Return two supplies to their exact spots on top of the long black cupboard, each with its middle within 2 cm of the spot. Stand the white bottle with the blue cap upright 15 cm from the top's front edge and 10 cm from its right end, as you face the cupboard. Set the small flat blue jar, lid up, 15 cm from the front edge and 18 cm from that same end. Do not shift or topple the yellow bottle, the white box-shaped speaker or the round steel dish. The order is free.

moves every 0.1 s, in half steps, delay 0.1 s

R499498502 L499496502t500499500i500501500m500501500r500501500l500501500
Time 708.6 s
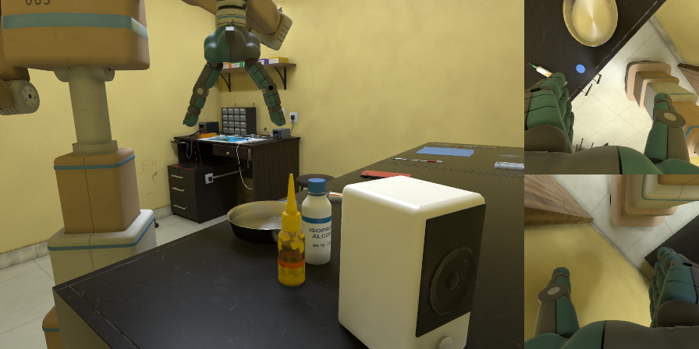C513 R314535428499600500600501507156t500404681i543593684m514593684r486593684l457593684e315496506 L486509432500600499400500494156t500597680i543407683m514407683r486407683l457407683e508450512

L501500502t500494500i500506500m500506500r500506500l500506500
L507504502500498500500t500488500i500512500m500512500r500512500l500512500
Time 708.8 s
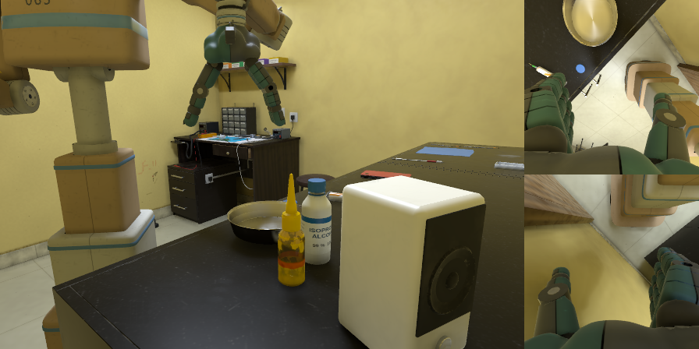C513 R314535428499600500600501507156t500404681i543593684m514593684r486593684l457593684e315496506 L486509432500600499400500494156t500596680i543407684m514407684r486407684l457407684e509450512

R496498501 L509506502500496500500t500488500i500512500m500512500r500512500l500512500
L511508501500494500500t500489500i500511500m500511500r500511500l500511500
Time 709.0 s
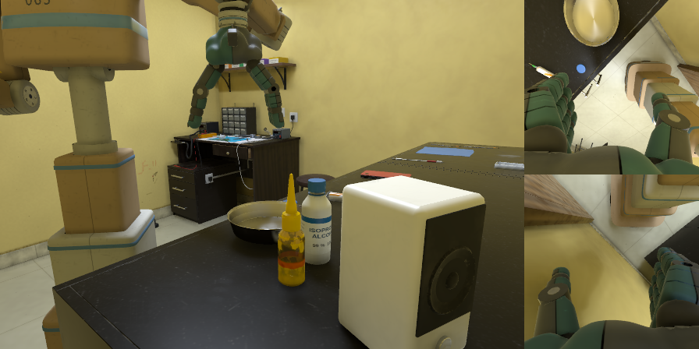C513 R314535428499600500600501507156t500404681i543593684m514593684r486593684l457593684e315496506 L488510432500600500400500492144t500587681i543417684m514417684r486417684l457417684e508450512

L509508502t500490499i500511500m500511500r500511500l500511500
L509508502499496498500t500490500i500511500m500511500r500511500l500511500
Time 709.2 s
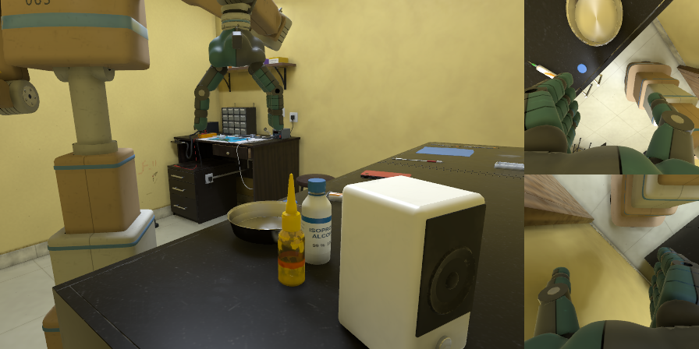C513 R314535428499600500600501507156t500404681i543593684m514593684r486593684l457593684e315496506 L489511432500600500400500491133t500582681i543423684m514423684r486423684l457423684e508451513

R499498502 L513510501499494498500t500490500i500511500m500511500r500511500l500511500
L516514500500494500500t500490500i500511500m500511500r500511500l500511500
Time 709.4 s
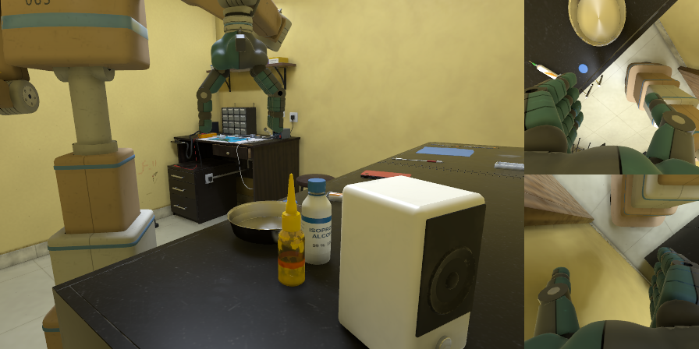C513 R314535428499600500600501507156t500404681i543593684m514593684r486593684l457593684e315496506 L490512432500600500401500489123t500578681i543428684m514428684r486428684l457428684e508451513

L521516501500492500500t500490500i500511500m500511500r500511500l500511500
L523516500500492500500t500490500i500511500m500511500r500511500l500511500
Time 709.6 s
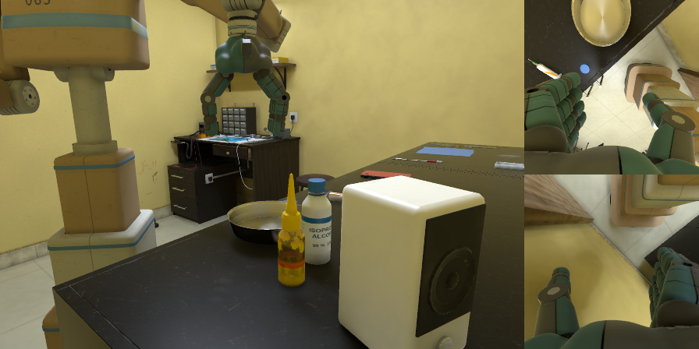C513 R314535428499600500600501507156t500404681i543593684m514593684r486593684l457593684e315496506 L493515432500600500401500486109t500571681i543436684m514436684r486436684l457436684e508452513

L520516499499492498500t500490500i500511500m500511500r500511500l500511500
L520516499499492498500t500490500i500511500m500511500r500511500l500511500
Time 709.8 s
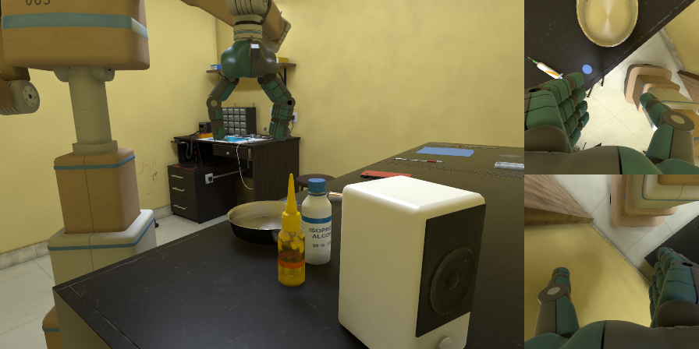C513 R314535428499600500600501507156t500404681i543593684m514593684r486593684l457593684e315496506 L496517432500600500401500483098t500566681i543443684m514443684r486443684l457443684e507452513

L520516499498492501500t500490500i500511500m500511500r500511500l500511500
L523518500498492501500t500490500i500512500m500512500r500512500l500512500
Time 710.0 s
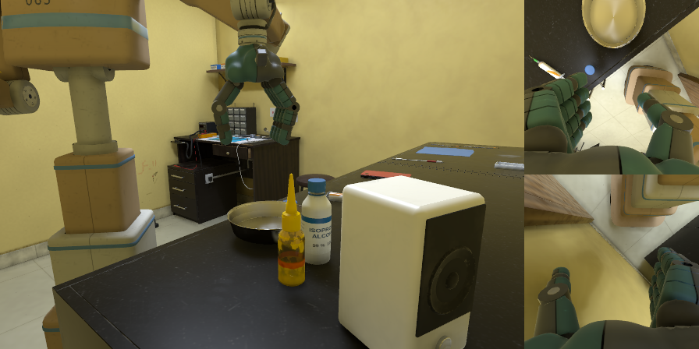C513 R314535428499600500600501507156t500404681i543593684m514593684r486593684l457593684e315496506 L498520431500600500402500480086t500561681i543449684m514449684r486449684l457449684e507453514

L523520500499492498500t500490500i500512500m500512500r500512500l500512500
L523520500499492498500t500489500i500512500m500512500r500512500l500512500
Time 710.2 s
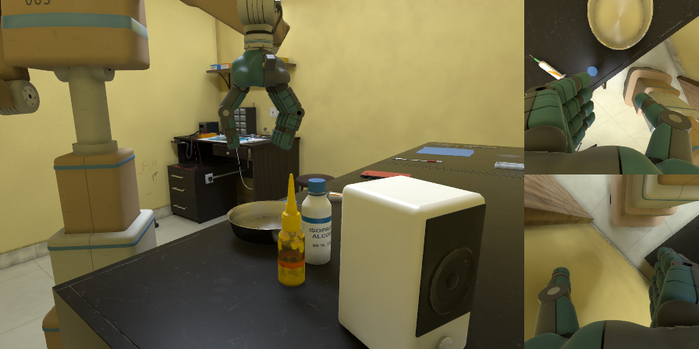C513 R314535428499600500600501507156t500404681i543593684m514593684r486593684l457593684e315496506 L501522431500600500403500477074t500556681i543456684m514456684r486456684l457456684e506454514

L523518500499490498500t500489500i500506500m500506500r500506500l500506500
L523518500500490500500t500489499i500506499m500506499r500506499l500506499
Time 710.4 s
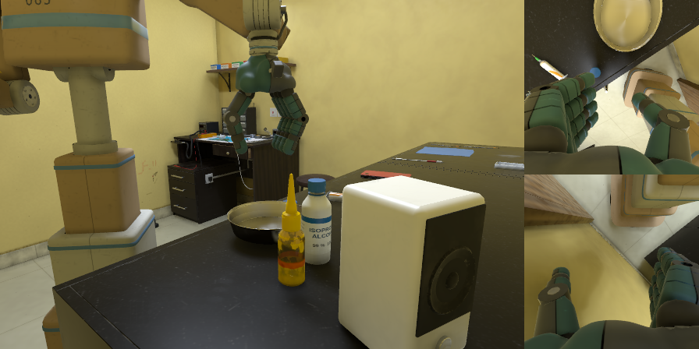C513 R314535428499600500600501507156t500404681i543593684m514593684r486593684l457593684e315496506 L504525431500600500404500473063t500551681i543462684m514462684r486462684l457462684e506455514

L522518498500492500500t500488499
L520516499499494498500t500499500i500502500m500502500r500502500l500502500
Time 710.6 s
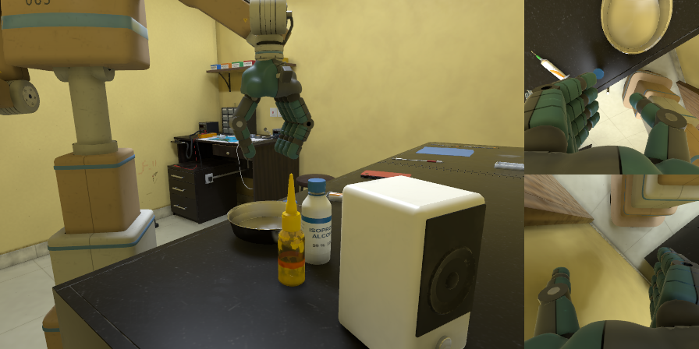C513 R314535428499600500600501507156t500404681i543593684m514593684r486593684l457593684e315496506 L507527430500600500404500470055t500545681i543464683m514464683r486464683l457464683e505455513

L519514501499492498500t500494499i500504500m500504500r500504500l500504500
L517514502499492498500t500497500i500501500m500501500r500501500l500501500
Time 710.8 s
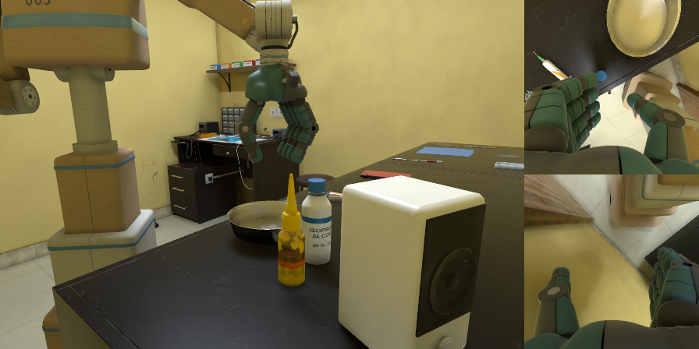C513 R314535428499600500600501507156t500404681i543593684m514593684r486593684l457593684e315496506 L509529430500600500405500468052t500544681i543465683m514465683r486465683l457465683e505456513

L517514502500494500500t500495500
L519514501500494500500t500499500
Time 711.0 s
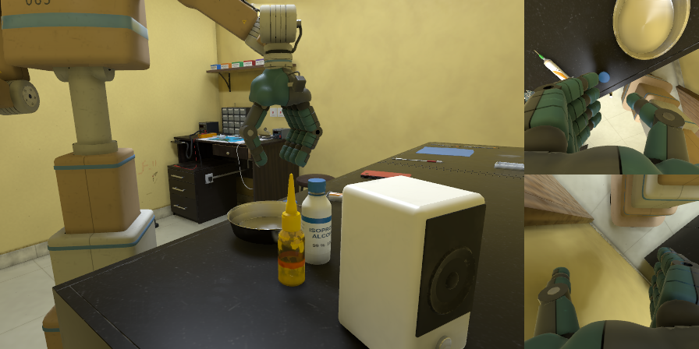C513 R314535428499600500600501507156t500404681i543593684m514593684r486593684l457593684e315496506 L511531430500600500406500465049t500541680i543466683m514466683r486466683l457466683e504457512

L516512500499494498500t500492498i500503499m500503499r500503499l500503499
L510508499499496498500t500497500i500499500m500499500r500499500l500499500
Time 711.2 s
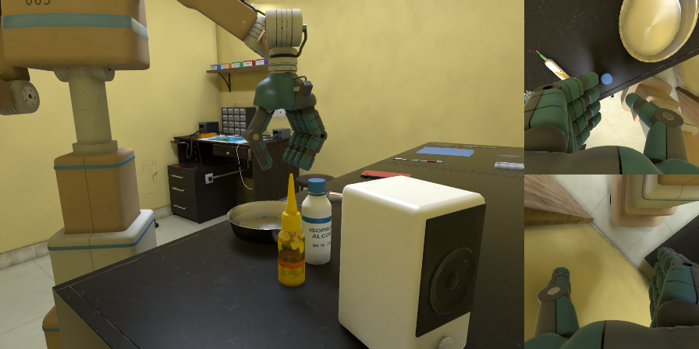C513 R314535428499600500600501507156t500404681i543593684m514593684r486593684l457593684e315496506 L513533430500600500407500463047t500540680i543466683m514466683r486466683l457466683e504458512

L506504500500496500500t500495499i500501500m500501500r500501500l500501500
L504502501t500500501i500499501m500499501r500499501l500499501
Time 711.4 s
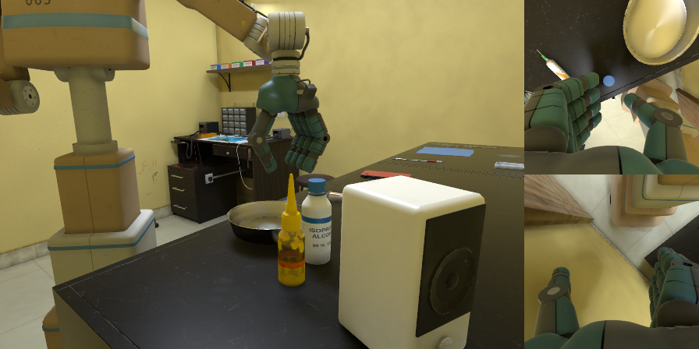C513 R314535428499600500600501507156t500404681i543593684m514593684r486593684l457593684e315496506 L514534430500600500408500462044t500537680i543467683m514467683r486467683l457467683e504458511

L506504500499496498500
L507504502i500499500m500499500r500499500l500499500
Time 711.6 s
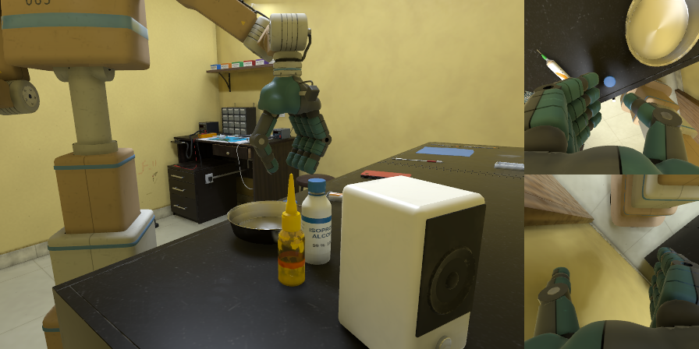C513 R314535428499600500600501507156t500404681i543593684m514593684r486593684l457593684e315496506 L515535429500600500408500461045t500537680i543466684m514466684r486466684l457466684e503459511

L505502503
hold
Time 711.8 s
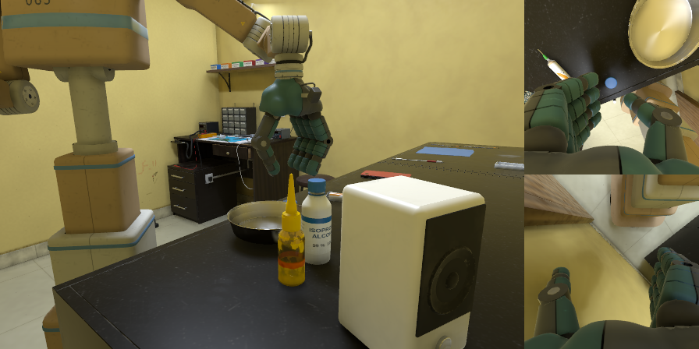C513 R314535428499600500600501507156t500404681i543593684m514593684r486593684l457593684e315496506 L516535429500600500408500460046t500538680i543466684m514466684r486466684l457466684e503459511

L499496502498498501500
hold
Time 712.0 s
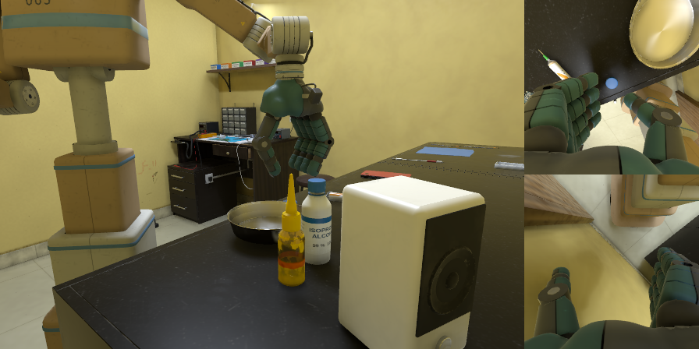C513 R314535428499600500600501507156t500404681i543593684m514593684r486593684l457593684e315496506 L516536429500600500408500460046t500538680i543466683m514466683r486466683l457466683e503459511

L499496502500500500500
hold
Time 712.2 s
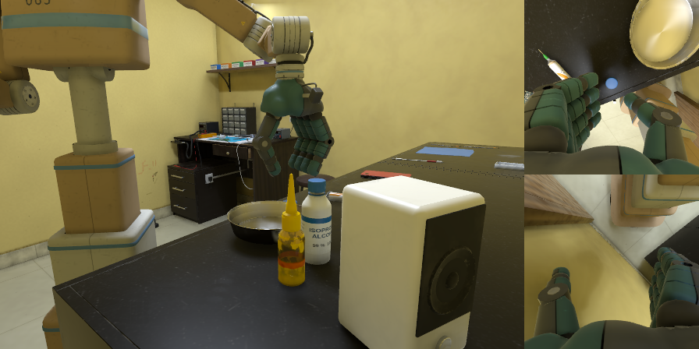C513 R314535428499600500600501507156t500404681i543593684m514593684r486593684l457593684e315496506 L516536430500600500409500460046t500538681i543466683m514466683r486466683l457466683e504458511

hold
hold
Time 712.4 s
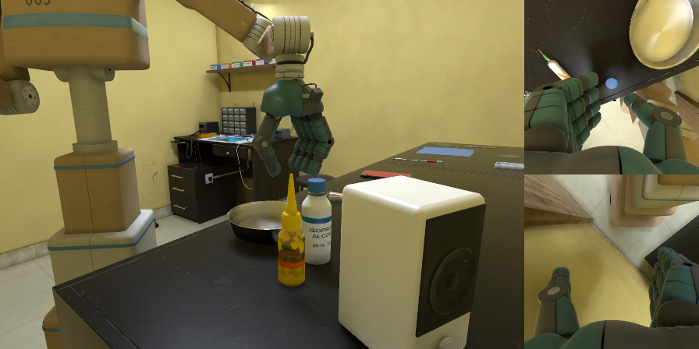C513 R314535428499600500600501507156t500404681i543593684m514593684r486593684l457593684e315496506 L516536429500600500408500460046t500538681i543466683m514466683r486466683l457466683e503459511

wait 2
L497494503
L497492505
hold
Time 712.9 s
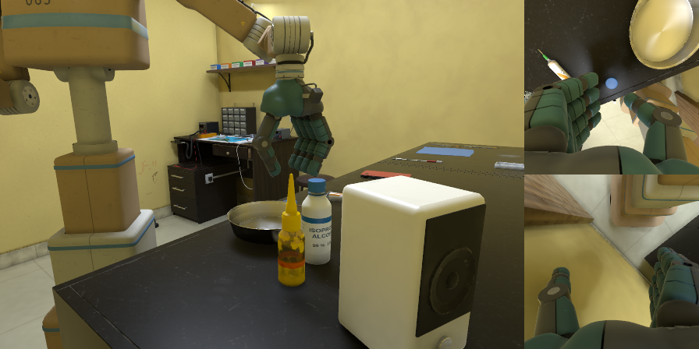C513 R314535428499600500600501507156t500404681i543593684m514593684r486593684l457593684e315496506 L516535430500600500408500460046t500538681i543466683m514466683r486466683l457466683e504458511

hold
hold
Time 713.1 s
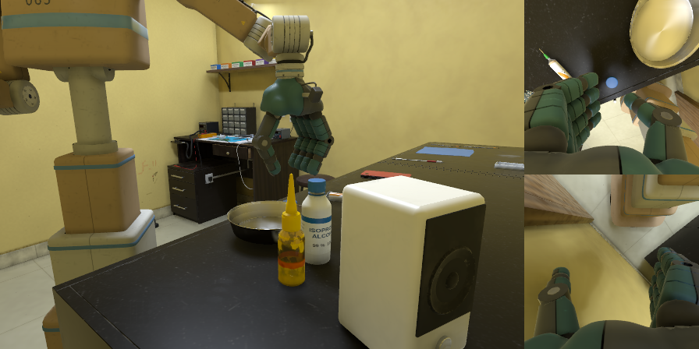C513 R314535428499600500600501507156t500404681i543593684m514593684r486593684l457593684e315496506 L516535430500600500408500460046t500538681i543466683m514466683r486466683l457466683e504458511

L498516501
L498540501
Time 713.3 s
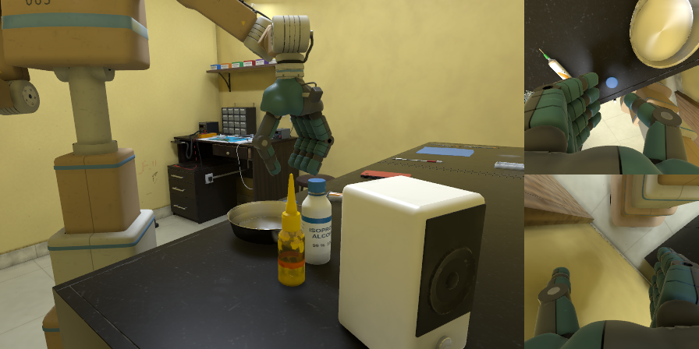C513 R314535428499600500600501507156t500404681i543593684m514593684r486593684l457593684e315496506 L516535430500600500408500460046t500538681i543466683m514466683r486466683l457466683e503459511

L498558501
L498564501
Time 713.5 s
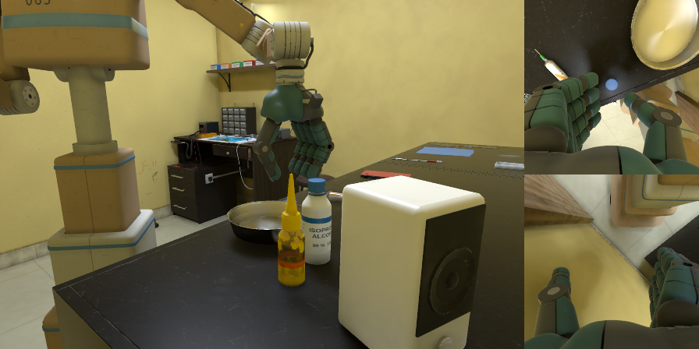C513 R314535428499600500600501507156t500404681i543593684m514593684r486593684l457593684e315496506 L516541430500600500408500460046t500538681i543466683m514466683r486466683l457466683e500463510

L498558501
L499544502t500497500i500502500m500502500r500502500l500502500
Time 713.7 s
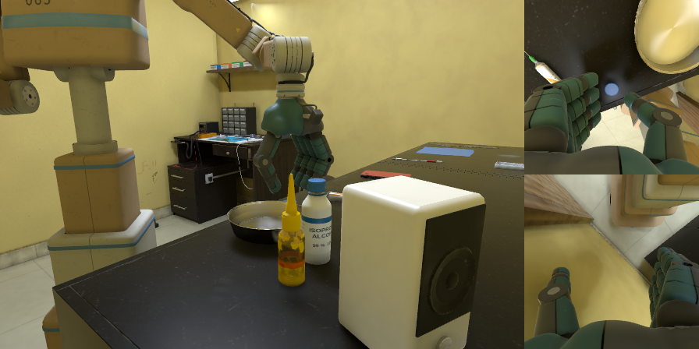C513 R314535428499600500600501507156t500404681i543593684m514593684r486593684l457593684e315496506 L516549429499600500408500460046t500538681i543466683m514466683r486466683l457466683e496467508

L499530502t500495500i500505500m500505500r500505500l500505500
L499520502t500495500
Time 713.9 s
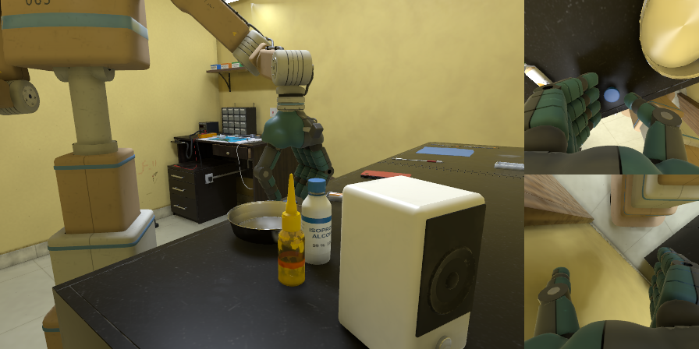C513 R314535428499600500600501507156t500404681i543593684m514593684r486593684l457593684e315496506 L516554429500600500408500460044t500537681i543467683m514467683r486467683l457467683e495469507

L499508502t500495500i500505500m500505500r500505500l500505500
Lt500495500i500504500m500504500r500504500l500504500
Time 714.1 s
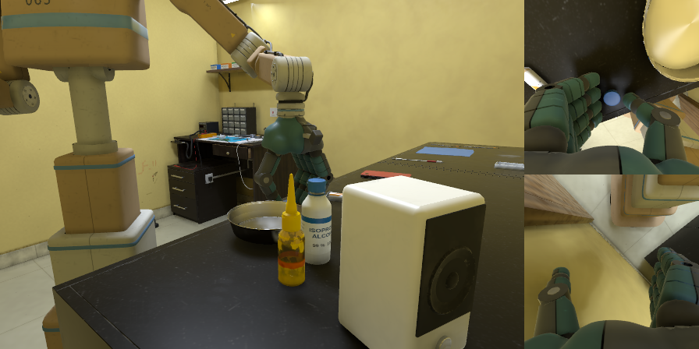C513 R314535428499600500600501507156t500404681i543593684m514593684r486593684l457593684e315496506 L516555429500600500408500460040t500535680i543469683m514469683r486469683l457469683e494470507

Lt500495500i500504500m500504500r500504500l500504500
Lt500495500i500504500m500504500r500504500l500504500
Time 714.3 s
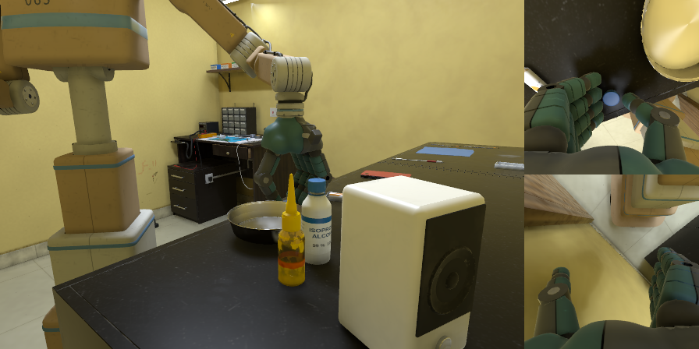C513 R314535428499600500600501507156t500404681i543593684m514593684r486593684l457593684e316496506 L516555429500600499408499460035t500533680i543472683m514472683r486472683l457472683e494470507

Lt500495500i500504500m500504500r500504500l500504500
Lt500495500i500504500m500504500r500504500l500504500
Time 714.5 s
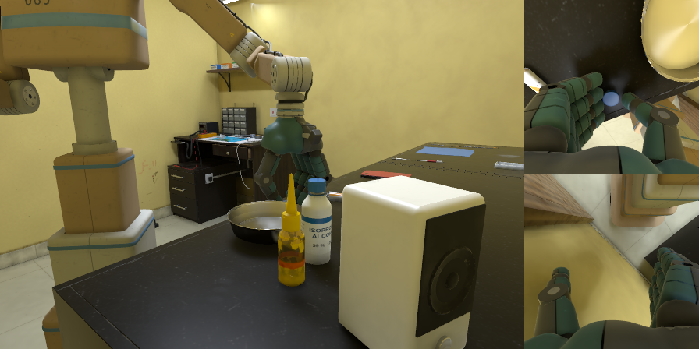C513 R314535428499600500600501507156t500404681i543593684m514593684r486593684l457593684e316496506 L516555429499600499408499460033t500532680i543474683m514474683r486474683l457474683e494470507

Lt500495500i500504500m500504500r500504500l500504500
Lt500495500i500504500m500504500r500504500l500504500
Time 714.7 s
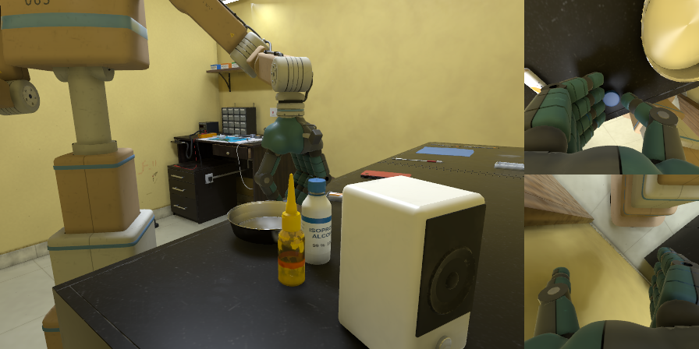C513 R314535428499600500600501507156t500404681i543593684m514593684r486593684l457593684e316496506 L516555429499600499408499460029t500531681i543476683m514476683r486476683l457476683e494470507

Lt500494500i500504500m500504500r500504500l500504500
Lt500499499i500504500m500499500r500499500l500504500
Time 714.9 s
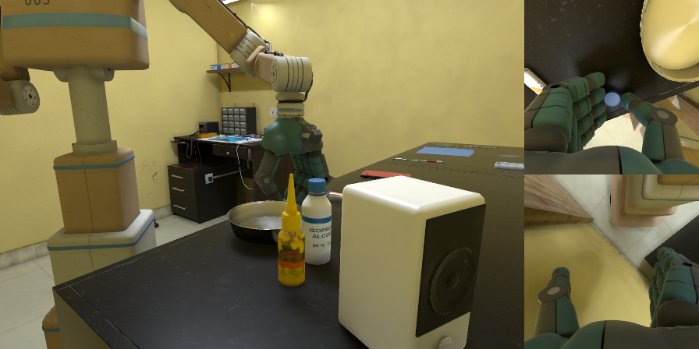C513 R314535428499600500600501507156t500404681i543593684m514593684r486593684l457593684e316496506 L516555429499600499408499460026t500531681i543479683m514479683r486479683l457479683e494470507

L502502506i500505500l500505500
L502488506t500499499
L502470506t500499500m500498500r500498500
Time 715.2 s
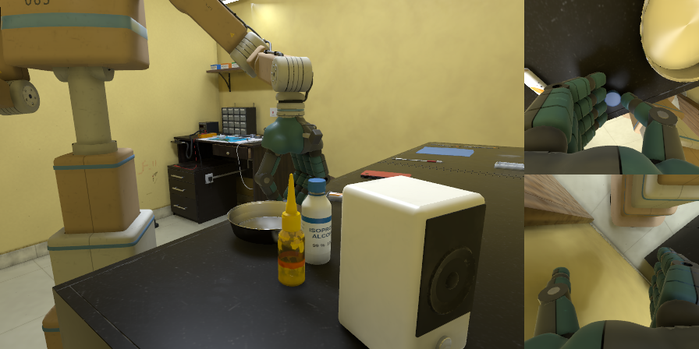C513 R314535428499600500600501507156t500404681i543593684m514593684r486593684l457593684e316496506 L516555429499600499408499460026t500532680i543479683m514479683r486479683l457479683e495469507

L499448502i500505500l500505500
L497440503
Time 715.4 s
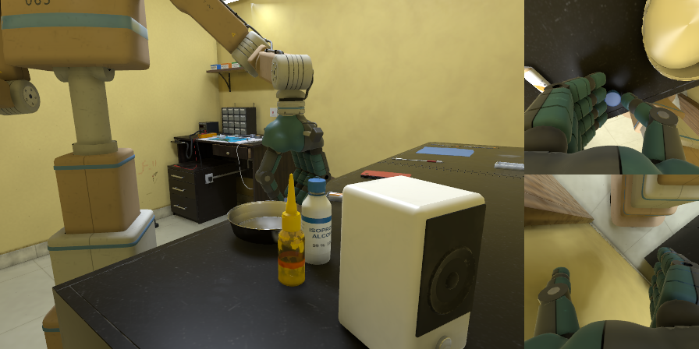C513 R314535428499600500600501507156t500404681i543593684m514593684r486593684l457593684e315496506 L517551429500600500408500460026t500532680i543479684m514479684r486479684l457479684e497467509

L497448503t500499500
L498462501i500505500l500505500
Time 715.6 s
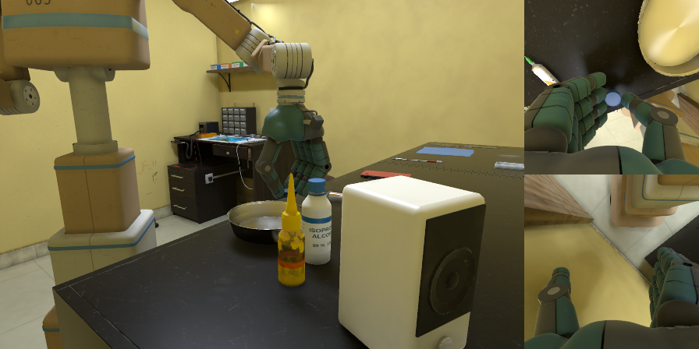C513 R314535428499600500600501507156t500404681i543593684m514593684r486593684l457593684e315496506 L517545430500600500408500460027t500532681i543480684m514480684r486480684l457480684e499464510

L498480501t500497499i500501500m500501500r500501500l500501500
Lt500494498i500502499m500502499r500502499l500502499
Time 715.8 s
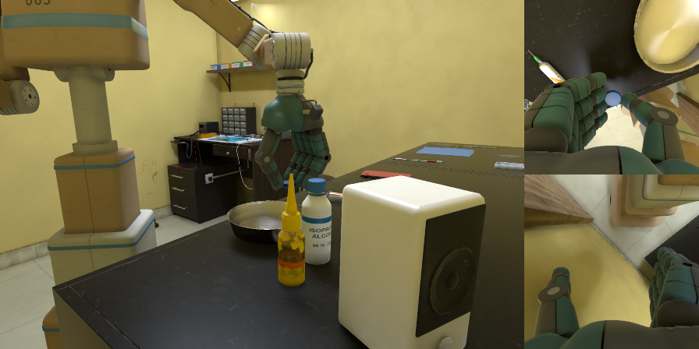C513 R314535428499600500600501507156t500404681i543593684m514593684r486593684l457593684e315496506 L516542429500600500408500460026t500532681i543480684m514480684r486480684l457480684e500463510

hold
hold
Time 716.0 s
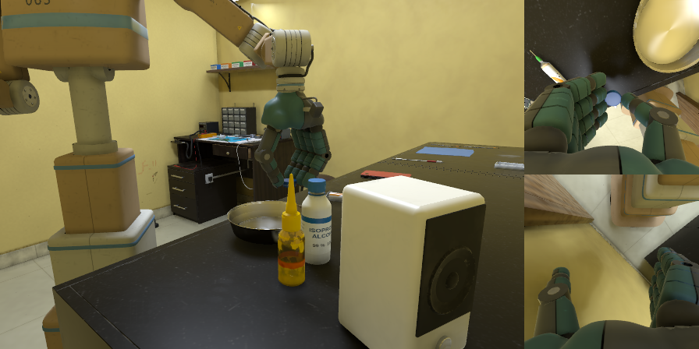C513 R314535428499600500600501507156t500404681i543593684m514593684r486593684l457593684e315496506 L517542429500600500408500460025t500531680i543480684m514480684r486480684l457480684e500463510

L496474501
L494454493499502498500
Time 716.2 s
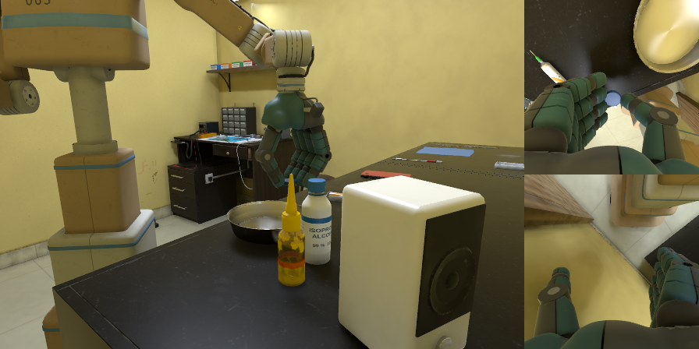C513 R314535428499600500600501507156t500404681i543593684m514593684r486593684l457593684e315496506 L516542429500600500408500460025t500531680i543480683m514480683r486480683l457480683e501462510

L482454463500512494500
L470468431502522491500
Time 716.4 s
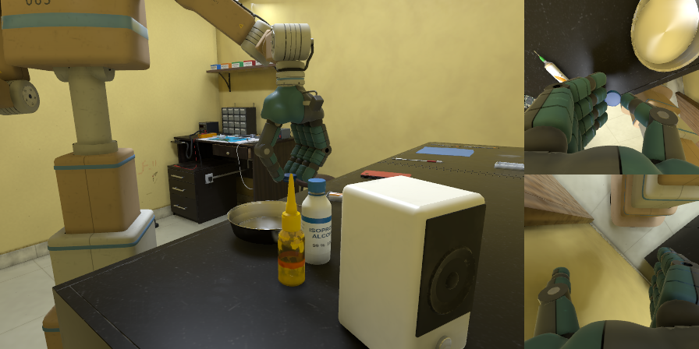C513 R314535428499600500600501507156t500404681i543593684m514593684r486593684l457593684e315496506 L516537428501600500408501461025t500531680i543480683m514480683r486480683l457480683e502461508

L457480408501530489500
L455488400501532487500
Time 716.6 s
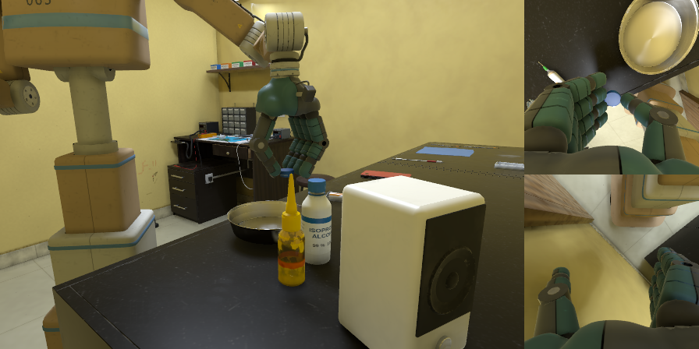C513 R314535428499600500600501507156t500404681i543593684m514593684r486593684l457593684e315496506 L513534419505600500405504470025t500531680i543480683m514480683r486480683l457480683e497466498

L453490399500532485500
L453490401498532486500
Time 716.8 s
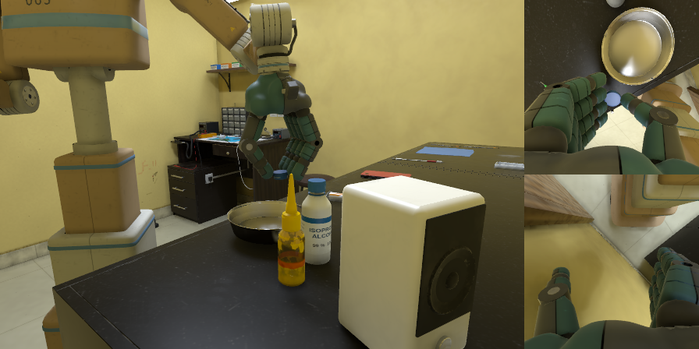C513 R314535427499600500600501507156t500404681i543593684m514593684r486593684l457593684e315496506 L508533408509600500402509482025t500531680i543480683m514480683r486480683l457480683e490471488

L455490400498534486500
L455490400498534486500
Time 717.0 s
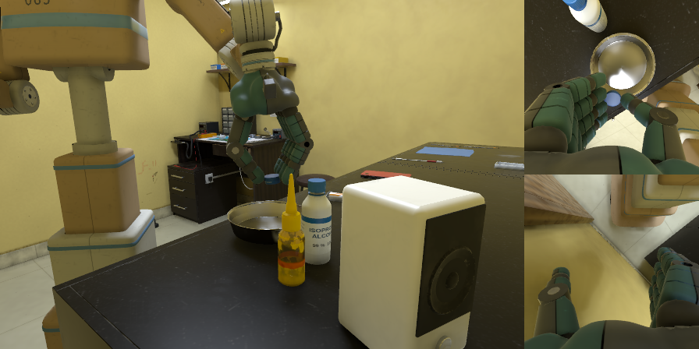C513 R314535428499600500600501507156t500404681i543593684m514593684r486593684l457593684e316496506 L504533397514599498401514494025t500531680i543480683m514480683r486480683l457480683e483474478

L455490400500532485500
L455490400500532485500
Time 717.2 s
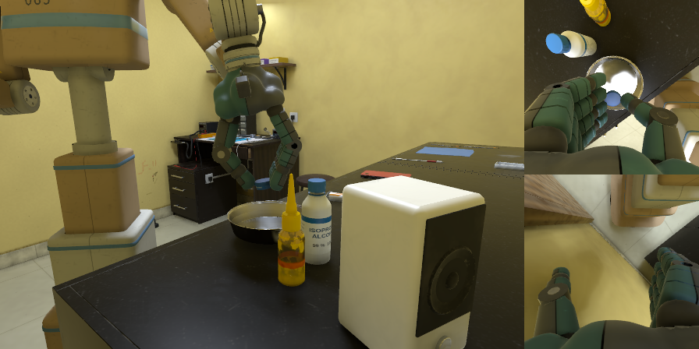C513 R314535428499600500600501507156t500404681i543593684m514593684r486593684l457593684e316496506 L499532386519598496402519506025t500531680i543480683m514480683r486480683l457480683e476474468

L455490400498532486500
L456492404496532486500
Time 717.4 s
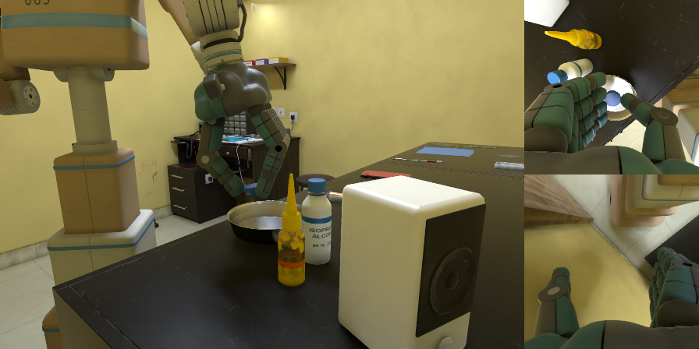C513 R314535428499600500600501507156t500404681i543593684m514593684r486593684l457593684e316496506 L496531377522597495404522515025t500531680i543480683m514480683r486480683l457480683e472474463

L463510421497526488500
L472530439497520490500
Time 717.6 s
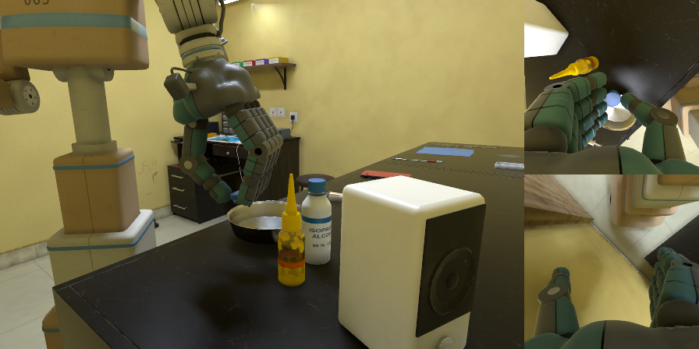C513 R314535428499600500600501507156t500404681i543593684m514593684r486593684l457593684e316496506 L491531364526596491408528528025t500531680i543480683m514480683r486480683l457480683e463470451

L484542469498512494500
L494538493
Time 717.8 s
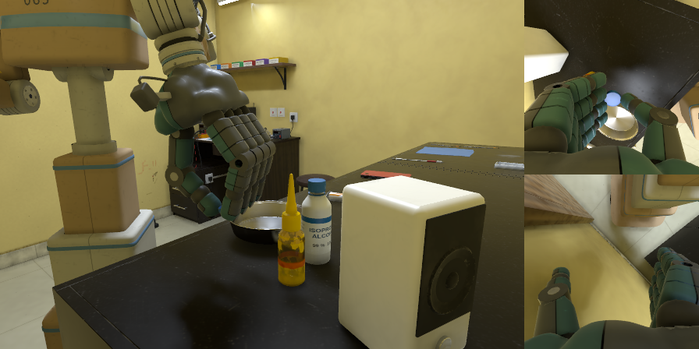C513 R314535428499600500600501507156t500404681i543593684m514593684r486593684l457593684e316496506 L489534359528595490410530533025t500531680i543480683m514480683r486480683l457480683e460469448

L499522504
L500506506
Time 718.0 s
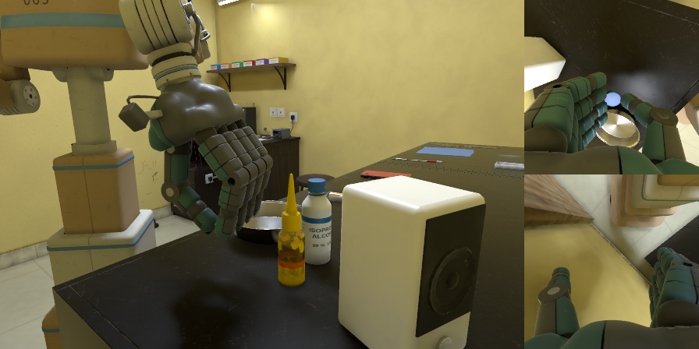C513 R314535428499600500600501507156t500404681i543593684m514593684r486593684l457593684e316496506 L488540357529595490412531535025t500531680i543480683m514480683r486480683l457480683e458469447

hold
hold
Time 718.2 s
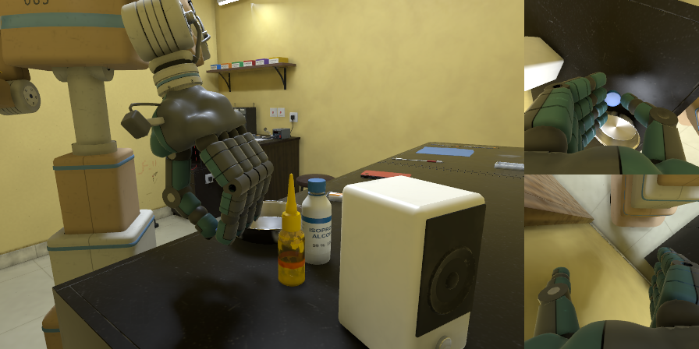C513 R314535428499600500600501507156t500404681i543593684m514593684r486593684l457593684e316496506 L488540358529595489411531535025t500531680i543480683m514480683r486480683l457480683e458469447

hold
L502516501
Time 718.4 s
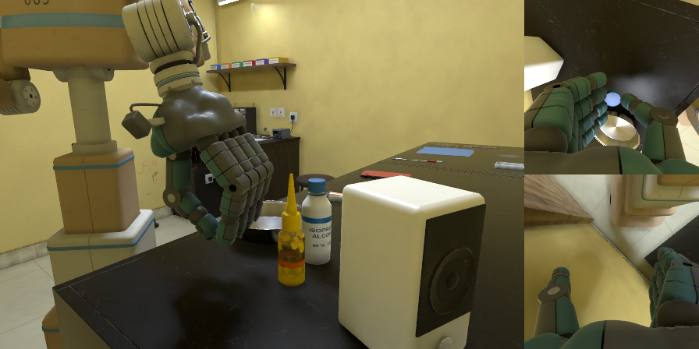C513 R314535428499600500600501507156t500404681i543593684m514593684r486593684l457593684e316496506 L488540358529595489411531535025t500531680i543480683m514480683r486480683l457480683e458469447

L504534501498500501500
L503540503
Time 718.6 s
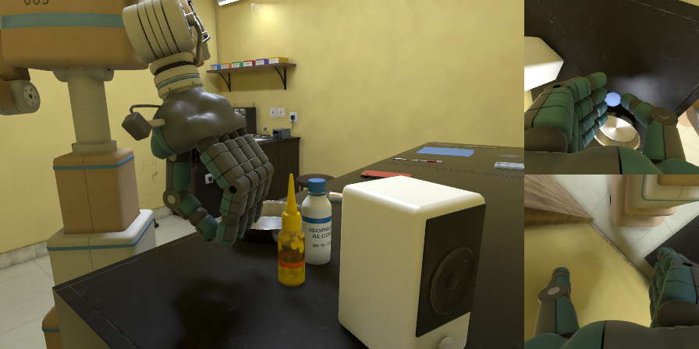C513 R314535428499600500600501507156t500404681i543593684m514593684r486593684l457593684e316496506 L489543357529595489411531535025t500531680i543480683m514480683r486480683l457480683e458469446

L501538502
L499530502
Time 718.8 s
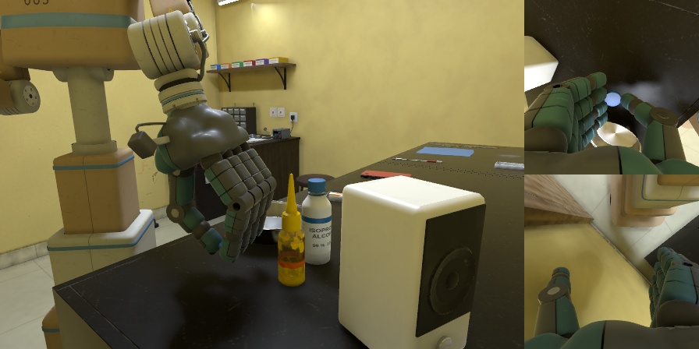C513 R314535428499600500600501507156t500404681i543593684m514593684r486593684l457593684e316496506 L489548357529595489411531534025t500531680i543480683m514480683r486480683l457480683e457468445

L499518502t500497500
Lt500499500i500501500m500501500r500501500l500501500
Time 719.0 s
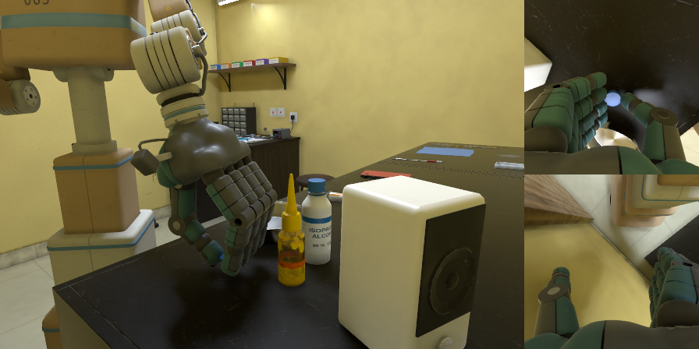C513 R314535428499600500600501507156t500404681i543593684m514593684r486593684l457593684e316496506 L489551357529595489411531534025t500531680i543480683m514480683r486480683l457480683e456468444

Lt500501500i500499500m500499500r500499500l500499500
Lt500501500i500498500m500498500r500498500l500498500
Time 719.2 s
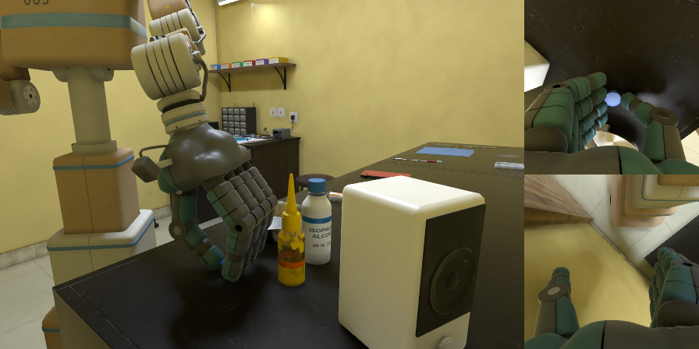C513 R314535428499600500600501507156t500404681i543593684m514593684r486593684l457593684e316496506 L489552357529595488411531534025t500531680i543480683m514480683r486480683l457480683e456467444

Lt500502500i500497500m500497500r500497500l500497500
Lt500503500i500497500m500497500r500497500l500497500
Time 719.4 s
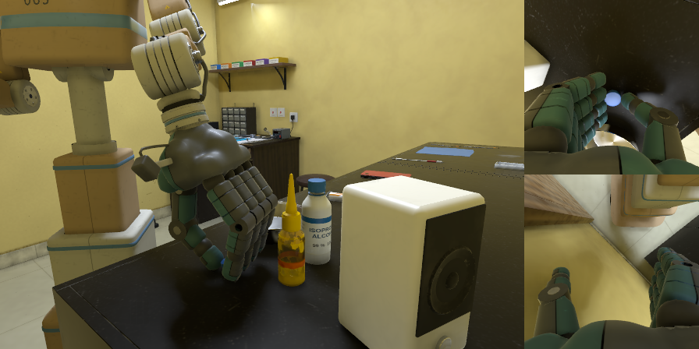C513 R314535428499600500600501507156t500404681i543593684m514593684r486593684l457593684e316496506 L489552357529595488411531534027t500532680i543479683m514479683r486479683l457479683e456467444

Lt500507500i500493500m500493500r500493500l500493500
Lt500511500i500489500m500489500r500489500l500489500
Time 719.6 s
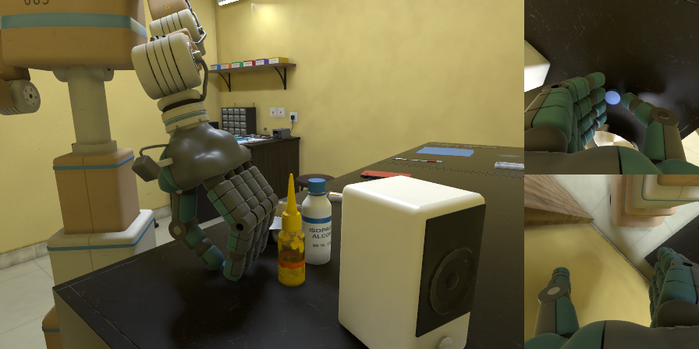C513 R314535428499600500600501507156t500404681i543593684m514593684r486593684l457593684e316496506 L489552357529595488411531534029t500532680i543477683m514477683r486477683l457477683e456467444

Lt500512500i500490500m500490500r500490500l500490500
Lt500511500
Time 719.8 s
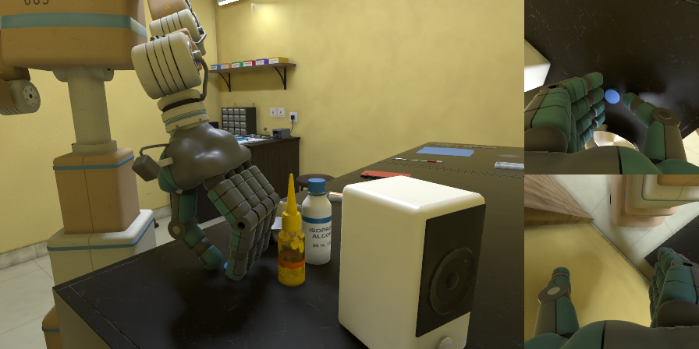C513 R314535428499600500600501507156t500404681i543593684m514593684r486593684l457593684e316496506 L490552357529595488411531534040t500536680i543470684m514470684r486470684l457470684e456467444

L495494505t500510500
L489478507t500509500
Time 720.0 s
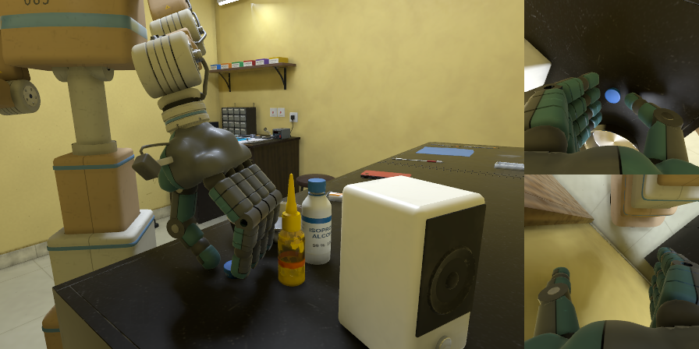C513 R314535428499600500600501507156t500404681i543593684m514593684r486593684l457593684e316496506 L490552357529595488411531534047t500539680i543467684m514467684r486467684l457467684e456467444

L484456510
L481428513t500498501
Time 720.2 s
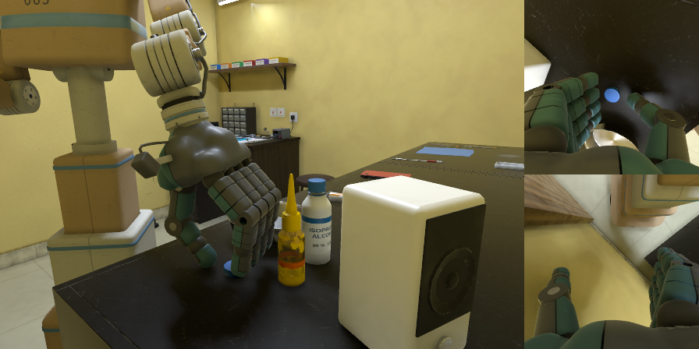C513 R314535428499600500600501507156t500404681i543593684m514593684r486593684l457593684e316496506 L488549357529595488411531534054t500545680i543466684m514466684r486466684l457466684e457470447

L482410519499498502500t500501501i500493500m500493500r500493500l500493500
L498402532498492507500t500504500i500489500m500489500r500489500l500489500
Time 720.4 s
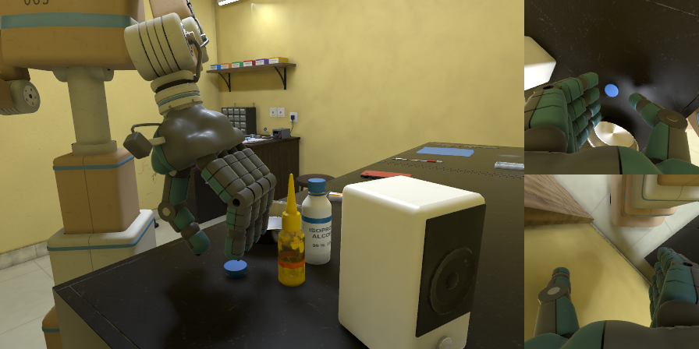C513 R314535428499600500600501507156t500404681i543593684m514593684r486593684l457593684e316496506 L486541359529595488411531534054t500546680i543466684m514466684r486466684l457466684e458472451

L522406544494486510500t500503500
L547418552491480515500
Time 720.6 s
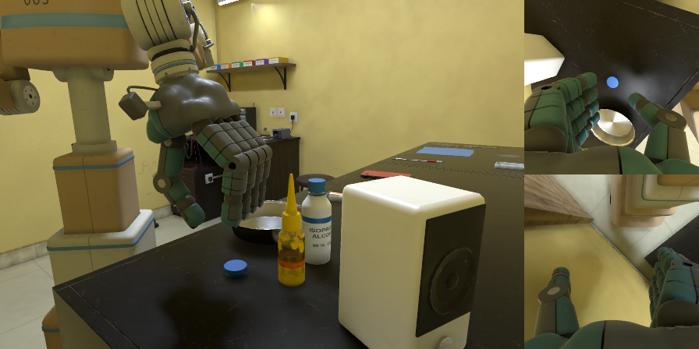C513 R314535428499600500600501507156t500404681i543593684m514593684r486593684l457593684e316496506 L487531363527596487409529530062t500547680i543459684m514459684r486459684l457459684e464473456

L566432553489476520500
L584442546487474522500
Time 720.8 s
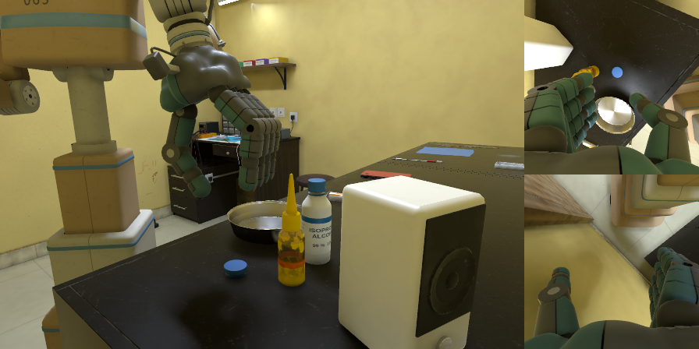C513 R314535428499600500600501507156t500404681i543593684m514593684r486593684l457593684e316496506 L492523368522596484406525522066t500548680i543456684m514456684r486456684l457456684e474472462

L594452535487472522500
L593466523487472520500
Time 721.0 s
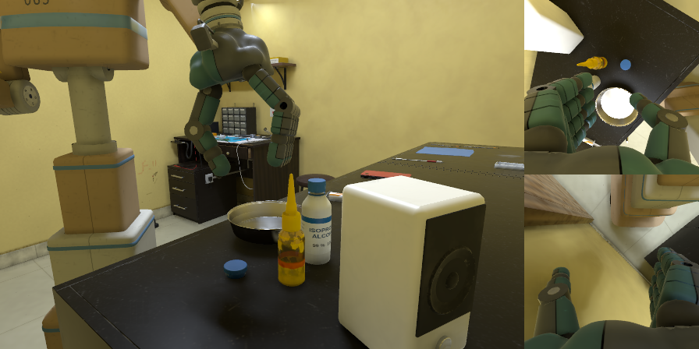C513 R314535428499600500600501507156t500404681i543593684m514593684r486593684l457593684e316496506 L502518373516597481402518511067t500548680i543455684m514455684r486455684l457455684e485467467

L584476513486476518500
L566486508489482513500
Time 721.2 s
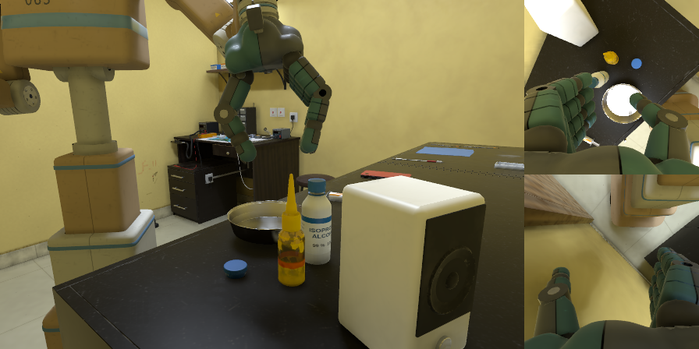C513 R314535428499600500600501507156t500404681i543593684m514593684r486593684l457593684e316496506 L509516374512597479401513503067t500548680i543455684m514455684r486455684l457455684e489464469

L544490503492488508500
L521494501497492505500
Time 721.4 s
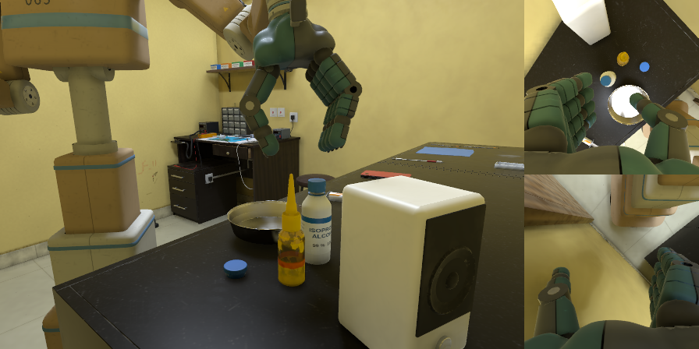C513 R314535428499600500600501507156t500404681i543593684m514593684r486593684l457593684e315496506 L518515375507597475400506495067t500548680i543455684m514455684r486455684l457455684e495459472

L507496502
hold
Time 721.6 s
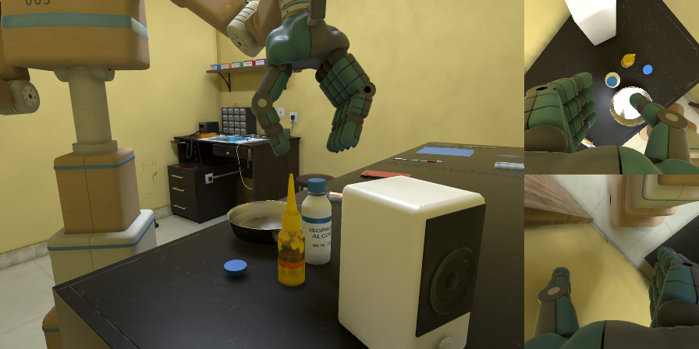C513 R314535428499600500600501507156t500404681i543593684m514593684r486593684l457593684e315496506 L520514374506597475400504492067t500548680i543455684m514455684r486455684l457455684e495458472

hold
hold
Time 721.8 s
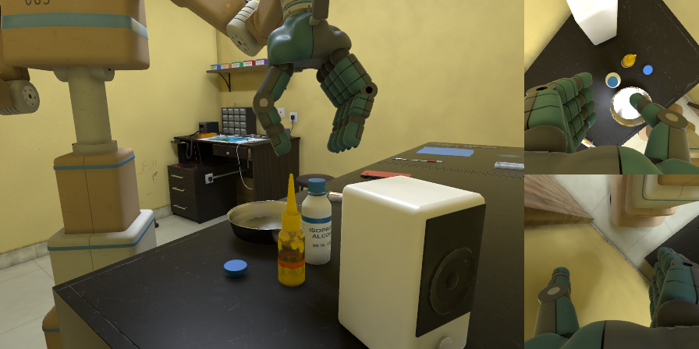C513 R314535428499600500600501507156t500404681i543593684m514593684r486593684l457593684e315496506 L521514374506597475400504492067t500548680i543455684m514455684r486455684l457455684e496458472

L498512499
L498530492
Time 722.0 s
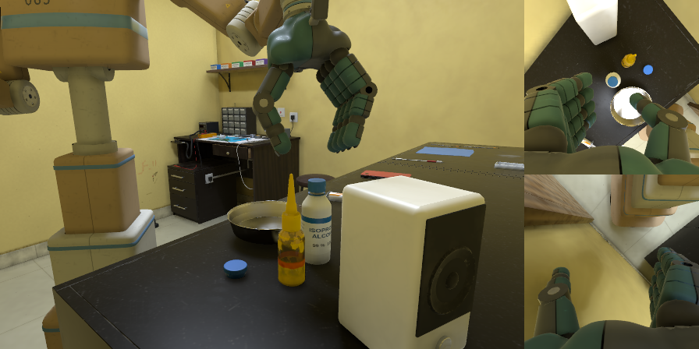C513 R314535428499600500600501507156t500404681i543593684m514593684r486593684l457593684e315496506 L521515374507597475400505492067t500548680i543455684m514455684r486455684l457455684e495458471

L498548486
L500558484498500499500
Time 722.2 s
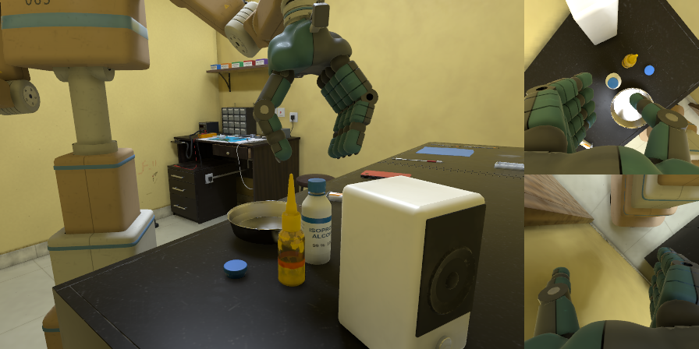C513 R314535428499600500600501507156t500404681i543593684m514593684r486593684l457593684e315496506 L521519373506597475400504492067t500548680i543455684m514455684r486455684l457455684e493460469

L500564484
L500562485
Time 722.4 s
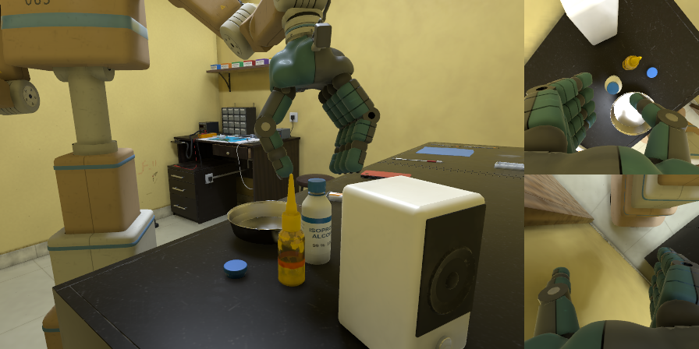C513 R314535428499600500600501507156t500404681i543593684m514593684r486593684l457593684e315496506 L521527371506596474400504492067t500548680i543455684m514455684r486455684l457455684e489461466

L499550488499500498500
L499538490t500497500i500503500m500503500r500503500l500503500
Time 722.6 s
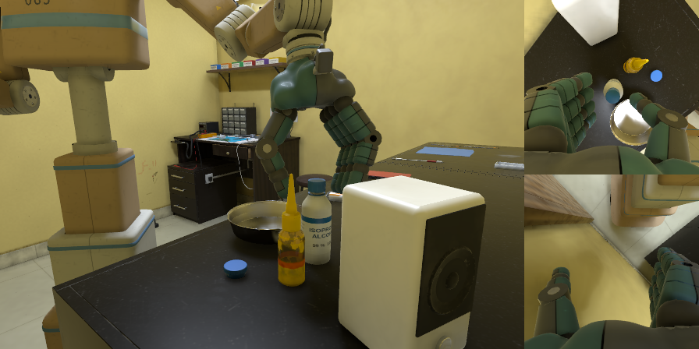C513 R314535428499600500600501507156t500404681i543593684m514593684r486593684l457593684e315496506 L522534369506596474400504492067t500548680i543455684m514455684r486455684l457455684e487462463

L500528494t500495500i500505500m500505500r500505500l500505500
L499520496i500505500m500505500r500505500l500505500
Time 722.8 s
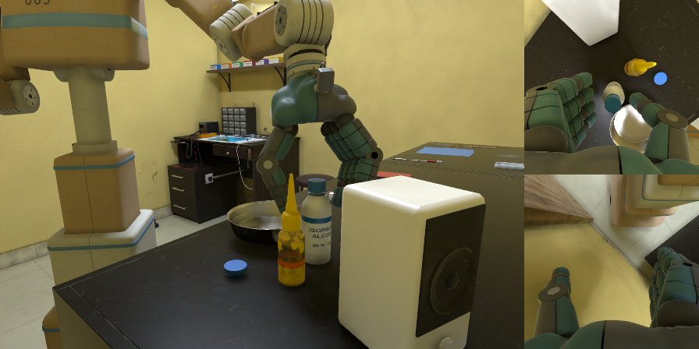C513 R314535428499600500600501507156t500404681i543593684m514593684r486593684l457593684e315496506 L522538368507596474400505492065t500547680i543456684m514456684r486456684l457456684e485462460

L498510501t500495500i500505500m500505500r500505500l500505500
Lt500495500i500505500m500505500r500505500l500505500
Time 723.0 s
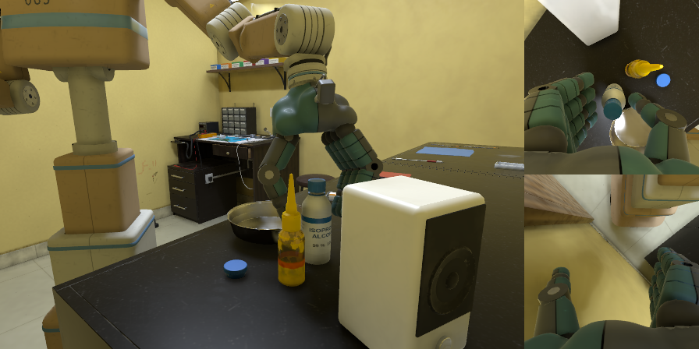C513 R314535428499600500600501507156t500404681i543593684m514593684r486593684l457593684e316496506 L522541367507596474400505492059t500545680i543459684m514459684r486459684l457459684e484462459

Lt500495500i500505500m500505500r500505500l500505500
Lt500495500i500505500m500505500r500505500l500505500
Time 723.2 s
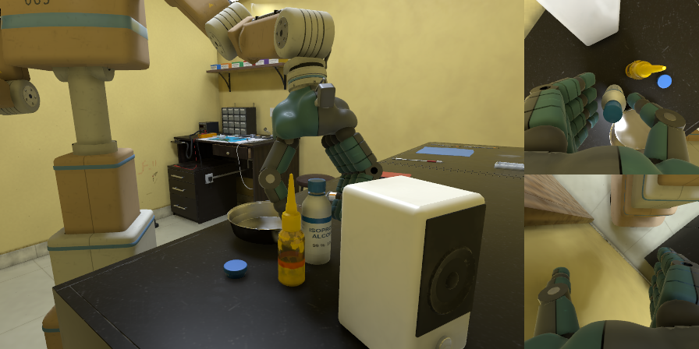C513 R314535428499600500600501507156t500404681i543593684m514593684r486593684l457593684e316496506 L522541367507596474400505492055t500543680i543462684m514462684r486462684l457462684e484462459

Lt500495500i500505500m500505500r500505500l500505500
Lt500495500i500505500m500505500r500505500l500505500
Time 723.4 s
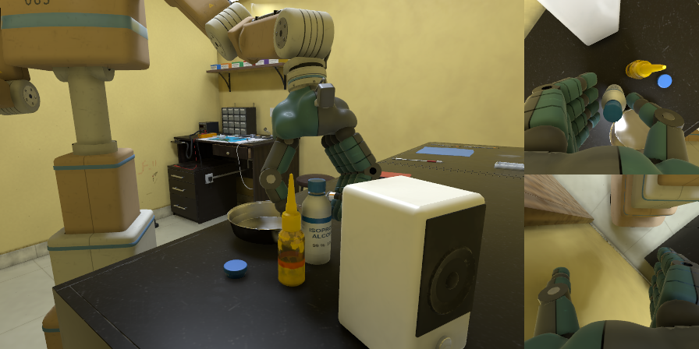C513 R314535428499600500600501507156t500404681i543593684m514593684r486593684l457593684e316496506 L522541367507596474400505492049t500540680i543465684m514465684r486465684l457465684e484462459

Lt500495500i500505500m500505500r500505500l500505500
Lt500495500i500505500m500505500r500505500l500505500
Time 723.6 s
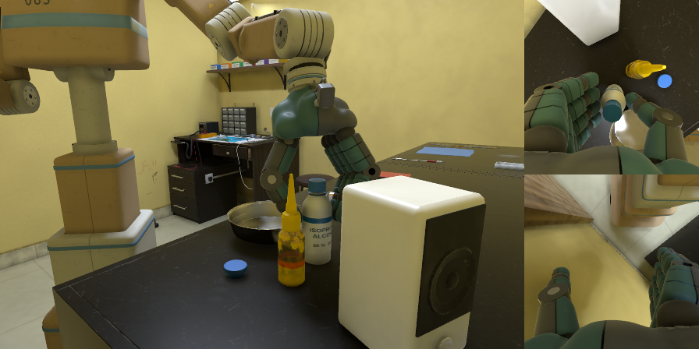C513 R314535428499600500600501507156t500404681i543593684m514593684r486593684l457593684e315496506 L522541367507596474400505492044t500538680i543468684m514468684r486468684l457468684e484462459

Lt500495500i500505500m500505500r500505500l500505500
L499494502t500495500i500505500m500505500r500505500l500505500
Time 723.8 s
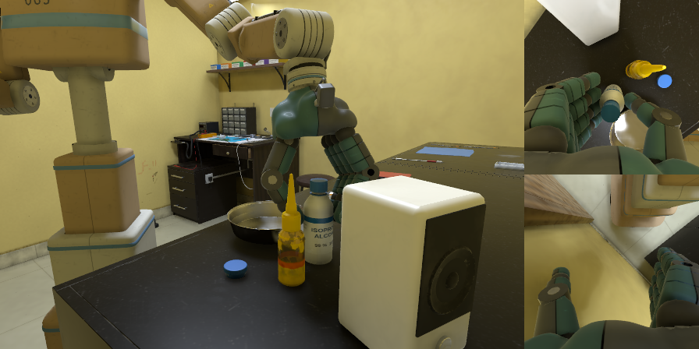C513 R314535428499600500600501507156t500404681i543593684m514593684r486593684l457593684e315496506 L522541367507596474400505492039t500536680i543471684m514471684r486471684l457471684e484462459

Lt500499500i500505500m500501500r500501500l500505500
Li500505500m500499500r500499500l500505500
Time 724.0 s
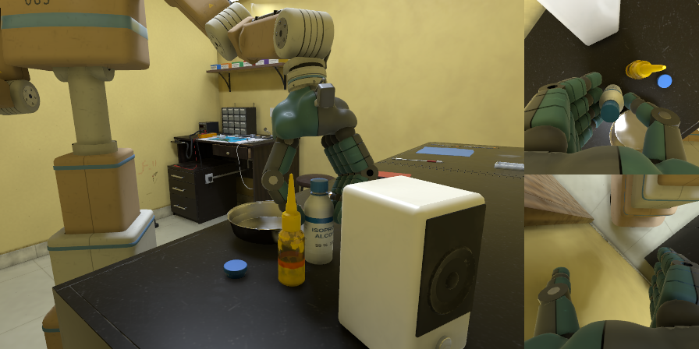C513 R314535428499600500600501507156t500404681i543593684m514593684r486593684l457593684e316496506 L522541367507596474400505492036t500535681i543473684m514473684r486473684l457473684e484462459

Li500506500l500506500
L497492503
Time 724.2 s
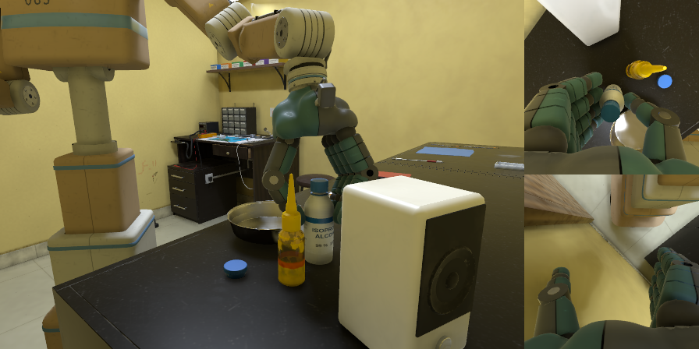C513 R314535428499600500600501507156t500404681i543593684m514593684r486593684l457593684e316496506 L522541367507596474400505492037t500536681i543473684m514473684r486473684l457473684e484462459

L497480503t500499500
L497464505i500506500l500506500
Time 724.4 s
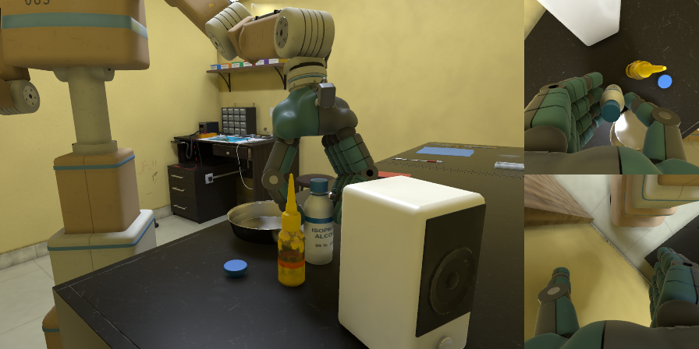C513 R314535428499600500600501507156t500404681i543593684m514593684r486593684l457593684e316496506 L522541367507596474400505492036t500536681i543474684m514473684r486473684l457474684e484462459

L497450505
L497444503i500506499l500506499
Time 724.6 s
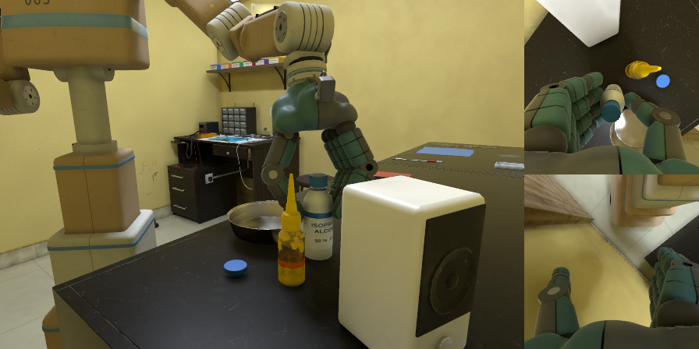C513 R314535428499600500600501507156t500404681i543593684m514593684r486593684l457593684e316496506 L522538367507596474400505492037t500536681i543474684m514474684r486474684l457474684e485462460

L497454503
L499466502
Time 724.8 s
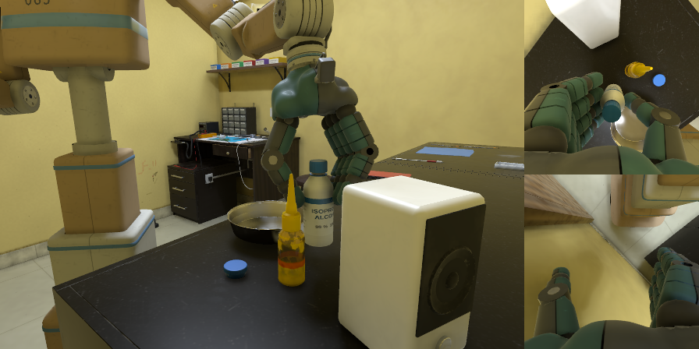C513 R314535428499600500600501507156t500404681i543593684m514593684r486593684l457593684e315496506 L522531367507596474400506492036t500536681i543474684m514474684r486474684l457474684e488461462

L499482502
L496490501t500497499i500502500m500502500r500502500l500502500
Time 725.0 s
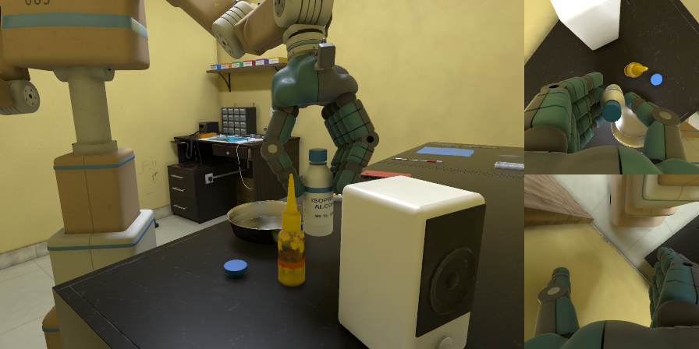C513 R314535428499600500600501507156t500404681i543593684m514593684r486593684l457593684e315496506 L522528367507596474400506492036t500537681i543474684m514474684r486474684l457474684e488460462

Lt500494498i500503499m500503499r500503499l500503499
Lt500491498i500504499m500504499r500504499l500504499
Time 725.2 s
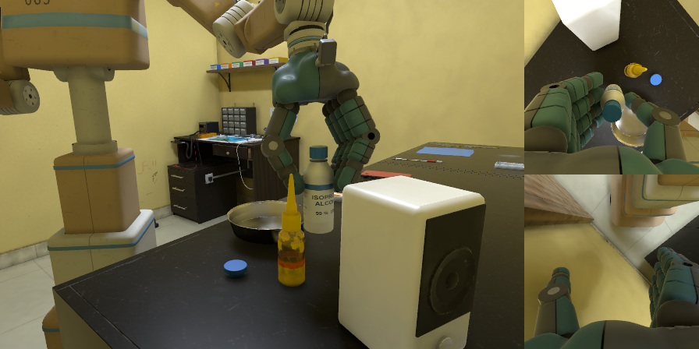C513 R314535428499600500600501507156t500404681i543593684m514593684r486593684l457593684e315496506 L522528367507596474400505492036t500537681i543474684m514474684r486474684l457474684e488460462

L497492503t500491498
L497474503
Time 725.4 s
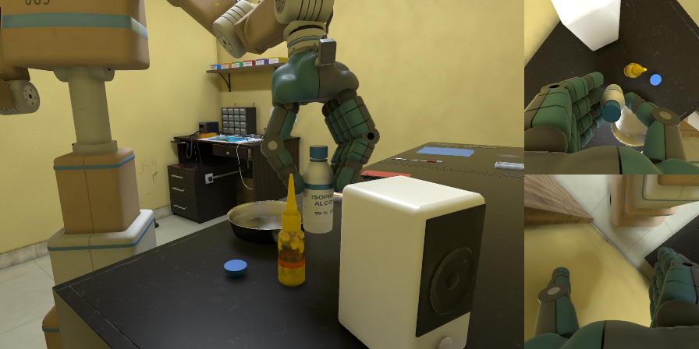C513 R314535428499600500600501507156t500404681i543593684m514593684r486593684l457593684e315496506 L522528367507596474400505492035t500536681i543475684m514475684r486475684l457475684e488460462

L491454506
L465452517500502500500
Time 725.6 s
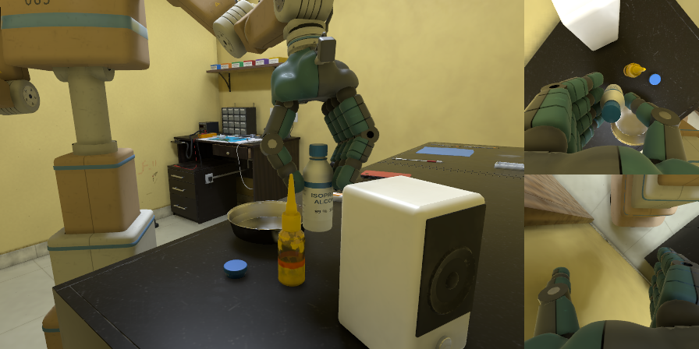C513 R314535428499600500600501507156t500404681i543593684m514593684r486593684l457593684e315496506 L522525367507596474400505492035t500535681i543475684m514475684r486475684l457475684e490460463

L435460527500506500500
L410472528500508500500
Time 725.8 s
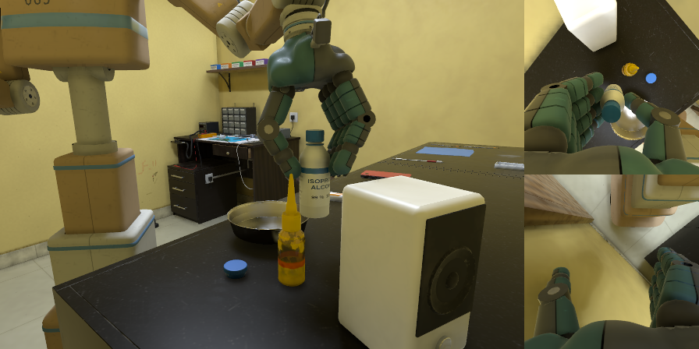C513 R314535428499600500600501507156t500404681i543593684m514593684r486593684l457593684e315496506 L519521368507596474400505493035t500535681i543475684m514475684r486475684l457475684e490460465

L398480520500508500500
L393490503501508502500
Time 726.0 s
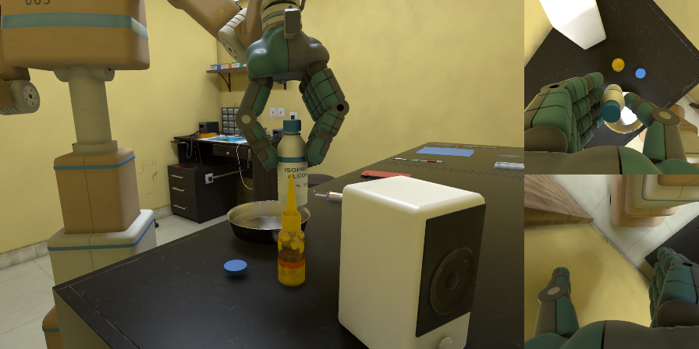C513 R314535428499600500600501507156t500404681i543593684m514593684r486593684l457593684e315496506 L507518372507596473400506496035t500535681i543475684m514475684r486475684l457475684e488466471

L394498480502510501500
L407508452502510501500
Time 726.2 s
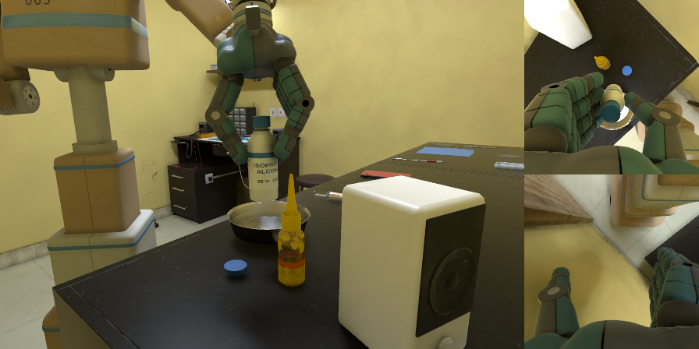C513 R314535428499600500600501507156t500404681i543593684m514593684r486593684l457593684e315496506 L496518371506596473400506499035t500535681i543475684m514475684r486475684l457475684e483470469

L422514431501510502500
L441518418501510502500
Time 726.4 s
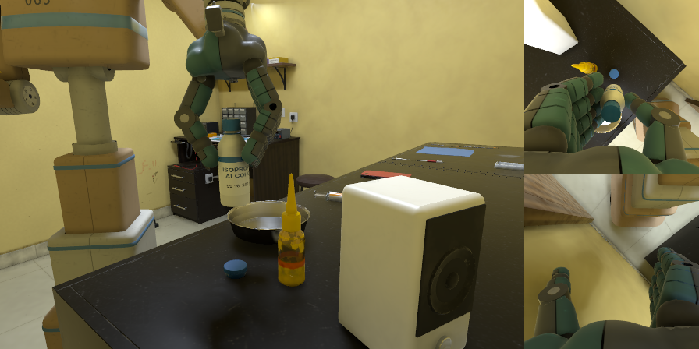C513 R314535428499600500600501507156t500404681i543593684m514593684r486593684l457593684e316496506 L487519365505596474400506503035t500535681i543475684m514475684r486475684l457475684e475471462

L456522412500510500500
L471524419
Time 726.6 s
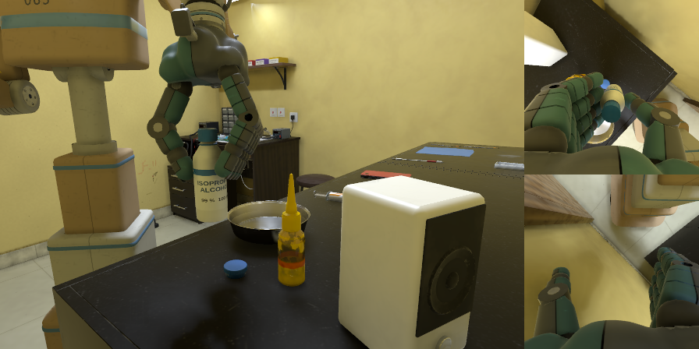C513 R314535428499600500600501507156t500404681i543593684m514593684r486593684l457593684e316496506 L482521358503597474400505506035t500535681i543475684m514475684r486475684l457475684e472470457

L480526431498504501500
L491526459
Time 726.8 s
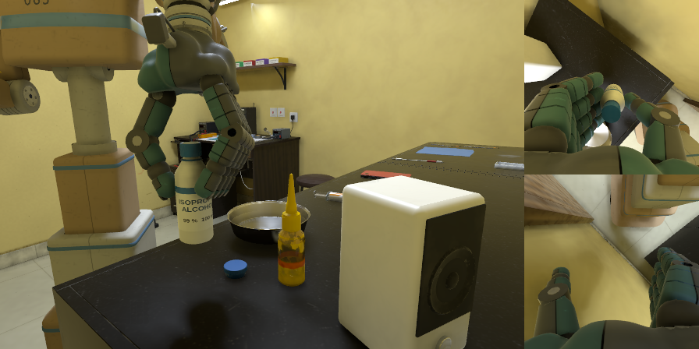C513 R314535428499600500600501507156t500404681i543593684m514593684r486593684l457593684e316496506 L479526346503597475400505509035t500535681i543475684m514475684r486475684l457475684e464463444

L496526486498502499500
L501516502
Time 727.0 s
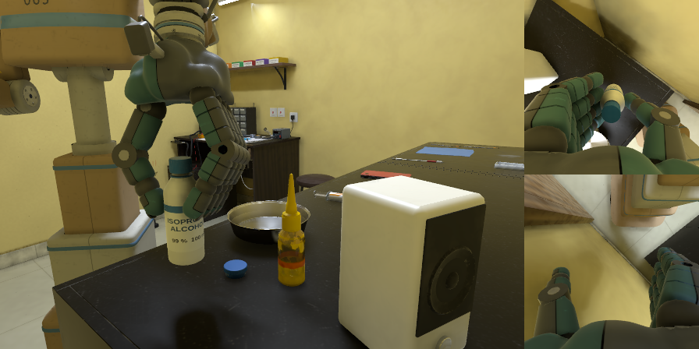C513 R314535428499600500600501507156t500404681i543593684m514593684r486593684l457593684e316496507 L478529342502597475401504510035t500535681i543475684m514475684r486475684l457475684e463462442

hold
hold
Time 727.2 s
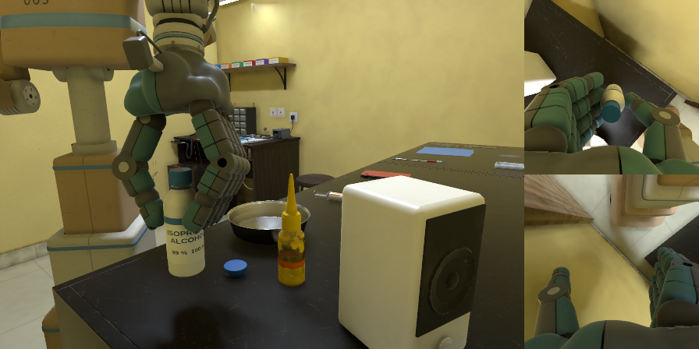C513 R314535428499600500600501507156t500404681i543593684m514593684r486593684l457593684e316496507 L478531342502597474401505510035t500535681i543475684m514475684r486475684l457475684e462462442

hold
L497496503
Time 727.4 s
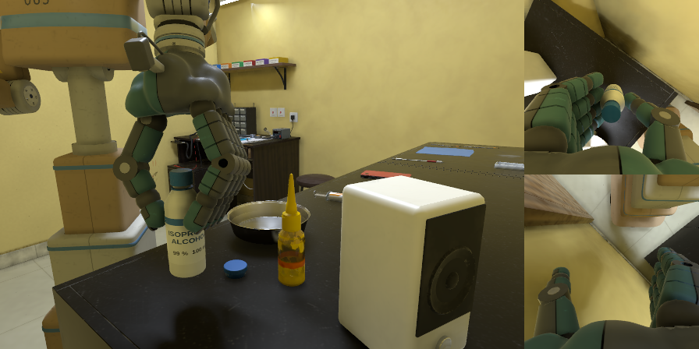C513 R314535428499600500600501507156t500404681i543593684m514593684r486593684l457593684e316496507 L478531342502597474401505510035t500535681i543475684m514475684r486475684l457475684e462462442

hold
L497496503
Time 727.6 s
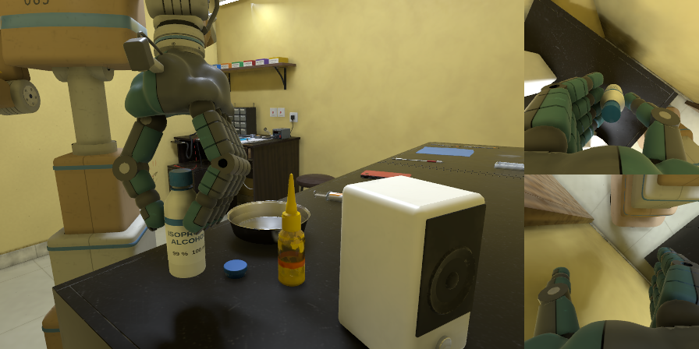C513 R314535428499600500600501507156t500404681i543593684m514593684r486593684l457593684e316496506 L478531342502596474401505510035t500535681i543475684m514475684r486475684l457475684e462462442

L496508501
L496524499
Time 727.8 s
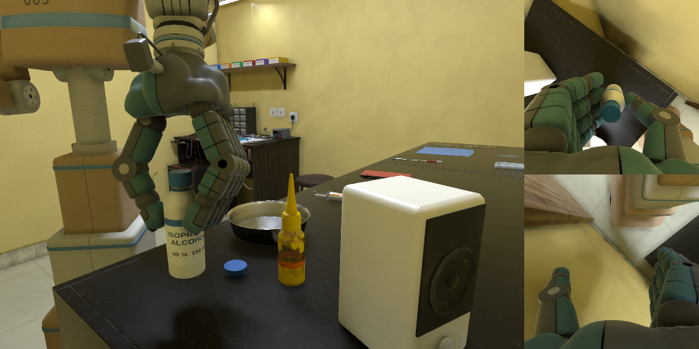C513 R314535428499600500600501507156t500404681i543593684m514593684r486593684l457593684e316496506 L478531342502596474401505510035t500535681i543475684m514475684r486475684l457475684e462462441

L496530501
L497528503
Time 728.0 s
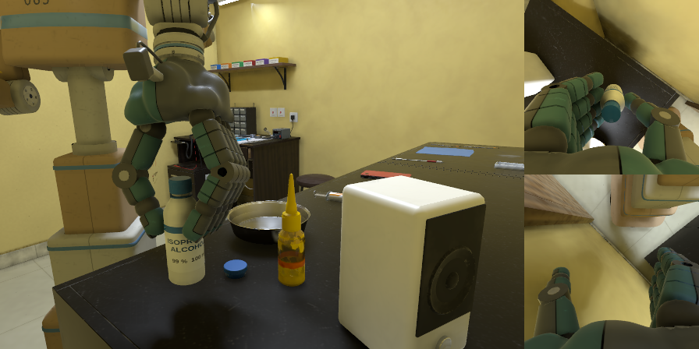C513 R314535428499600500600501507156t500404681i543593684m514593684r486593684l457593684e316496506 L478535342502597474401505510035t500535681i543475684m514475684r486475684l457475684e461461440

L497520505
L497514505t500494498i500503499m500503499r500503499l500503499
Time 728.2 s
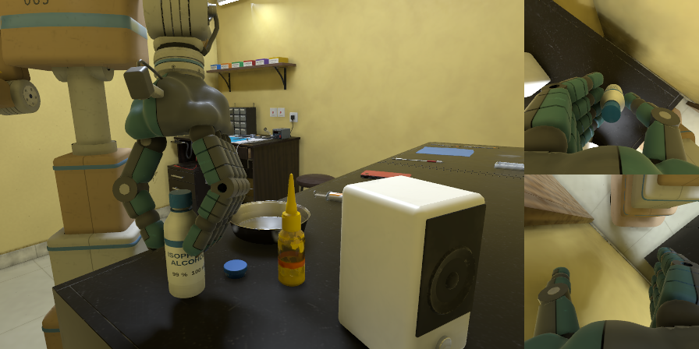C513 R314535428499600500600501507156t500404681i543593684m514593684r486593684l457593684e316496506 L478539341502597474401505510035t500535681i543475684m514475684r486475684l457475684e460461440

L497506505t500498500i500501500m500501500r500501500l500501500
Lt500501500i500499500m500499500r500499500l500499500
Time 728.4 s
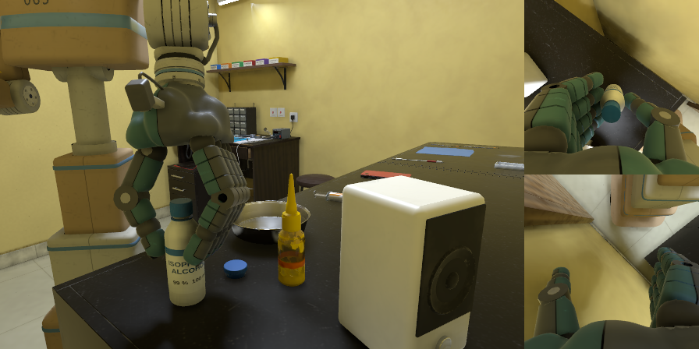C513 R314535428499600500600501507156t500404681i543593684m514593684r486593684l457593684e316496506 L478541341502597474401505510035t500536681i543475684m514475684r486475684l457475684e460461439

Lt500501500i500498500m500498500r500498500l500498500
L497496505500498500500t500502500i500498500m500498500r500498500l500498500
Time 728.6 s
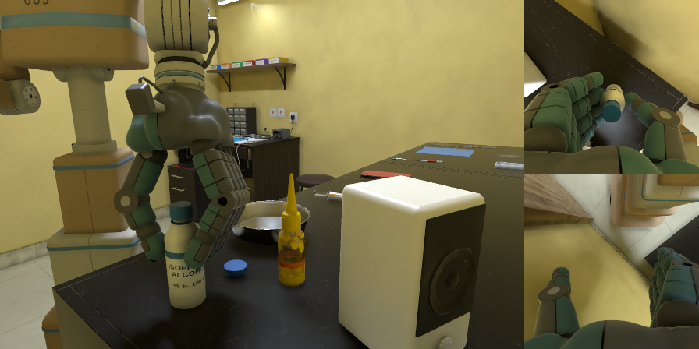C513 R314535428499600500600501507156t500404681i543593684m514593684r486593684l457593684e316496506 L478541341502596474401505510036t500536681i543474684m514474684r486474684l457474684e460461439

Lt500503500i500497500m500497500r500497500l500497500
Lt500506500i500493500m500493500r500492500l500493500
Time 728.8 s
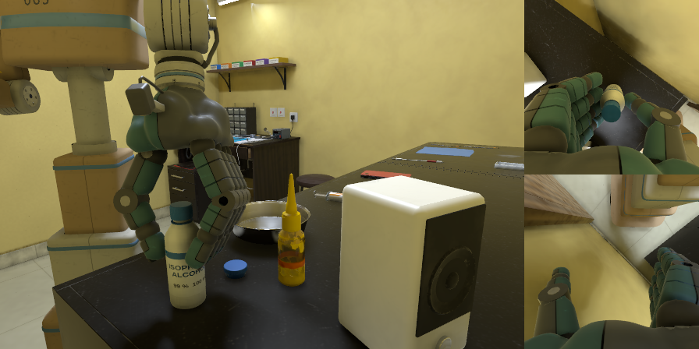C513 R314535428499600500600501507156t500404681i543593684m514593684r486593684l457593684e316496506 L478541341503596474401505509039t500537681i543473684m514473684r486473684l457473684e459460439

Lt500511500i500486500m500486500r500486500l500486500
Lt500513499i500484499m500484499r500484499l500484499
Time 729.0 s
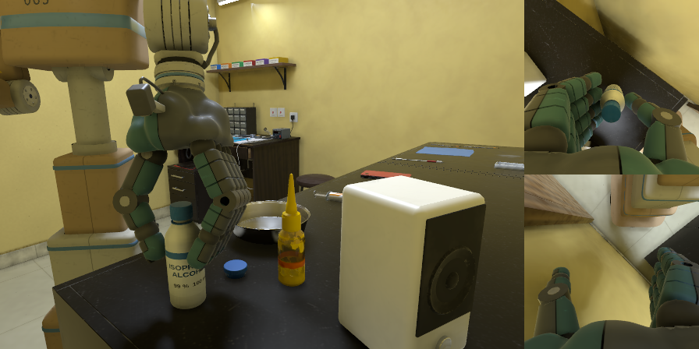C513 R314535428499600500600501507156t500404681i543593684m514593684r486593684l457593684e316496506 L478541341503596474401505509045t500540681i543469684m514469684r486469684l457469684e459460439

Lt500509499
Lt500504500
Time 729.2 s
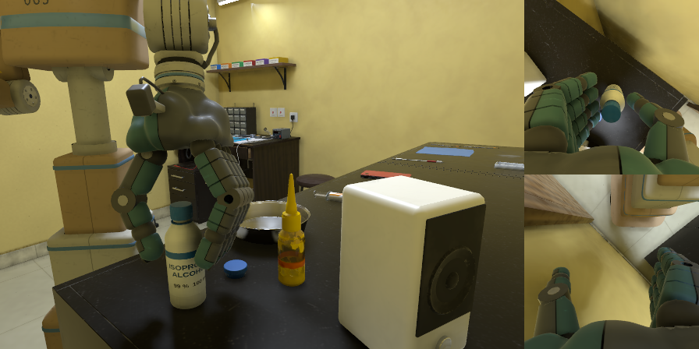C513 R314535428499600500600501507156t500404681i543593684m514593684r486593684l457593684e316496506 L478541341503596474401505509062t500547681i543459684m514459684r486459684l457459684e459461439

Li500498500l500498500
Lm500499500r500499500
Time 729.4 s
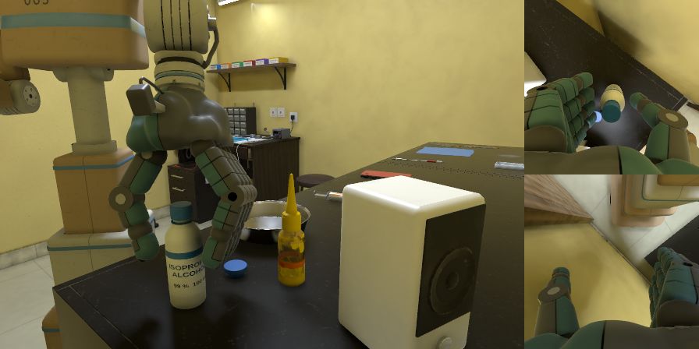C513 R314535428499600500600501507156t500404681i543593684m514593684r486593684l457593684e316496506 L478541341503596474401505509068t500549681i543455683m514455683r486455683l457455683e459461439

L497494505
hold
L498494507
hold
L497494505
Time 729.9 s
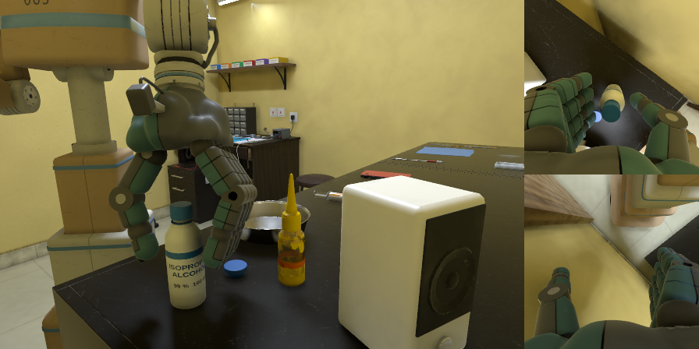C513 R314535428499600500600501507156t500404681i543593684m514593684r486593684l457593684e316496506 L478541342503596474401505509068t500549681i543455683m514455683r486455683l457455683e460461439

hold
L495482505
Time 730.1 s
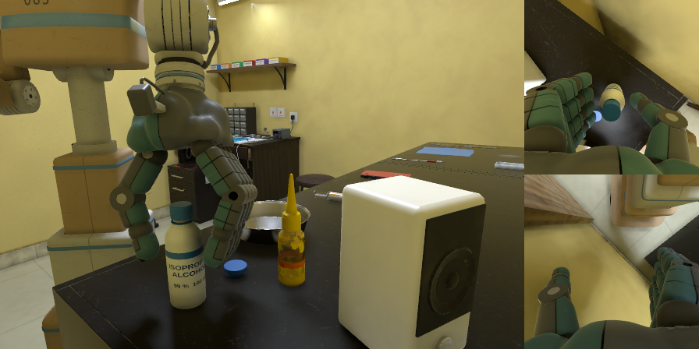C513 R314535428499600500600501507156t500404681i543593684m514593684r486593684l457593684e316496506 L478541342503597474401505509068t500549681i543455683m514455683r486455683l457455683e460461440

L497464511
L497442519
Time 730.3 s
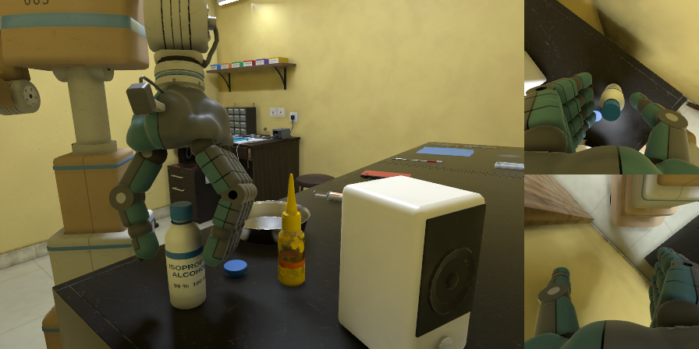C513 R314535428499600500600501507156t500404681i543593684m514593684r486593684l457593684e316496506 L478540342503597474401505509068t500549681i543455683m514455683r486455683l457455683e460461440

L496426524
L496414524t500505500i500494500m500494500r500494500l500494500
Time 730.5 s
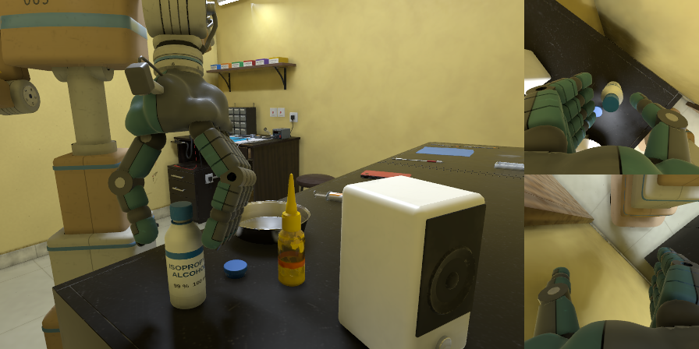C513 R314535428499600500600501507156t500404681i543593684m514593684r486593684l457593684e316496506 L477532344503596473401505509068t500549681i543455683m514455683r486455683l457455683e463465445

L498410523t500506500i500493500m500493500r500493500l500493500
L497408521
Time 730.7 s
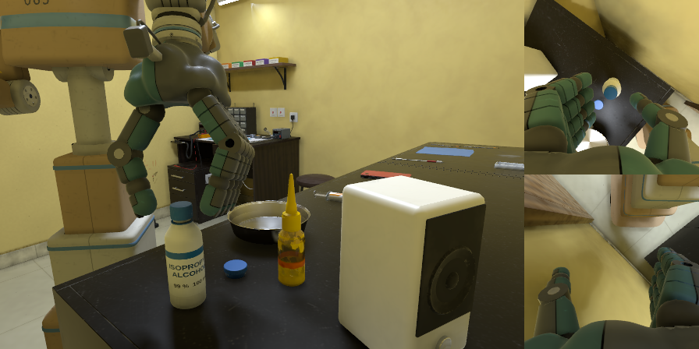C513 R314535428499600500600501507156t500404681i543593684m514593684r486593684l457593684e316496506 L477523347503596473401506509072t500550681i543452683m514452683r486452683l457452683e466466447

L497408519
L497418519
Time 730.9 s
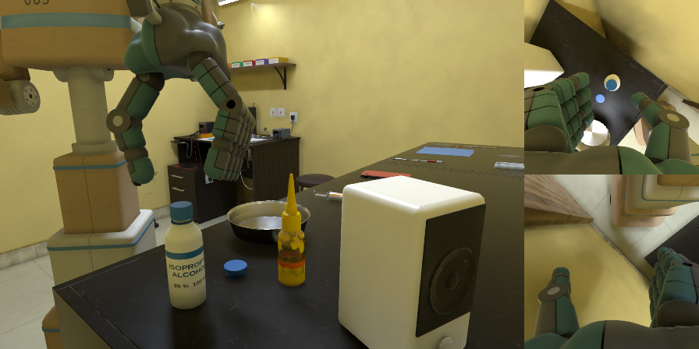C513 R314535428499600500600501507156t500404681i543593684m514593684r486593684l457593684e316496506 L477514349503596473401506509079t500553681i543449683m514449683r486449683l457449683e468465448

L496434516
L499458511
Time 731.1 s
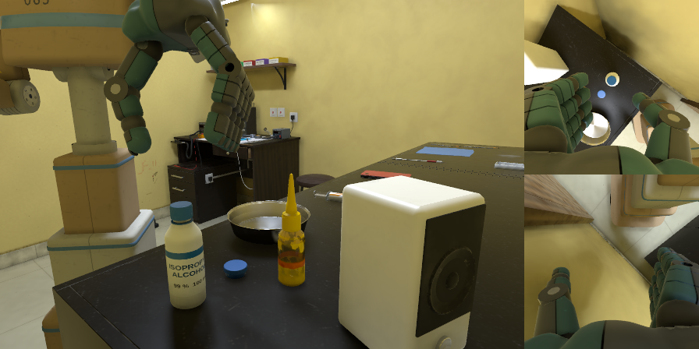C513 R314535428499600500600501507156t500404681i543593684m514593684r486593684l457593684e316496506 L477506350503596473401506509080t500554681i543448683m514448683r486448683l457448683e470464448

L498478507
L497490503
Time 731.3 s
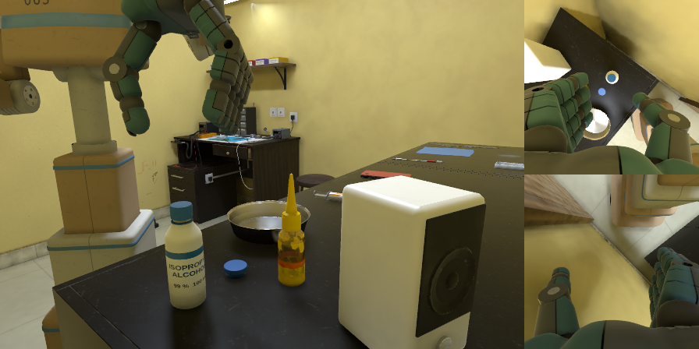C513 R314535428499600500600501507156t500404681i543593684m514593684r486593684l457593684e316496506 L477502351503596473401505509080t500554681i543448683m514448683r486448683l457448683e471463448

hold
hold
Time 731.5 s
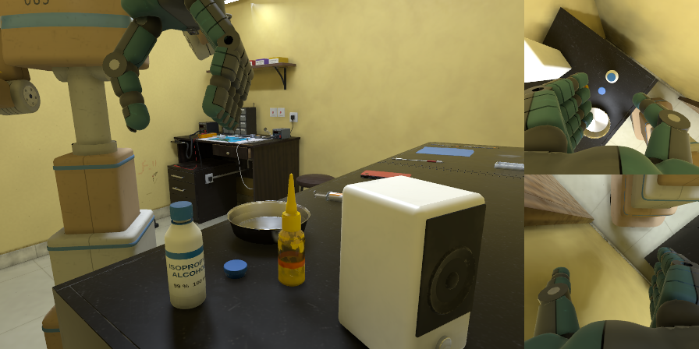C513 R314535428499600500600501507156t500404681i543593684m514593684r486593684l457593684e316496506 L477502351503596474401505509080t500554681i543448683m514448683r486448683l457448683e471463448

hold
hold
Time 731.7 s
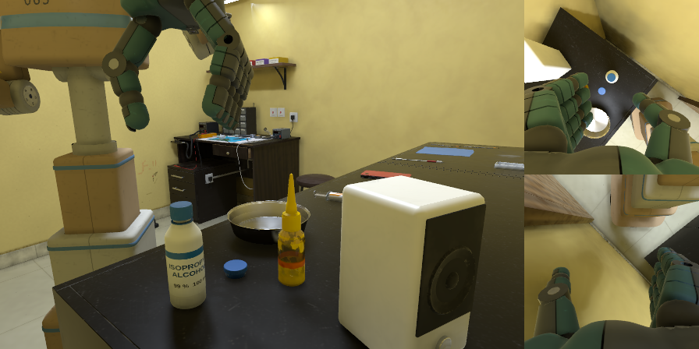C513 R314535428499600500600501507156t500404681i543593684m514593684r486593684l457593684e316496506 L477502351503596474401505509080t500554681i543448683m514448683r486448683l457448683e471463448

hold
L499496502
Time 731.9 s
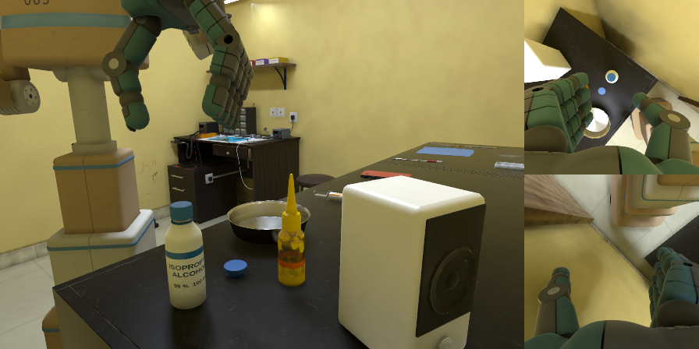C513 R314535428499600500600501507156t500404681i543593684m514593684r486593684l457593684e316496506 L477502351502596474401505509080t500554681i543448683m514448683r486448683l457448683e471463448

hold
hold
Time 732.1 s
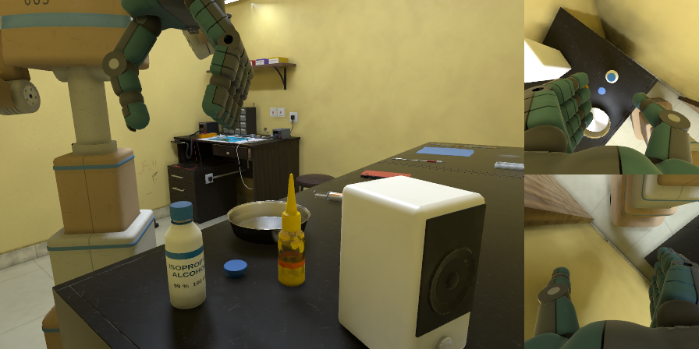C513 R314535428499600500600501507156t500404681i543593684m514593684r486593684l457593684e316496506 L477502351503596474401505509080t500554681i543448683m514448683r486448683l457448683e471462448

hold
hold
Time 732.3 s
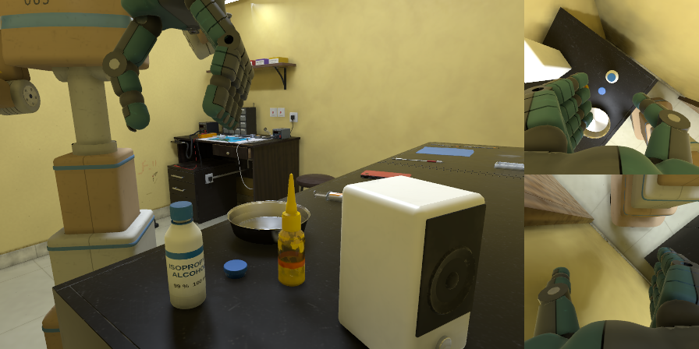C513 R314535428499600500600501507156t500404681i543593684m514593684r486593684l457593684e316496506 L477502351502596474401505509080t500554681i543448683m514448683r486448683l457448683e471462448

done
